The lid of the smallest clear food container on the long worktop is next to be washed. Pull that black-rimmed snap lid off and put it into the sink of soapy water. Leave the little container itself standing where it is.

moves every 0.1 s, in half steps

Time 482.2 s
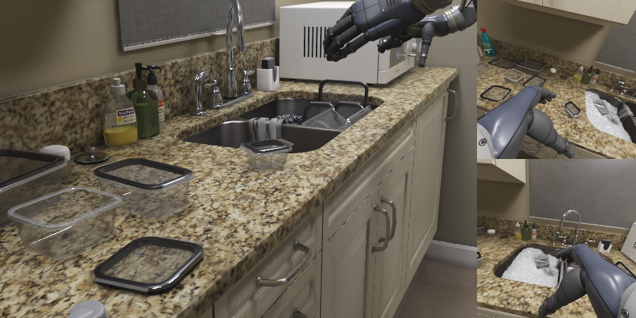C517 R602551633444577470425468557096t515488623i521606624m504606625r487607622l472604602e681592632 L552530507494568573600501508096t515512623i521394624m504394625r487393622l472396602e611564447

R503500501 L503498501
Lt500501499i500498499
Lt500508497i500491496m500495498r500498499
Lt499515492i500484491m500490494r500492495l499495497
Lt501520487i500478485m500481487r500485490l499489492
Lt502518486m500481486r500482488l498482484
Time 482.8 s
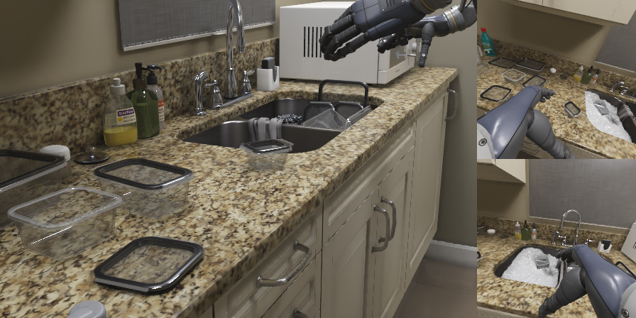C517 R602551633444577470425468557096t515488623i521606624m504606625r487607622l472604602e681592632 L552530507494568573600501508096t515525616i521381618m504384620r487386617l471391599e611564447

Lt500511490i500489489r500488491l499486487
Lt499506494m500493494r500492494
Lr500494495l499496495
Lt500500499l499497496
Rm500498500
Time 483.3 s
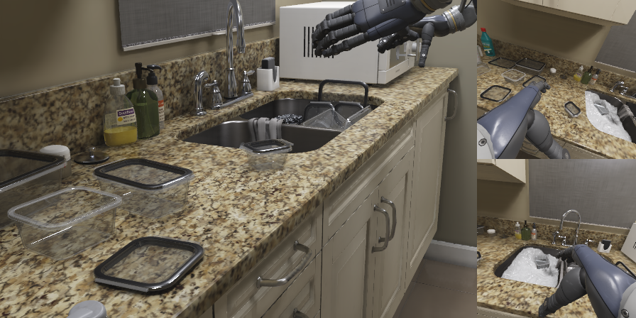C517 R602551633444577470425468557096t515488623i521606624m504606625r487607622l472604602e681592632 L552530507494568573600501508096t515536607i521370607m504370608r487370605l470377586e611564447

Ri498500500m500481499r500489501l500498501
Ri496500500m500456485r500458494l502476507
Ri495500500m502444462r502436467l506446496
Rm502457456r503447447l507438468
Ri498500500m502481467r502476454l504461454
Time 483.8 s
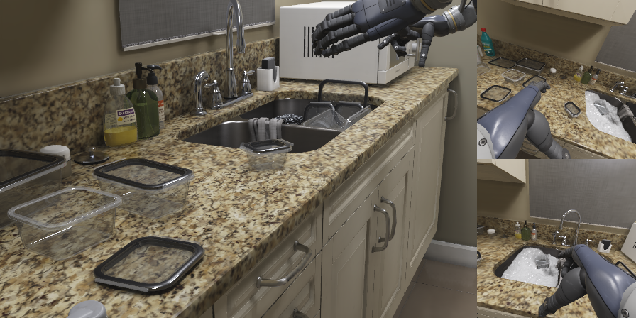C517 R602551633444577470425468558074t515488623i516605624m505548592r489543592l477552599e681592632 L552530507494568573600501508096t515537606i521370607m504370608r487369605l470376585e611564447

Rr501496475l502487462
Rm500499493l500501484
R502498499m500500496r500500497l501500495 Lt500499501i500502501m500501501r500502501l500500501
R492500493500496500500 L498502505498498501500t500492507i500510508m500509508r500510508l502505506
R475502481496492497500l500500498 L491504513496496500500t500490509i500502501m500501500r500506505l501503504
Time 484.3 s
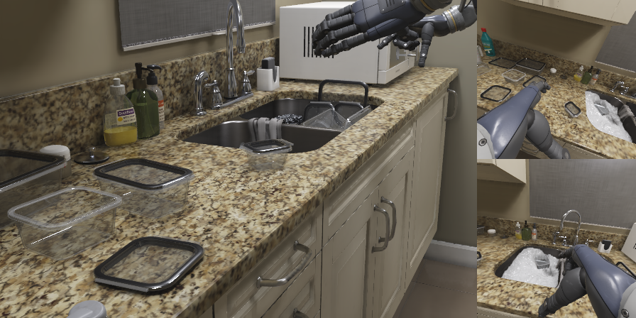C517 R601551632445578470424468557072t515488623i516605624m506544575r490540567l479539561e681592632 L551530507494568573600501508096t515535607i521373609m504372610r487372607l470378587e611564447

R453504467494486496500r500500499l500500499 L482508526490492498500t500488508i500507504m500504501r500505504l501503503
R437504455493482494500l500500499 L472512535488490499500t500499501i500505504m500505504r500505504l501504504
R427506448492480493500 L468514540488488497500t500501500i500503503m500504504
R423506446490478494500 L467516542486486498500i500502502
R422506442490476494500 L465516543486486498500t500499501i500502502m500503503
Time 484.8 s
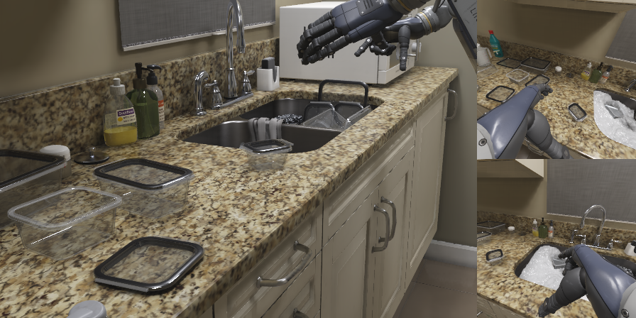C517 R584553619456578455414477545072t515488623i516605624m506544575r490540566l478539560e669586637 L543534516489576564598500518096t515528614i521379614m504378615r487381614l472384593e602558449

R420506443490476494500 L465514543486486498500t500498501e456462514
R420506443490476494500 L469514541486486498500t500494503i500503502m500503501e457460516
R420506443490476494500 L471514541484486499500t500478508i500512505m500508502e455462521
R423506446490474494500 L473512537484486499500t500499500i501500500m500501500
R427506448489472492500 L476510533486488498500i500497499
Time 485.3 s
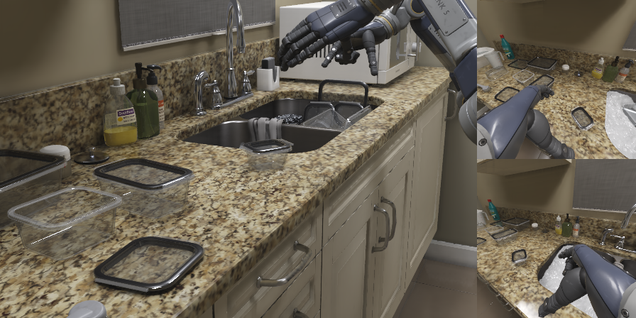C517 R562555603475576440404487524072t515488623i516605624m506544575r490540566l478539560e653577637 L533539527483585551595501530096t515514620i521388619m504385618r487381614l472384593e590548454

R428506450488472493500 L479510530486488498500
R430504451488472493500 L478508528486486498500t500505498
R430504449490478494500 L475510532488488497500m500499500
R423506446494486496500e442450470 L470514539490492498500e467476538
R422508442495490498500e443448463 L467516542493494499500e470480539
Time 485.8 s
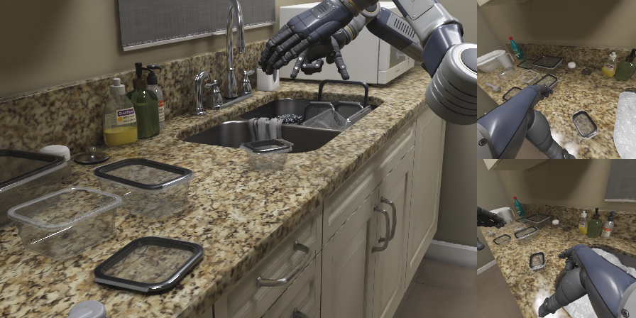C517 R542557588496571430400496502072t515488623i516605624m506544575r490540566l478539560e636564632 L525543535481590538592502540096t515524616i521381617m504381617r487381614l472384593e580540464

R422506442496490500500 L467516542493494499500e470486545
R426504447496490500500 L470514539493494499500e472486544
R437504455496490497500 L472512535494492501500e477486540
R451504466496492497500 L480508527494494501500
R464500475497494499500 L488506521496496500500
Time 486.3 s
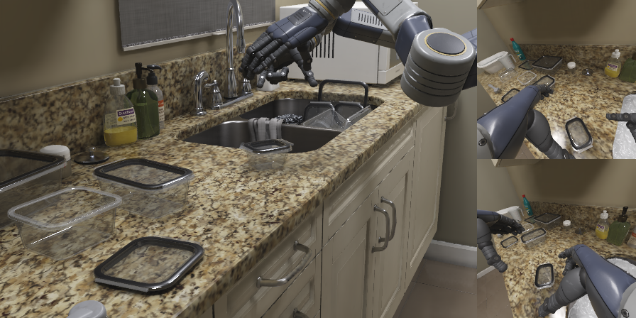C517 R523558574506568427400499492072t515488623i516605624m506544575r490540566l478539560e621546617 L516547545480593531589504545096t515524616i521381617m504381617r487381614l472384593e574536474

R482500484 L495504513
R497498493499500503500 L501500506498498501500
L503498501
hold
R504498503500500500500
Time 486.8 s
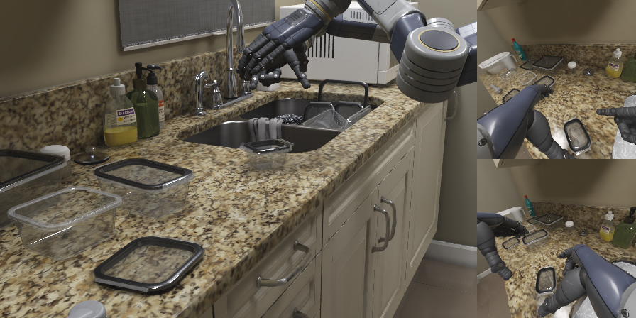C517 R520558572506567426400499490072t515488623i516605624m506544575r490540566l478539560e619542613 L515547546479593529588505547096t515524616i521381617m504381617r487381614l472384593e573535477

hold
hold
L505496502
L507496501
hold
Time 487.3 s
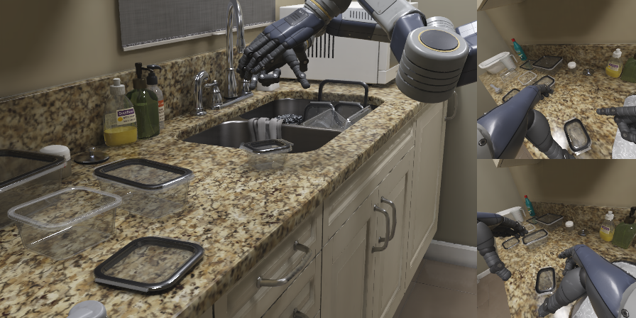C517 R520559572507568427400499490072t515488623i516605624m506544575r490540566l478539560e619541613 L515547546479593530588505547096t515524616i521381617m504381617r487381614l472384593e573535476

hold
hold
R507502501 L503504501
R507514501e499512498 L503514501e500516500
R505530502e499524498 L503528501e500530500
R504542500e498534496 L503542501e500542500
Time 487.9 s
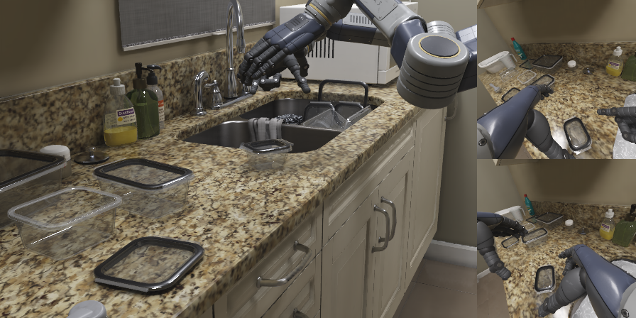C517 R520562572507568427400499490072t515488623i516605624m506544575r490540566l478539560e619544613 L516551546479593529588505547096t515524616i521381617m504381617r487381614l472384593e573539476

R504544500e498538496 L503546501e500546500
R504540500e499536498 L503540501e501542502
R504536500e499532498 L503534501e499538503
R505534502e499532498 L504532503e499536503
R505534502e498532496 L504534503e499538503
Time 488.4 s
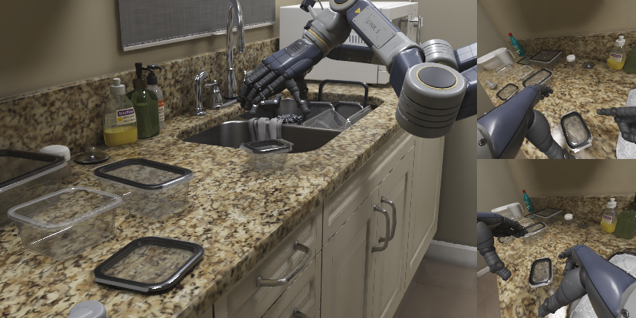C517 R520574572507568427400499490072t515488623i516605624m506544575r490540566l478539560e619555613 L515563546479593530588505547096t515524616i521381617m504381617r487381614l472384593e573550476

R504534500e498532496 L503534501e500538500
R504534500e499534498 L503534501e500538500
R504538500e499536498 L504538500e500542500
R505536502e499536498 L504536500e499542503
R504526500e497530499 L503526501e497534504
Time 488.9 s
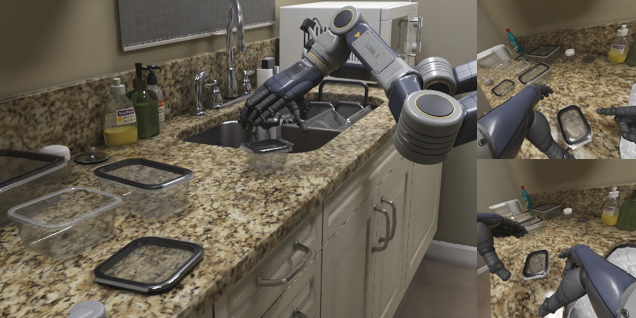C517 R520585572507568427400499490072t515488623i516605624m506544575r490540566l478539560e619566613 L516573546479593530588505547096t515524616i521381617m504381617r487381614l472384593e573561476

R504510500e497512499 L503510501
Re501500497
hold
hold
hold
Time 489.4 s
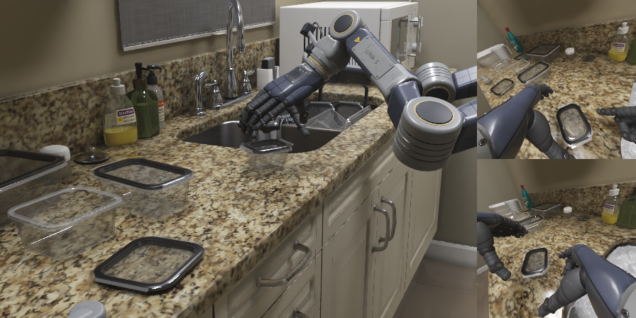C517 R520586572506568427400499490072t515488623i516605624m506544575r490540566l478539560e619568613 L516575546479593530588505547096t515524616i521381617m504381617r487381614l472384593e573562476

R501504497 L496512511491500495500
R499508494 L492522521482500491500
R500510491 L490532527477500489500
R500510491 L490538527478500491500
R500510491 L492538521486498493500
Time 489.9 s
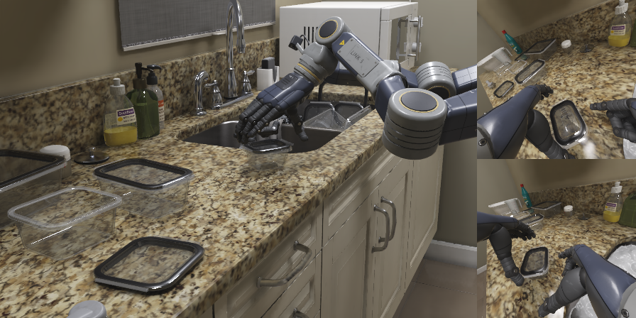C517 R519588570507567426400499490072t515488623i516605624m506544575r490540566l478539560e619567611 L513582551487598515589505546096t515524616i521381617m504381617r487381614l472384593e570560486

R500508491 L496534515t500499502i500506504m500504503r500505503l500504504
R500508491 L500526509500500500500t500489507i500513508m500512508r500512507l500511509
R501506493 L501516506i500514508m500512508r500512507
R501506493 L502508504t500489505i500516505m500513505r500512504l500510507
R502506495 Lt500487503m500514501r500512501l500510506
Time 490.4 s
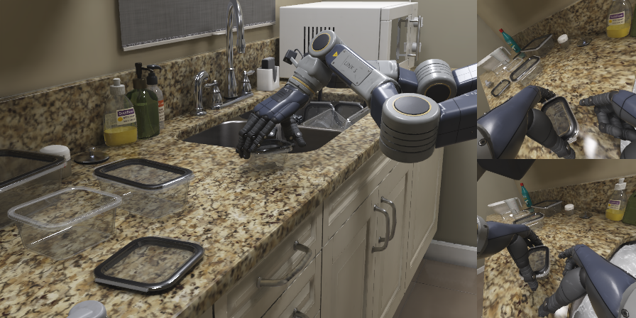C517 R517591568507567426400499490072t515488623i516605624m506544575r490540566l478539560e618565608 L512588553488598513588505546096t515516622i521394624m504393625r487394621l472395602e569563488

R504506494 Lt500491503i500503501m500502500r500505500l500504502
R503506492 Lt500479505i500506503m500501500r500503501
R503504492 Lt500467505i499514504m500502501r500500501
R503502492 L502500499500502500500t501465505i499519505m500506501r501506501e500492496
R504504494 L504500500500510500500i499522505m500507501r501507502e503498488
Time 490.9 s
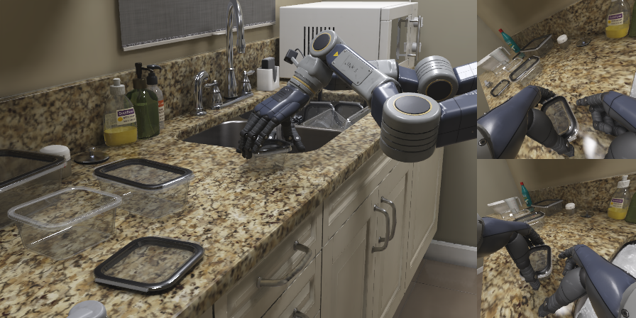C517 R517593566507568427400499490072t515488623i516605624m506544575r490540566l478539560e617563606 L512588553488598513589504546096t515510624i521392623m504397626r487395621l472399604e569562488

R506504493 L508500498500520500500m500508501l500500501e506506480
R506504490 L511502499500526500500t498468504
R506504490 L513502500498528501500r501506501
R506504488 L513502500498528501500
R505504487 L513502498500526500500
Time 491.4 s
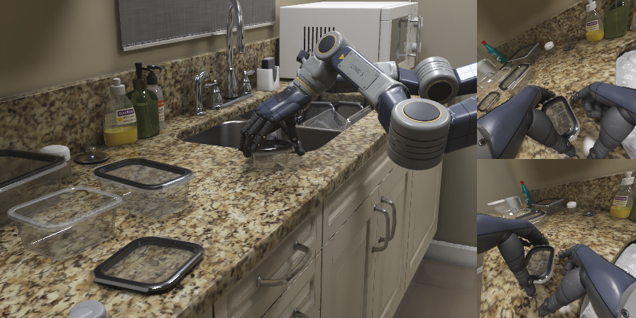C517 R516594563507568427400499490072t515488623i516605624m506544575r490540566l478539560e617564604 L514588553491598516597505525096t517511623i521393624m504398626r487397622l472401605e571564481

R506502484 L513502498500526500500t496467504m501506500
R505504482 L513502498500526500500
R505502482 L509502500500516500500
R507502486
R506500488 L504502500498502501500
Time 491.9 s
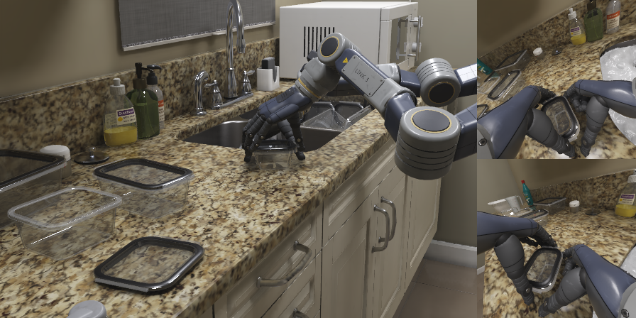C517 R516596558507567426400499490072t515488623i516606624m506544575r490540566l478539560e617564602 L516588553494598518600505509096t516511623i521393624m504398626r487396621l472401605e573566477

R506500493
R506498495
Lt496468504
Rt500508501
Rt500512501
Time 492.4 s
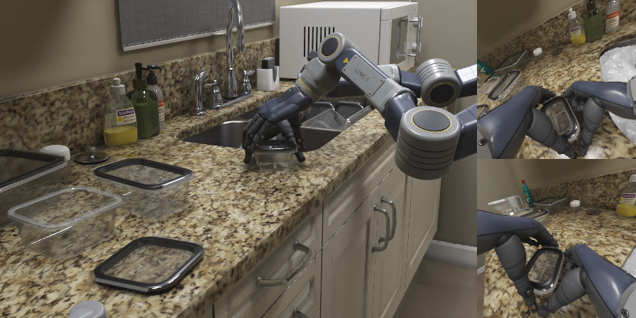C517 R516596557506567426400499490071t515489623i515606624m506544575r490540566l478539560e617564601 L516588553494598517600505508096t515512623i521393624m504398626r487396621l472401605e573566477

Rt500512501
Rt500512500
Rt500513500
Rt500503500i500496501m500500499
Rt500503501i500492503m500500498r500501498l500500499
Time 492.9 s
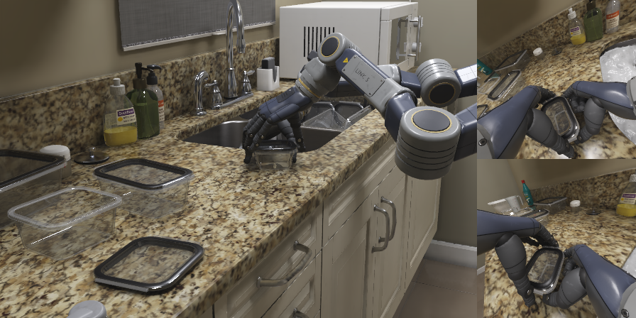C517 R516596557507567426400499490053t515507624i515605624m506544575r490540566l478539560e617564601 L516588553494598517600505508096t515512623i521393624m504398626r487396621l472401605e573566477

Rt500506500i500488503m500500497l501500498
Rt500513499i500485502m500500497r500500497l501500497
Rt500514499m500500497r500500497 Lt499468504m500506501r502507501
Rt500515499i500490501l500501498
Rt501516499i501493501m500500498r500501498
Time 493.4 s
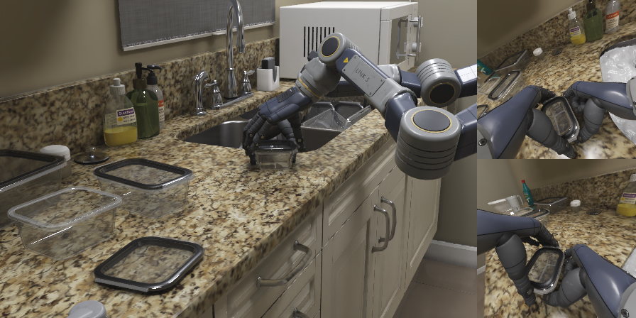C517 R516596557507567426400499490045t515509624i514593626m506544570r490541562l479540556e617564601 L516588553494598517600505508096t514511623i521393624m504398626r488396621l472401605e573566477

Rt501517498i501491501l500501499
R504500500t501518498i501490501m500500498r500501499l500500499 L503500501499500503500
Rt501519498i501488501r500500499l500500499 L503496501498500505500e500494496
L504494500499500507500
R507502501t501521498i501486501m500500499r500500499l500500499 L504490500498500510500
R507502501 L504488500499502512500t499470504r500508502
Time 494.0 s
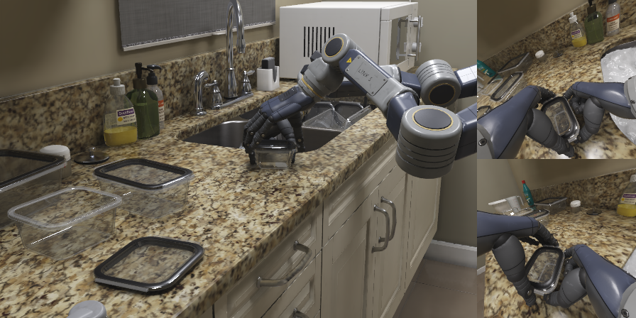C517 R516596557506567426400499490043t515510624i516593626m506544568r490541560l478540555e617565602 L516587553489598517599510509096t515511623i521393624m504398626r488396621l472401605e573565476

Rt501523497i500483501m500500498r500501498l501501499 L505484502499502512500
L504482500500500509500
Rt501524496i499480501l500501499 L504478500499500507500
Rt500512499i499490501 L503472501
R509508505t499499500i500499500m500500501r500499501l500499501 L503464501
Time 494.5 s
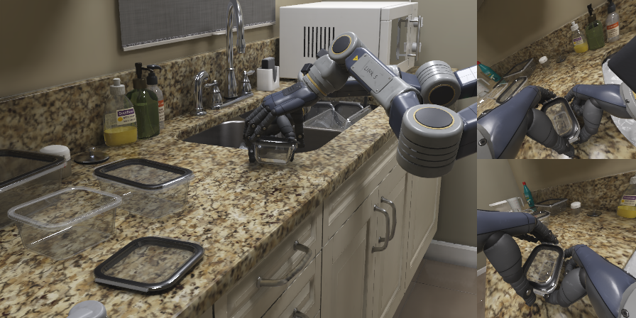C517 R516595557506567426401498490041t517513624i516594626m506544566r490542559l478541553e617565602 L516584553483597516598516508096t515511623i521396625m504399626r487398622l472401605e573564476

R508506503t499497500i501501500l500499501 L502462499499500503500i499518504r501505501
R507496501t499489501i501509500 L503466501t502475500i500512501m500507499r500501500l500502501
R507496501t499492500i500507500 L504474500t502485498i500506499e496482506
R507496501t499486500i500508498m500500502r500500502l500500501 Lt501522497i501489497m500499499r499500499e499488498
Rt499480499i499508498m500500504l500500502 Lt500525498i501485498m500500499r500505499l500502501
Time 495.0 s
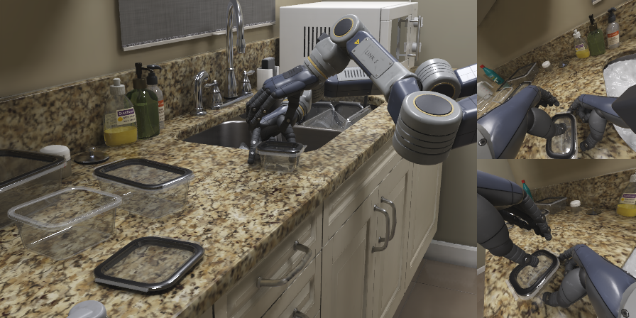C517 R516596557507567426400499490050t515506625i516599626m506544567r490541560l478540554e617565601 L516576553482597516598517508049t515476626i520416628m504408626r488403623l472403606e573560476

Rt500482498m500500505l500500503 Lt500517498i501497498m500505500r500509499l500507503
Rt500488498m500500505r500500502l500500502 Lt500510499i500497499m500498500r500500499l501500500
Rt500496499l500500502 L503498501t500506499r500496500l500498499
Ri500501500r500500502 Lr500494500
Rr500500502l501500501
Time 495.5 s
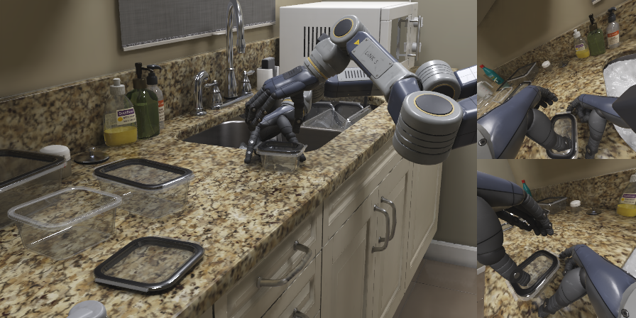C517 R516596557507568427400499490072t515487623i516605624m506544574r490541563l478540558e617565602 L516576553482597516598517508082t515501624i521405626m504405626r488404622l472405607e573560476

Rm500500501l501500501 Lm500499500
Rr500500502 Lt500503500i500497500m500497500r500497500l500496498
R505494511500506500500l500499501 L505498496502504499500t500511498i500489498m500488499r500488499l499490495
R507490519500514500500r500499501 L505496491505510496500t500518494i500481493m500481494r500483495l499482489
R516488524500520500500 L502496486506516495500t498519492i500481491m500480492r500481492l500484490
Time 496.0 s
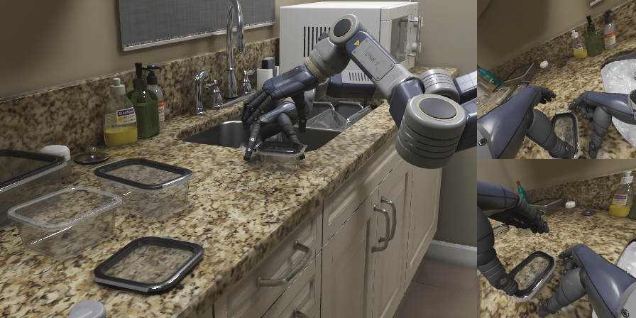C517 R516595560501568426400499497072t515488623i516605624m506544574r490540566l478539559e618571605 L517576552485597519599515503096t515515621i521391622m504390623r488390619l472392600e573561474

R524484522500524500500 L503496483508520494500
R531484519500526500500 L503496479510522493500l500495496
R533484513500528500500 L502496477509524491500t501502498l499497497
R534486511498526501500 L502496477509524491500t502501499
R533486509498522501500 L503496479512524492500
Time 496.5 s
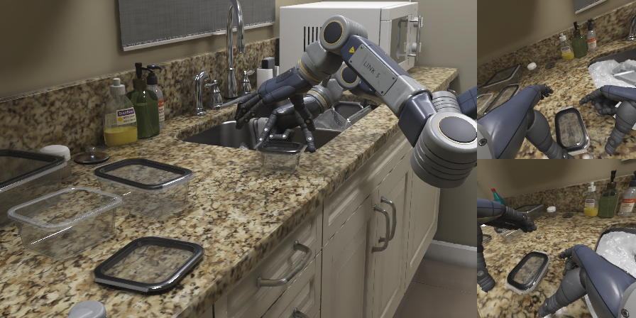C517 R523591564483568428402499522072t515488623i516605624m506544574r490540566l478539559e627587617 L517575546497596529598508483096t515525616i521381616m504381618r488381614l472387596e578566467

R526490508500518500500 L504496480510522493500l500498498
R520492504500514500500 L503496483508520494500e511510486
R512496503 L503496488506516495500
L502496490505510497500
L503498496
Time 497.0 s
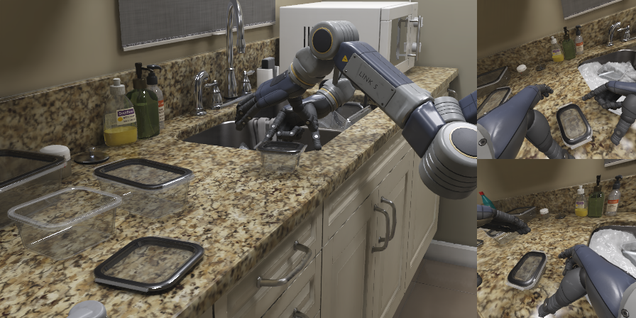C517 R526590565477568430405499530072t515488623i516605624m506544574r490540566l478539559e630591620 L517575542507593535595505468096t515525615i521381616m504381618r488381614l473387596e581570463

hold
L503498501500500500500
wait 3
R504498500
R505498502
R505498502
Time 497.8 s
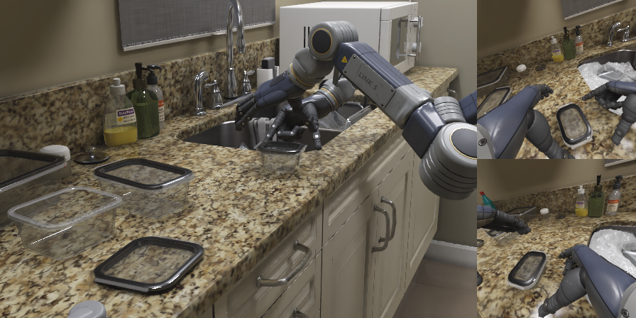C517 R526590565477568430405499530072t515488623i516605624m506544574r490540566l478539559e630591620 L517575542507593536595505468096t515525615i521381616m504381618r488381614l473387595e581570463

hold
hold
R500504496 L508510512490500502500
R497508488 L510524522478500506500
R496512482 L511534528475500508500
R495514480 L511540528477498508500
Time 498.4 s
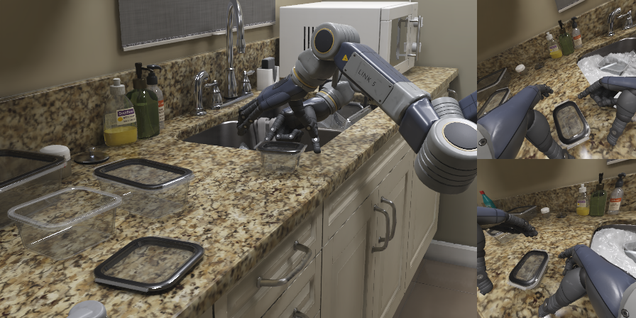C517 R525592563477568430405499530072t515488623i516605624m506544574r490540566l478539559e629591618 L518580546503597524595504468096t515525615i521381616m504381618r488381614l472386595e579568466

R494512478 L511540523487498506500
R493510477e493492490 L508534516496500502500
R495508476 L507526510
R496506478 L506516508t500498501i500505503m500505503r500504503l499504503
R497504479 L504508505t500489507i500513508m500512508r500512507l500511508
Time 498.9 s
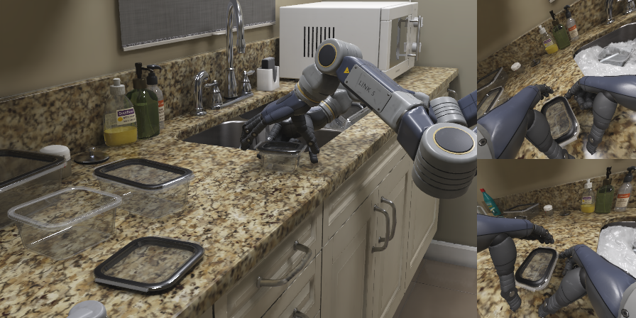C517 R523595556477568430405499530072t515488623i516605624m506544574r490540566l478539559e628590615 L520588550501598518595505468096t515525616i521382617m504381618r488381614l472387596e578571468

R497502484 Lt500489507m500512507r500512507l500512508
R498500487 Lt500490506i500513506m500513505r500512505l500511506
R500500491 Lt500490503i500511502m500513501r500511502
Lt500490503i500505502m500501500r500505501l500499500e499494498
Lt501478505i500508503m501500500
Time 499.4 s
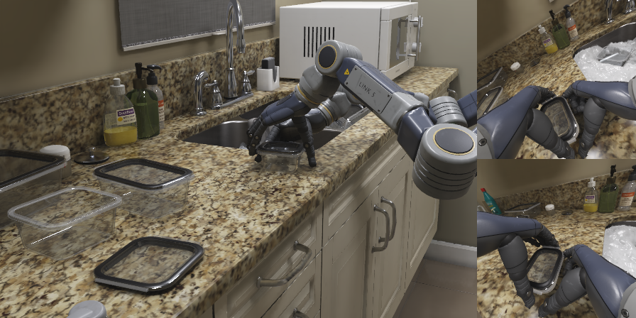C517 R522596553477568430405499530072t515488623i515605624m506544574r490540566l478539559e627590613 L520589550501598518595505468096t515515622i521395624m504400625r488398622l472402605e579571468

Lt501466505i500514504m500501501r500502501
Rt500504501 Lt501465505i499519505m500505501r500505501
Rt500512501 Lt501463504i499525505m500510500l500502501
Rt500514501i500499500 Lt501464504m500509500l500504502
Rt500513500
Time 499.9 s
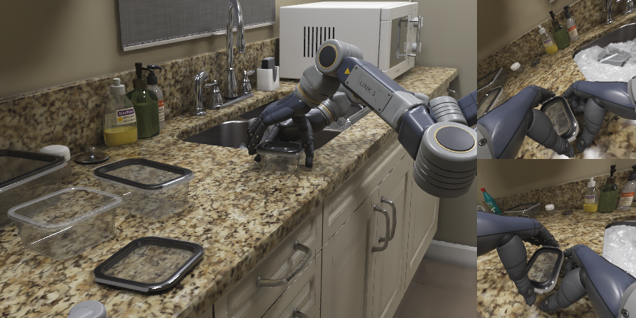C517 R522596553477568430405499530062t515498624i515606624m506544574r490540566l478539559e627590613 L520588550501598518595505468096t515512623i521393624m504399625r487397622l472400605e579571467

Rt500512500 Lm500507501r501506501
Rt500503500i500497501
R504498498500500500500t500505501i500492502m500500498r500500499l501500499
Rt500505501i500492503m500500497r500500498l501500498
Rt500512500i500487503r500500497l501500497
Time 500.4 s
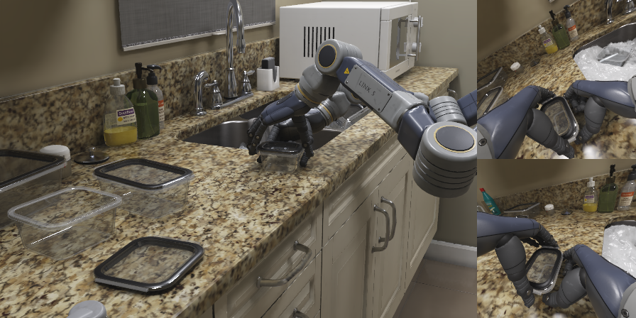C517 R522596554477568430405499530049t515507625i514598626m506544573r490540565l479539559e626589613 L520588550501598518595505468096t515512623i521394624m504400626r488397622l472402606e579570467

Rt500513499i501489501m500500497
Rt500513499i501489501m500500497r500501498l500501498
Rt500512499i501489501r500501498
Rt500514499i501487501m500500498l500501499
Rt501515498i502485501r499501498l500500499
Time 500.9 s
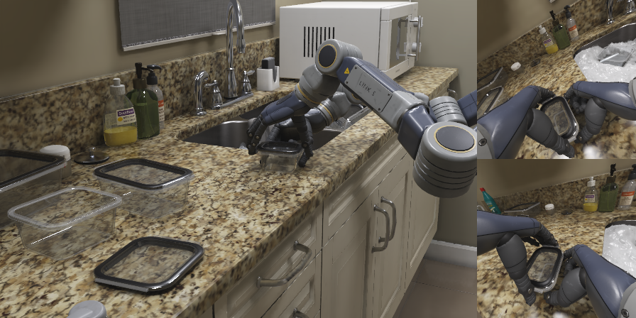C517 R522596553477568430405500530043t515511625i514594626m506544569r491541561l479540555e626590613 L520588550501598518595505468096t515512623i521394624m504400626r488397622l472402606e579570467

R502498499t501516498i502484501m500500498l500500499 L504498503500500504500t499463504i500523505r500506501
Rt501517498i502483501l500500499 L505496502502500510500
R504500498t501518498i501482501r500501499 L505494502503500512500
Rt502519498i501480501m500500499r500501499l500501499 L505490502503502512500
R504502498t502520498i500479501r500501498 L504488500502502510500
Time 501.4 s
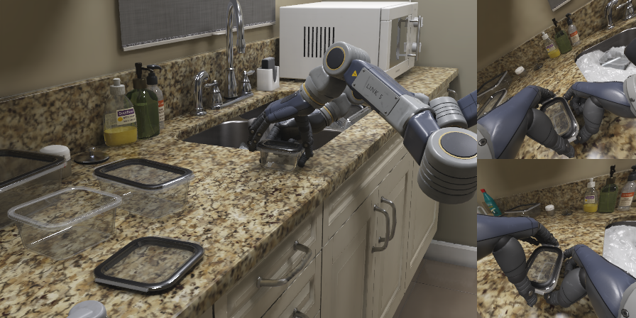C517 R522596553476567430405498530042t515512624i516594626m506544567r490542560l478541554e627590613 L520587550494598521594513468096t515512623i520394624m503399626r487397622l472402606e580572466

Rt502521497i500477500m500500499l500500499 L503484501502500510500
Rt503523496i500476500m500500499 L504480503502500510500
Rt502517498i500482501 L503476501502500508500
Rt499506500i501494501 L502476499t499464504m501507500r501507502
R503498501t498499500i501501500m500500501r500500501l500501500 L502470499
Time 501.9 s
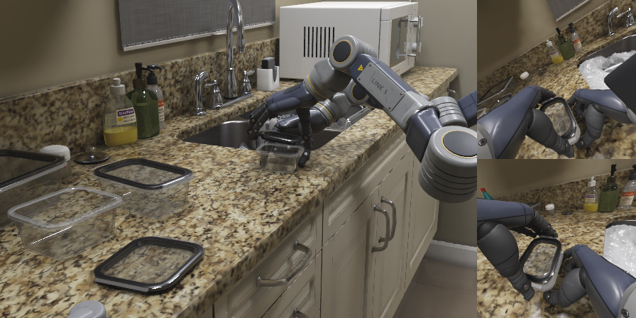C517 R522596553477568430405499530043t516511625i515594626m506544566r490542558l478541553e627590612 L520582550488597522593518469096t515512623i521394624m504399626r487397622l472402606e580572465

R504496503t498498500i501502500 L503464501499502498500
R504494503t498497500i501503500 L503464501e491472504
Rt499496500i501504500 L504478503499500498500
R504496503t500480499i501507498m500500503r500499503l501498503
Rt500480498i500507498m500499505r500498503l500499503
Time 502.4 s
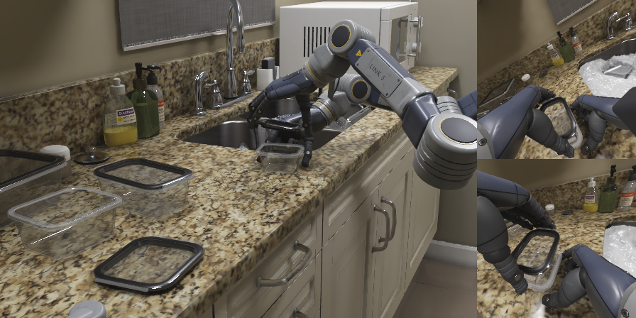C517 R522595553477568430405499530059t515498625i516601625m506544568r490542561l478540555e626589613 L520576550490597522593517468096t515512623i521394624m504399626r488397622l472402606e579567466

Rm500500506r500499504l500500503 L504498498
Rr500499503l500500502
Rm500500503r500499503
R503498501r500500502
Rr500500502l501500501 Lt499465504
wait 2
Rl500499501
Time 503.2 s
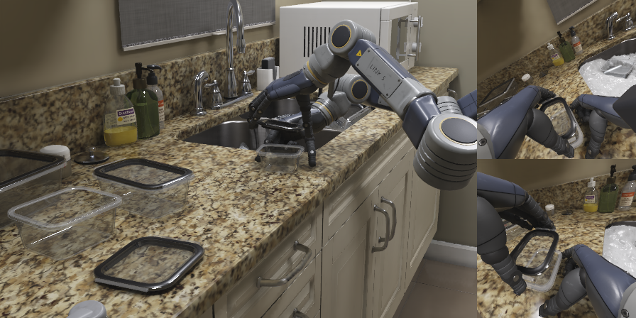C517 R522595553477568430405499530071t515488623i516604624m506543574r490540566l478539559e626589613 L520576550490597522593517468096t514512623i521394624m504399626r488397622l472402606e579567466

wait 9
Lt500466505i499522505r500507502
hold
hold
hold
Lt499466505m501507501r500505501
hold
hold
hold
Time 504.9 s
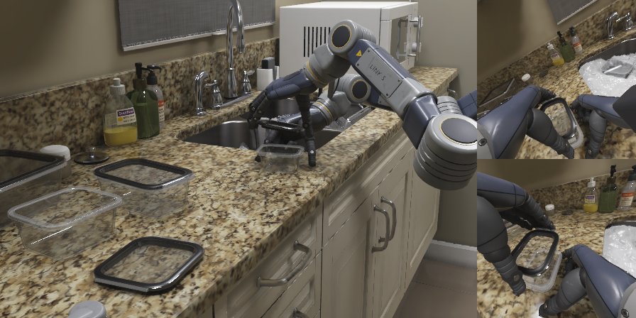C517 R522595553477568430405499530071t515488623i516604624m506543574r490540566l478539559e626589613 L520576550490597522593517468096t514513623i521394624m504399626r487397622l472402606e579567466

hold
hold
hold
hold
hold
hold
hold
hold
Lt501467505i498521505r500507501
hold
hold
hold
hold
hold
hold
hold
Lt498467505m501507500
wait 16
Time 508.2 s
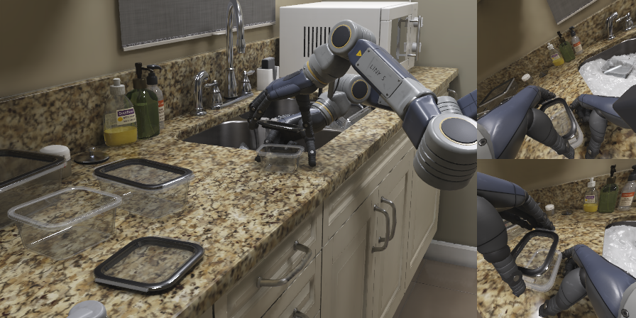C517 R522595553477568430405499530071t515488623i516604624m506543574r490540566l478539559e626589613 L520576550490597522593517468096t515513623i520394624m504400626r487398622l472402606e579567466

Lt498467505i500520504r501507501
hold
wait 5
Lt501466506i498518504m501505500
hold
hold
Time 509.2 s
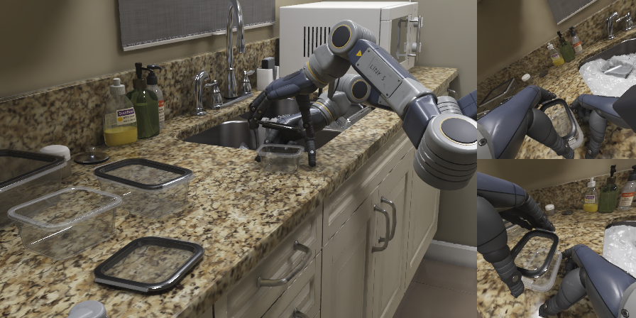C517 R522595553477568430405499530071t515488623i516604624m506543574r490540566l478539559e626589613 L520576550490597522593517468096t514515622i521396625m504400626r488399622l472402606e579567466

hold
hold
Lt501466506i499517504
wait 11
Lt501466506r499507502
hold
hold
Lt501466506m500505500r500505501
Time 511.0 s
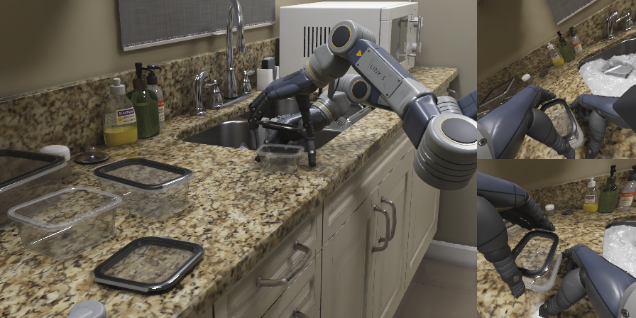C517 R522595553477568430405499530071t515488623i516604624m506543574r490540566l478539559e626589613 L520576550490597522593517468096t515515622i521396625m504400626r487399623l472402606e579567466

hold
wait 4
Lt499466505m501505500r501505501
hold
hold
hold
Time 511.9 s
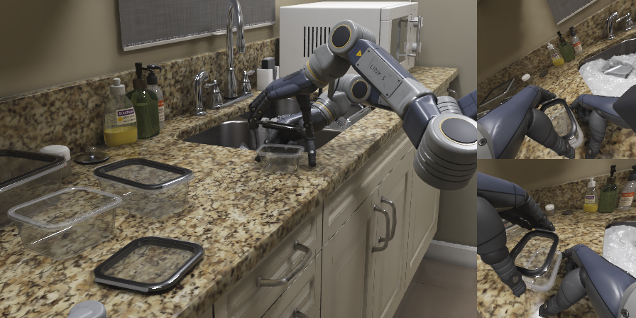C517 R522595553477568430405499530071t515488623i516604624m506543574r490540566l478539559e626589613 L520576550490597522593517468096t516513623i521395625m504400626r487399622l472402606e579567466

Lt498466505i499517504m501506500r501506501
hold
hold
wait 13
Lt500466505i499516504r500506501
hold
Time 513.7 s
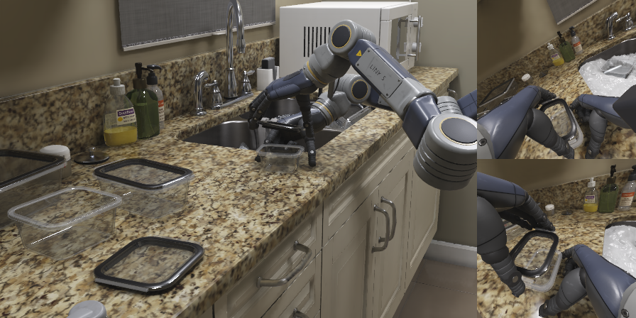C517 R522595553477568430405499530071t515488623i516604624m506543574r490540566l478539559e626589613 L520576550490597522593517468096t514514622i521395625m504400626r488399622l472402606e579567466

hold
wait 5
Lm502506500r500507502
hold
hold
hold
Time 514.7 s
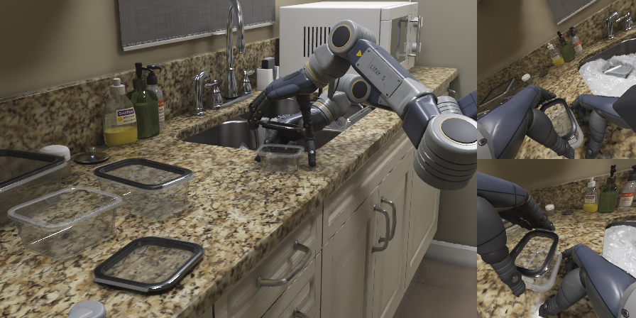C517 R522595553477568430405499530071t515488623i516604624m506543574r490540566l478539559e626589613 L520576550490597522593517468096t514513623i521395624m505400626r487399623l472402606e579567466

hold
R509494518 L503492501
R515488537 L502490504
R527480556 L505492515
R536474567 L507498530501502497500
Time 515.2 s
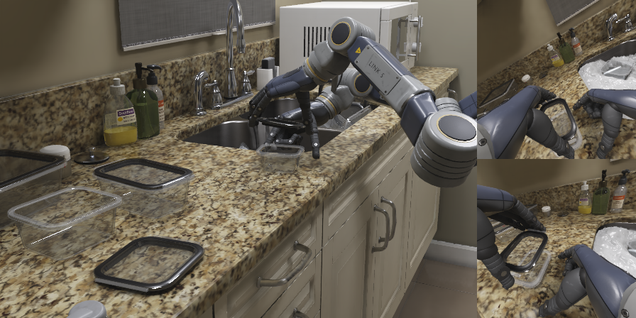C517 R526593562477568430405499530071t515488623i516604624m506543574r490540566l478539559e629591617 L520575552490597522593517468096t514513623i521395624m505400626r487399623l472402606e578566467

R548462573507504501500e524508551 L508502549500504496500
R557452573515506504500e523502553 L509504566499504494500
R564446569518506505500e523498549 L512506585499506494500
R567446568520506504500e521494545 L513508598501508493500
R566450568517506503500e524494546 L513512602500508491500
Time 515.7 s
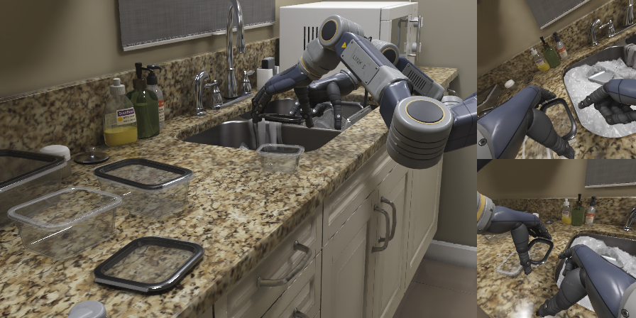C517 R541580582470576442407491535071t515488623i516604624m506543574r490540566l478539559e636593631 L523577573498598522592510463096t514513623i521395624m505400626r487399623l472402606e571563481

R566456573517506503500 L512516600500508491500
R566460575521508503500 L512522600500508491500e484492583
R567464577525510506500 L511530599499508489500
R567468577525510506500 L511540592501510488500
R565470577524510504500 L510552586501510488500
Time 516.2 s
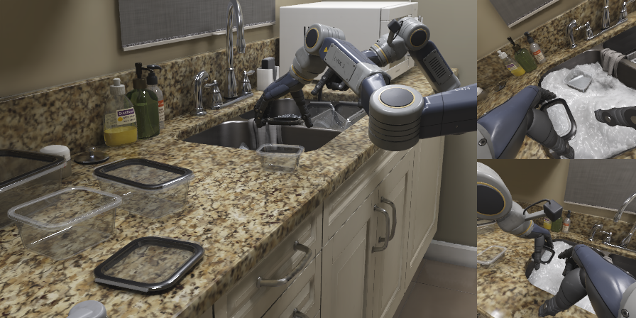C517 R559571604462584461411479541071t515488623i516604624m506543574r490540566l478539559e645592642 L526586600511597521589500455096t514513623i521395624m505400626r487399623l472402606e567562504

R564470578524508504500e539490546 L507564576500508491500
R565472580521508503500e544490546 L506576564499506494500t501467505i499515503m500506500r500506501
R565474580521508503500e546494540 L504588547500504496500
R564474578521508503500e548496535 L502596532503504496500
R558478572520508504500e548498531 L500600518502504495500
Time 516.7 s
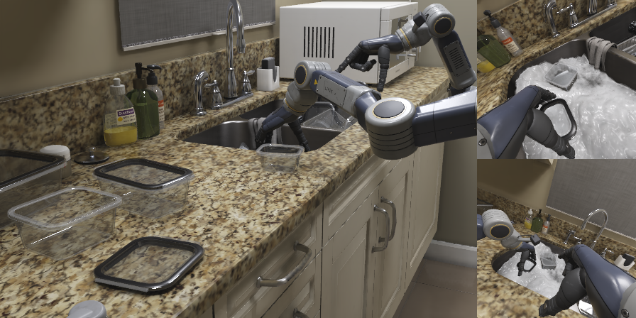C517 R576564627456588482416467542071t515488623i516604624m506543574r490540566l478539559e657590653 L527610615519596520586494450096t515513623i521395624m504400626r487399623l472402606e570571518

R553480566518508505500 L498598505500504496500
R544482555517506503500 L497588499501502497500e512536507
R535486541512504501500 L498570496501502497500
R518492520507502501500 L501550497
R506498504 L501534497
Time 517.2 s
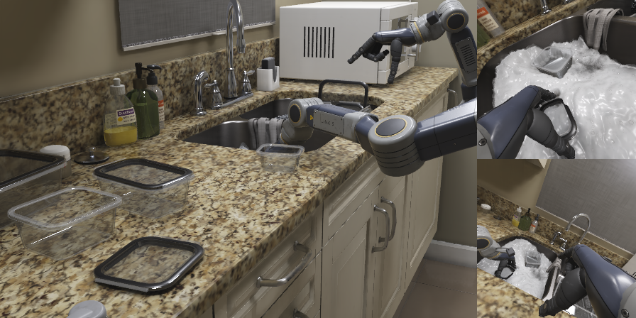C517 R584561638453588494418460541071t515488623i516604624m506543574r490540566l478539559e666591658 L526630615522596519585491448096t515513623i521395624m504400626r487399623l472402606e573580520

L499516498500500500500
Lt501460505i500521505m500507500r501502500
R502498499
L503498496
hold
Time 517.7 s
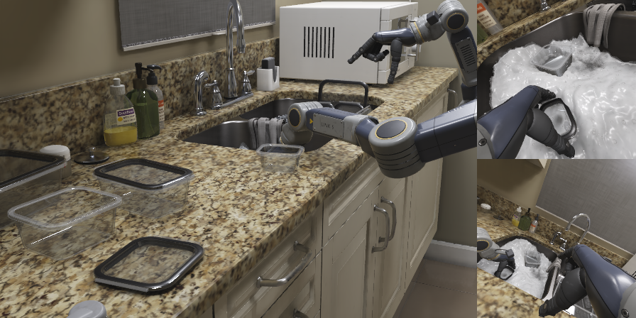C517 R584561638453588494418460542071t515488623i516604624m506543574r490540566l478539559e666591658 L526631615522596519585491448096t516512623i521394624m503399626r488397622l472402606e574581521

hold
hold
R500498496
L501498497
hold
hold
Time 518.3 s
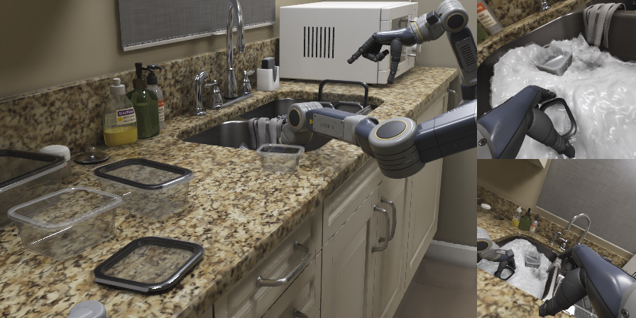C517 R584561638453588494418460542071t515488623i516604624m506543574r490540566l478539559e666590658 L526631615522596519585491448096t516512623i521394624m503399626r488397622l472402606e574581520

hold
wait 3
Li499521504
Lt500468505i499516504m501505500r500502500l500498499
Lt500487503i499504501m501497499r500496499l500493496
Lt499504498i500496498m501490497r500492497l500490494
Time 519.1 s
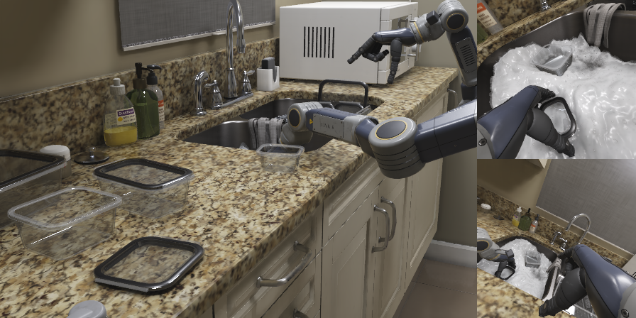C517 R584561638453588494418460542071t515488623i516604624m506543574r490540566l478539559e666590658 L526631615522596519585491448096t516510624i521391623m504396625r487394621l472398604e574581520

Lt499509495i500494496m500490496r500491497l500490494
Lt499511494i500496497m500491496r500493497l500493495
Lt500507496i500497498m500496498r500497499
Lt500502499i500499500m500499500
Lt500501500i500498499m500497499r500497498l500496497
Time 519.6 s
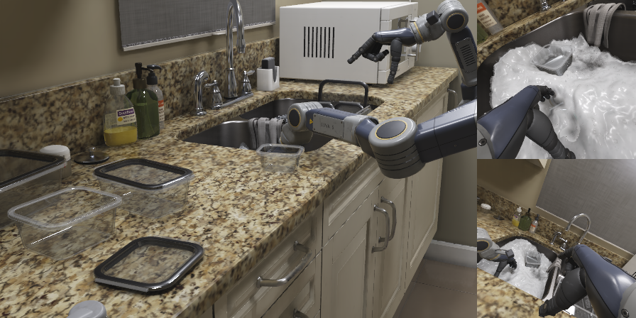C517 R584561638453588494418460542071t515488623i516604624m506543574r490540566l478539559e666590658 L526631615522596519585491448096t515520619i521386620m504386621r487386618l473392600e574581520

L501484497t500505497i500495496m500495496r500494496
L503464496t499505497r500495496
L503440496501498502500t498504497l499495496
L505422496501496502500t500501499e487466495
L504408494500496500500e486454493
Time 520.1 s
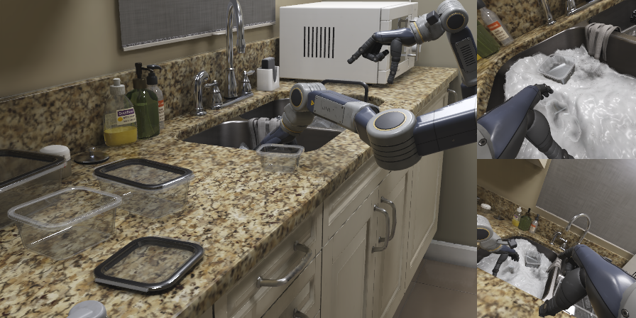C517 R584561638453588494418460541071t515488623i516604624m506543574r490540566l478539559e666590658 L526617614521596520586492449096t514525616i521382616m504381617r487381614l472385594e572576519

L502400490500496500500
L504398485501496502500
L504400476501496502500
L499404461501496502500e490458474
L498410448501496502500e490458465
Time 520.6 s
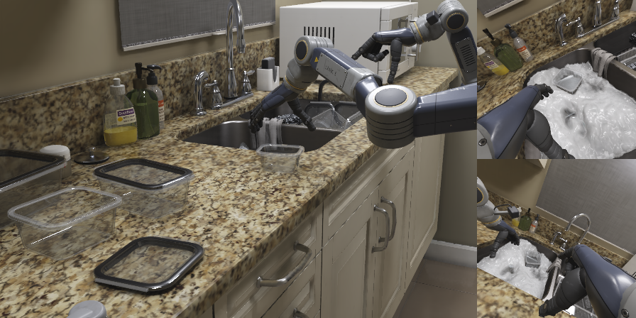C517 R584561638453588494418460542071t515488623i516604624m506543574r490540566l478539559e666590658 L526590607518596522588494453096t515524616i521382616m504381617r487381614l472384594e568564514

L495422434501494502500e493470452
L496432422502492504500e495478443
L494448412502490504500e498484435
L493458406502490504500
L491472402502490504500
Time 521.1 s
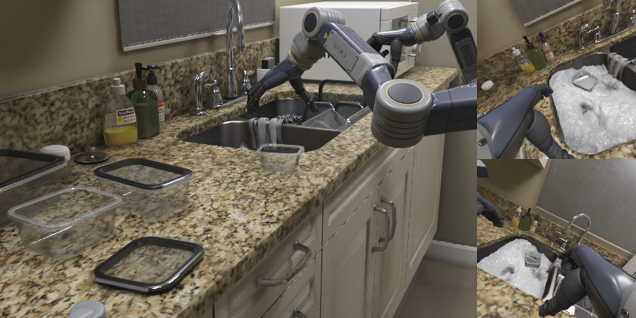C517 R584561638453588494418460541071t515488623i516604624m506543574r490540566l478539559e666590658 L524575585512596525592498461096t515525616i521382616m504381617r487381614l472384594e567559497

L490482400502490504500
L491492398499492503500e518510425
L491496396499492503500e524514424
L490500405501492502500e525516435
L494502417501494502500e524516444
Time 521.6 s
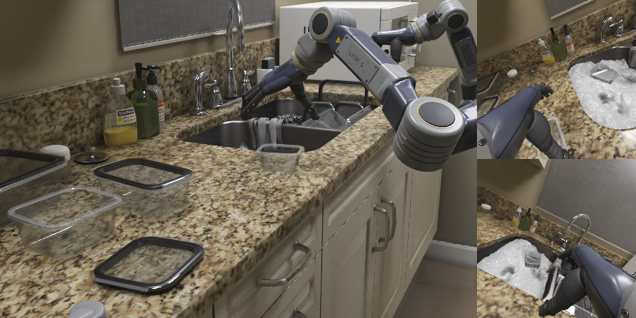C517 R584561638453588494418460541071t515488623i516604624m506543574r490540566l478539559e666590658 L520573558507596527595501469096t515524616i521382616m504381617r487381614l472384594e573563476

L495500434501496502500
L497498451501496502500
L500500471
L501500488
hold
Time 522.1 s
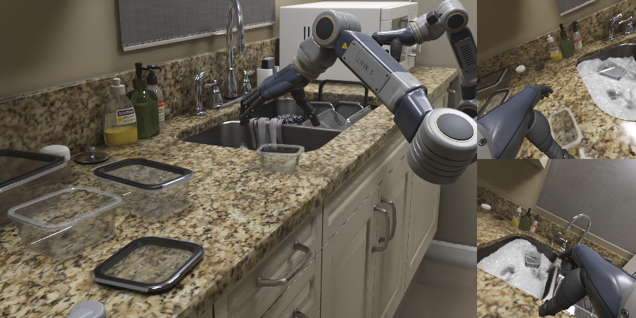C517 R584561638453588494418460541071t515488623i516604624m506543574r490540566l478539559e665590658 L520574549506596528596503471096t515524616i521382616m504381617r487381614l472384594e577565468

hold
hold
hold
hold
hold
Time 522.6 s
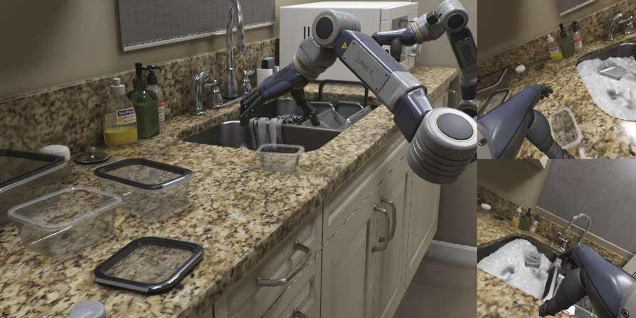C517 R584561638453588494418460541071t515488623i516604624m506543574r490540566l478539559e665590658 L519574549506596527596502471096t515524616i521382616m504381617r487381614l472384594e577565468

hold
hold
hold
hold
hold
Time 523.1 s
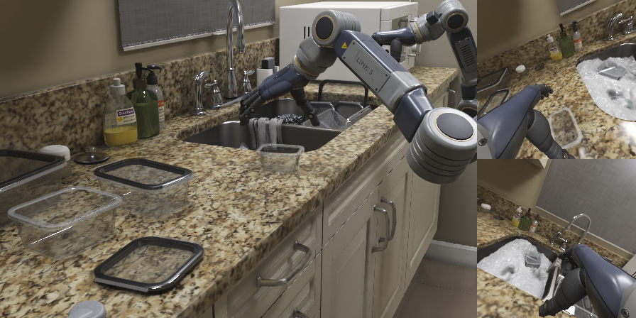C517 R584561638453588494418460541071t515488623i516604624m506543574r490540566l478539559e665590658 L519574549506596527596502471096t515524616i521382616m504381617r487381614l472384594e577565468

hold
hold
hold
hold
hold
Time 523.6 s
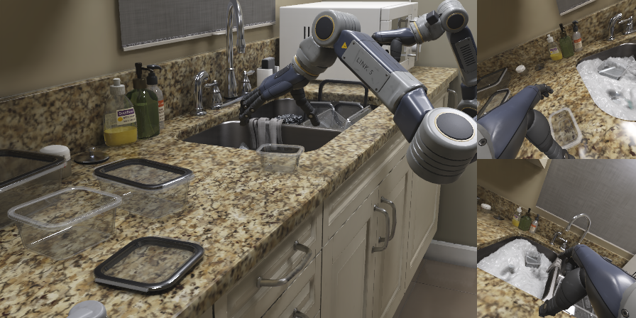C517 R584561638453588494418460541071t515488623i516604624m506543574r490540566l478539559e665590658 L519574549506596527596502471096t515524616i521382616m504381617r487381614l472384594e577565468

hold
hold
hold
hold
hold
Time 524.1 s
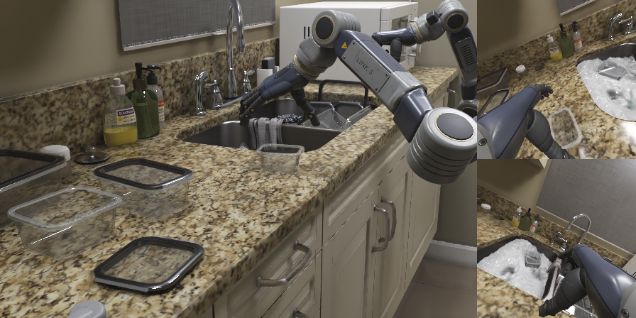C517 R584561638453588494418460541071t515488623i516604624m506543574r490540566l478539559e665590658 L519574549506596527596502471096t515524616i521382616m504381617r487381614l472384594e577565468

hold
hold
hold
hold
hold
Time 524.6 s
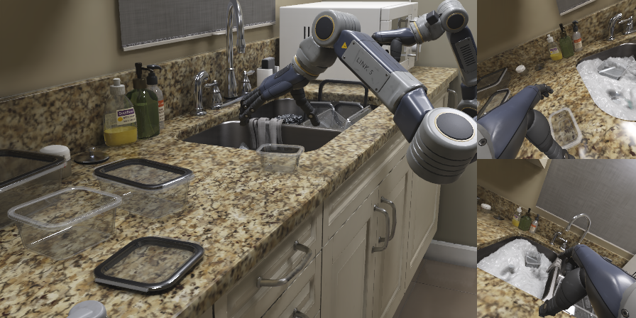C517 R584561638453588494418460541071t515488623i516604624m506543574r490540566l478539559e665590658 L519574549506596527596502471096t515524616i521382616m504381617r487381614l472384594e577565468

hold
hold
hold
hold
hold
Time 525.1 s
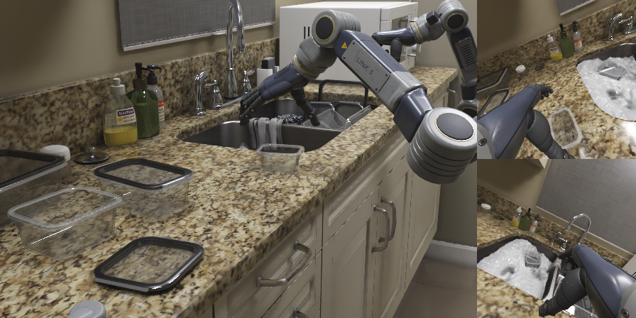C517 R584561638453588494418460541071t515488623i516604624m506543574r490540566l478539559e665590658 L519574549506596527596502471096t515524616i521382616m504381617r487381614l472384594e577565468

hold
hold
hold
hold
hold
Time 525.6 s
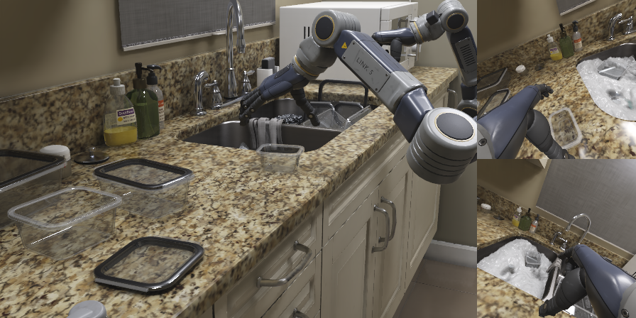C517 R584561638453588494418460541071t515488623i516604624m506543574r490540566l478539559e665590658 L519574549506596527596502471096t515524616i521382616m504381617r487381614l472384594e577565468

hold
hold
hold
hold
hold
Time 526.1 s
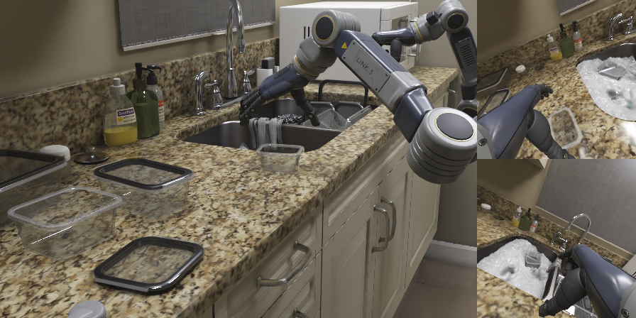C517 R584561638453588494418460541071t515488623i516604624m506543574r490540566l478539559e665590658 L519574549506596527596502471096t515524616i521382616m504381617r487381614l472384594e577565468

hold
hold
hold
hold
hold
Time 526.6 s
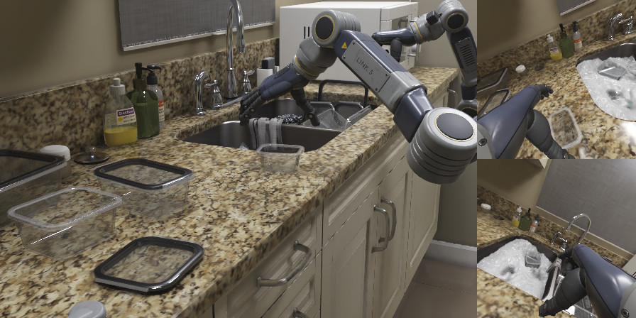C517 R584561638453588494418460541071t515488623i516604624m506543574r490540566l478539559e665590658 L519574549506596527596502471096t515524616i521382616m504381617r487381614l472384594e577565468

hold
hold
hold
hold
hold
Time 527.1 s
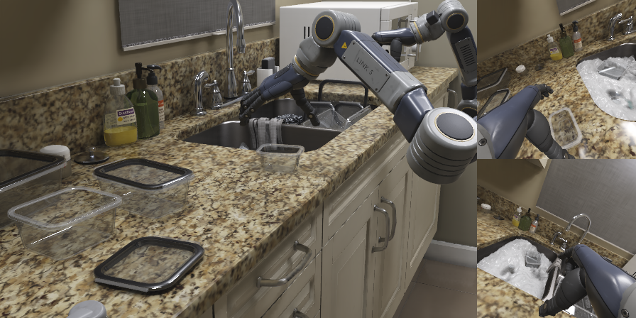C517 R584561638453588494418460541071t515488623i516604624m506543574r490540566l478539559e665590658 L519574549506596527596502471096t515524616i521382616m504381617r487381614l472384594e577565468

hold
hold
hold
hold
hold
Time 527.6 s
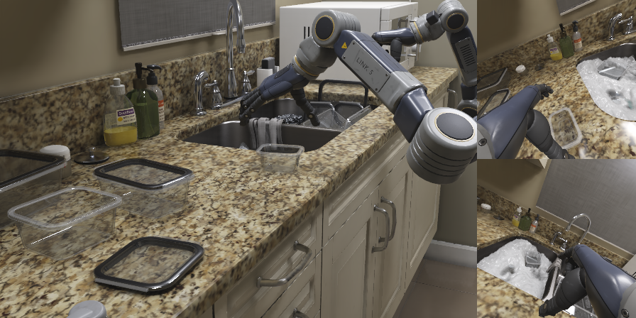C517 R584561638453588494418460541071t515488623i516604624m506543574r490540566l478539559e665590658 L519574549506596527596502471096t515524616i521382616m504381617r487381614l472384594e577565468

hold
hold
hold
hold
hold
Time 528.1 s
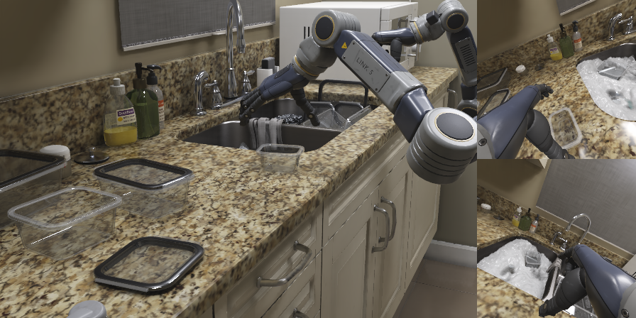C517 R584561638453588494418460541071t515488623i516604624m506543574r490540566l478539559e665590658 L519574549506596527596502471096t515524616i521382616m504381617r487381614l472384594e577565468

hold
hold
hold
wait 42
L503512501488500503500
L502528504479498508500
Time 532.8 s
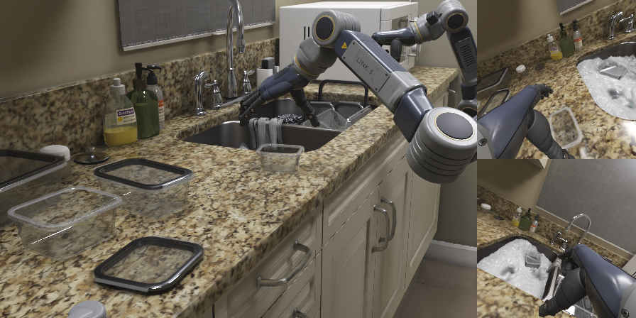C517 R584561638453588494418460541071t515488623i516604624m506543574r490540566l478539559e665590658 L519575549505597524596502471096t515524616i521382616m504381617r487381614l472384594e577565469

L503538507475498508500
L505542506475500508500
L504540503483500506500e498502505
L504536500e502508499
L504528498
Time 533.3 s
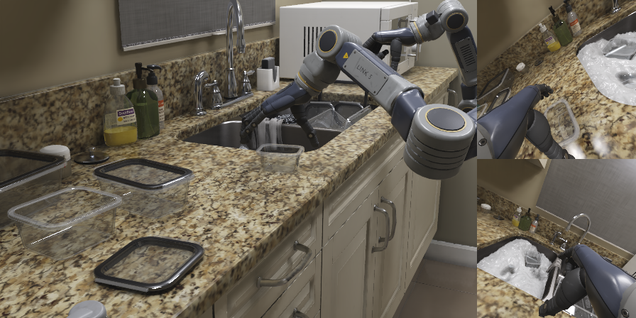C517 R584561638453588494418460541071t515488623i516604624m506543574r490540566l478539559e666590658 L520586549499600507596503471096t515524616i521382616m504381617r487381614l472384594e576565471

L502518499
L502508499
L503502501
hold
Lt500499501i500503502m500503502r500503503l500504503
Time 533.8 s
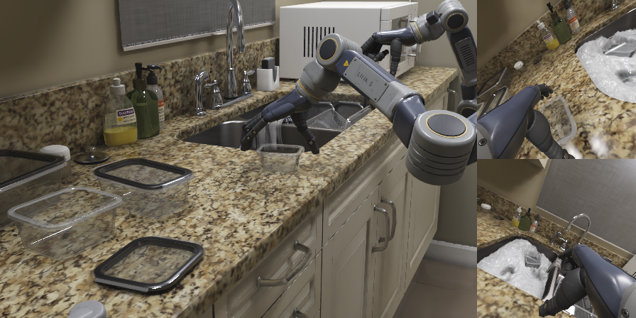C517 R584561638453588494418460541071t515488623i516604624m506543574r490540566l478539559e665590658 L520589549499600507596503471096t515524616i521382616m504381617r487381614l472384594e576566470

Lt500489506i500510507m500511507r500511507l500511508
Lt500488507i500510507m500511507r500512507l500511508
Li500512507m500511506r500513505l500510507
Lt500495503i500515504m500511503r500512502l501509505
L502498499t500490502m500511501r500507501l501507504
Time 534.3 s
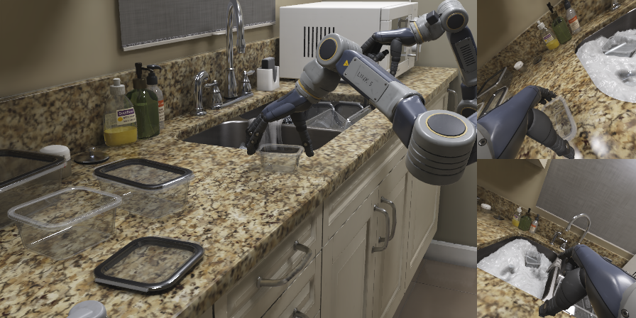C517 R584561638453588494418460541071t515488623i516604624m506543574r490540566l478539559e665590658 L520589549499600507596503471096t515513623i521396625m504395625r487397621l472398604e576566470

Lt500495501i500501500m500500501r500504500l500502501
Lt500492502i500498500m500498500
Lt501490503i499503502m500498500
Lt500489503i500504502r500502501l500499500
L502498499500498500500t500487503i500508502m500505500r500503501l500501500
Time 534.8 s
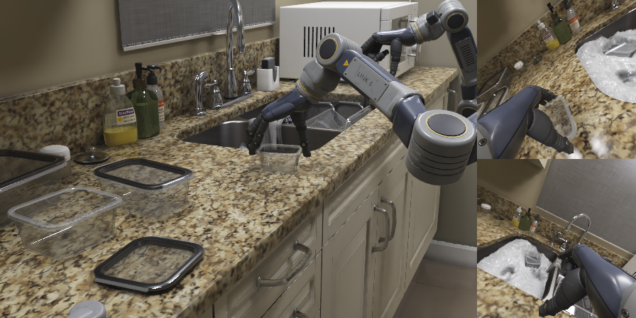C517 R584561638453588494418460541071t515488623i516604624m506543574r490540566l478539559e665590658 L520588549499600508596503471094t515507625i521397625m504398626r487399621l472402606e576566470

L498500501500492500500t500488502m500504500l500501501
L495500503500482500500r500502500
L494500505500474500500t500487502i500507501
L492500506498470501500
L492498506498466501500r501503501
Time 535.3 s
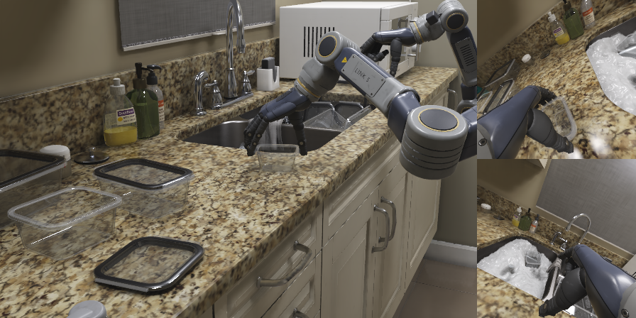C517 R584561638453588494418460542071t515488623i516604624m506543574r490540566l478539559e665590658 L518588550498600507599502489092t515506625i521399625m504400626r487399621l472403606e574565474

L492498506500466500500e486486531
L492498506501466502500e486482531
L491498504501466502500
L491498504500466500500
L492498506500468500500
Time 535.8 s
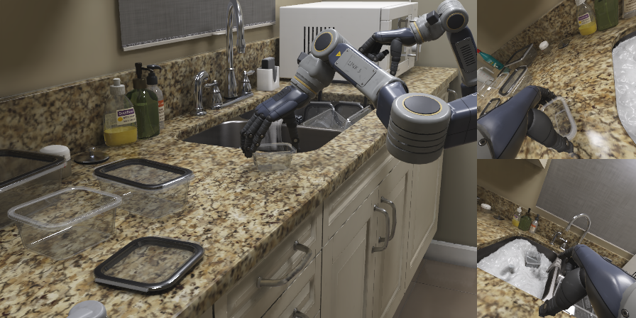C517 R584561638453588494418460541071t515488623i516604624m506543574r490540566l478539559e665590658 L515588552496600507597502522092t515506625i521399625m504400626r488399622l472403606e570561483

L492500506498470501500
L494500505498472501500t499489502r500502500
L495498504500476500500
L496498502500482500500
L498498501500490500500
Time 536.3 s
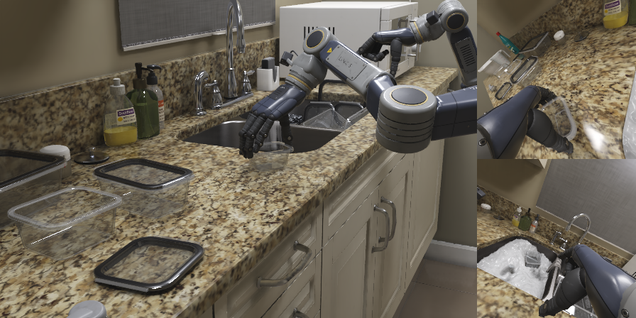C517 R584561638453588494418460542071t515488623i516604624m506543574r490540566l478539559e665590658 L512588553495600505589503545092t515506624i521399625m504400626r488399621l472403606e568560492

Lt499492501i500505501m500502500
Lt500497501i500501501m500501500r500501500
Lt500501500i500499500m500499500r500499500l500499500
Lt500502500i500498500m500498500r500497500l500498499
Lt500502499i500498499m500496500r500497500l500497499
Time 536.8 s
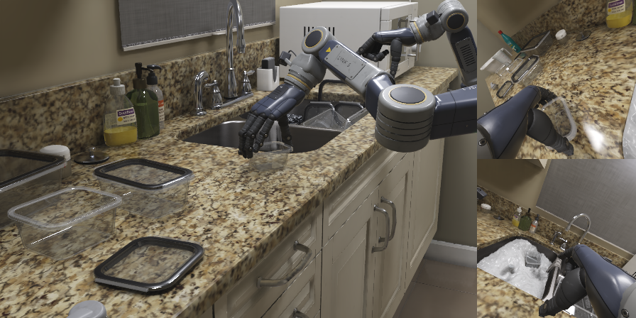C517 R584561638453588494418460541071t515488623i516604624m506543574r490540566l478539559e665590658 L512588553495600505589503546096t515509624i521397625m504398625r488398621l472402606e568560493

Lt500503499i500497499m500495500r500495500l500496498
Lt501511494i500489494m500488495r500489496l499487492
Lt500516491i500484492m500488494r500489495l500489493
Lt500511493i500484491r500491495l500491494
Lt500504498i500489494
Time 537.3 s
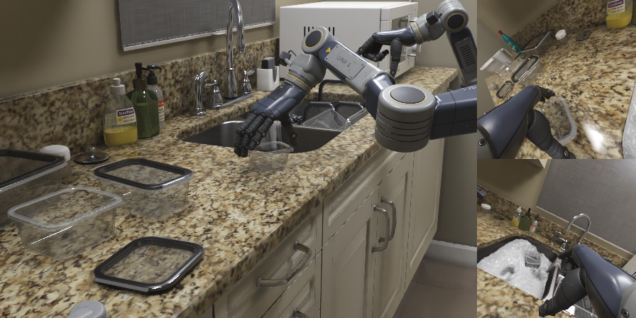C517 R584561638453588494418460542071t515488623i516604624m506543574r490540566l478539559e665590658 L512588553495600505589503546096t515524616i521386621m504385620r487385617l472391599e568560493

L502496499i500498497l500496497
L502482499r500499499l500496497
L504464498e498478505
L513444494e498466501
L521432488501502502500e500464496
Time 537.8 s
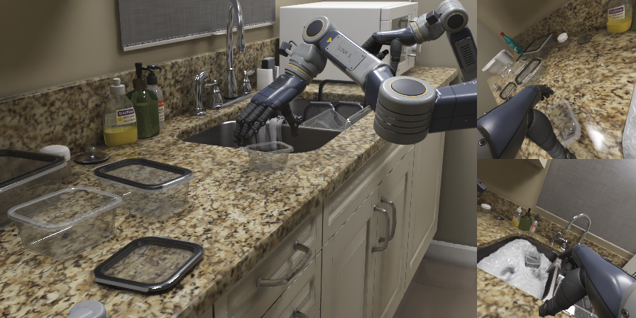C517 R584561638453588494418460541071t515488623i516604624m506543574r490540566l478539559e666590658 L513581553495600505589503546096t515522618i521384618m504384620r487383615l472386595e568555493

L526438485506510508500e505482469
L530450484513520514500e513500443
L534456479515526517500
L537456476516528519500
L538454478515526517500
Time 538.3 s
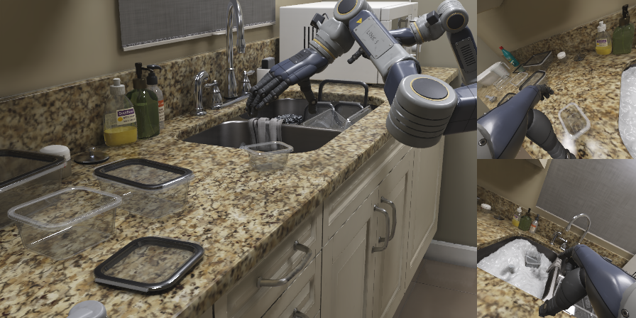C517 R584561638453588494418460541071t515488623i516604624m506543574r490540566l478539559e666590658 L521567548483597518595511530096t515523618i521384618m504384620r487383615l472386595e572555478

L539458479514522516500
L532464483512518512500
L524474486509514509500
L514486493504508505500
hold
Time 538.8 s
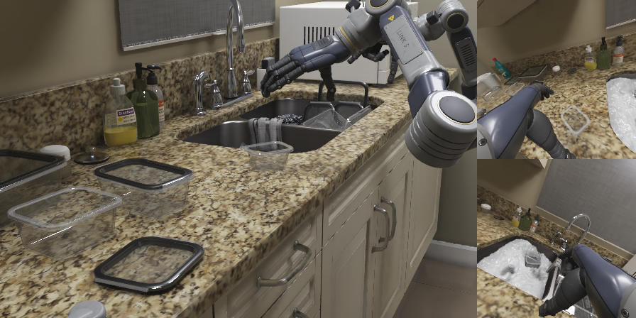C517 R584561638453588494418460541071t515488623i516604624m506543574r490540566l478539559e666590658 L528559545477593529597519516096t515523618i521384618m504384620r487383615l472386595e576559468

L502498499
L502498499500500500500
hold
hold
hold
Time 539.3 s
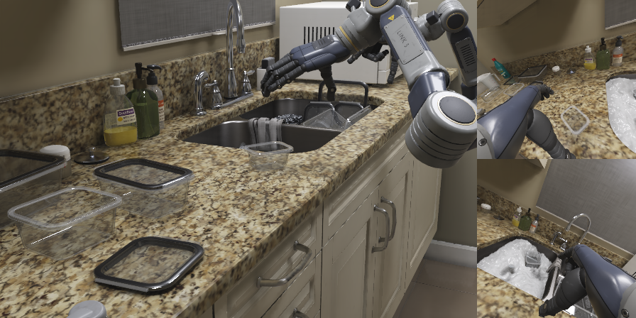C517 R584561638453588494418460541071t515488623i516604624m506543574r490540566l478539559e666590658 L528558545477593530597519516096t515523618i521384618m504384620r487383615l472386595e576559468

hold
hold
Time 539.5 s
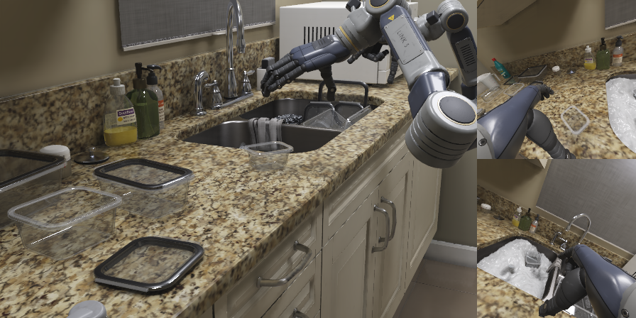C517 R584561638453588494418460541071t515488623i516604624m506543574r490540566l478539559e666590658 L528558545477593530597519516096t515523618i521384618m504384620r487383615l472386595e576559468

hold
hold
hold
hold
hold
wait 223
done
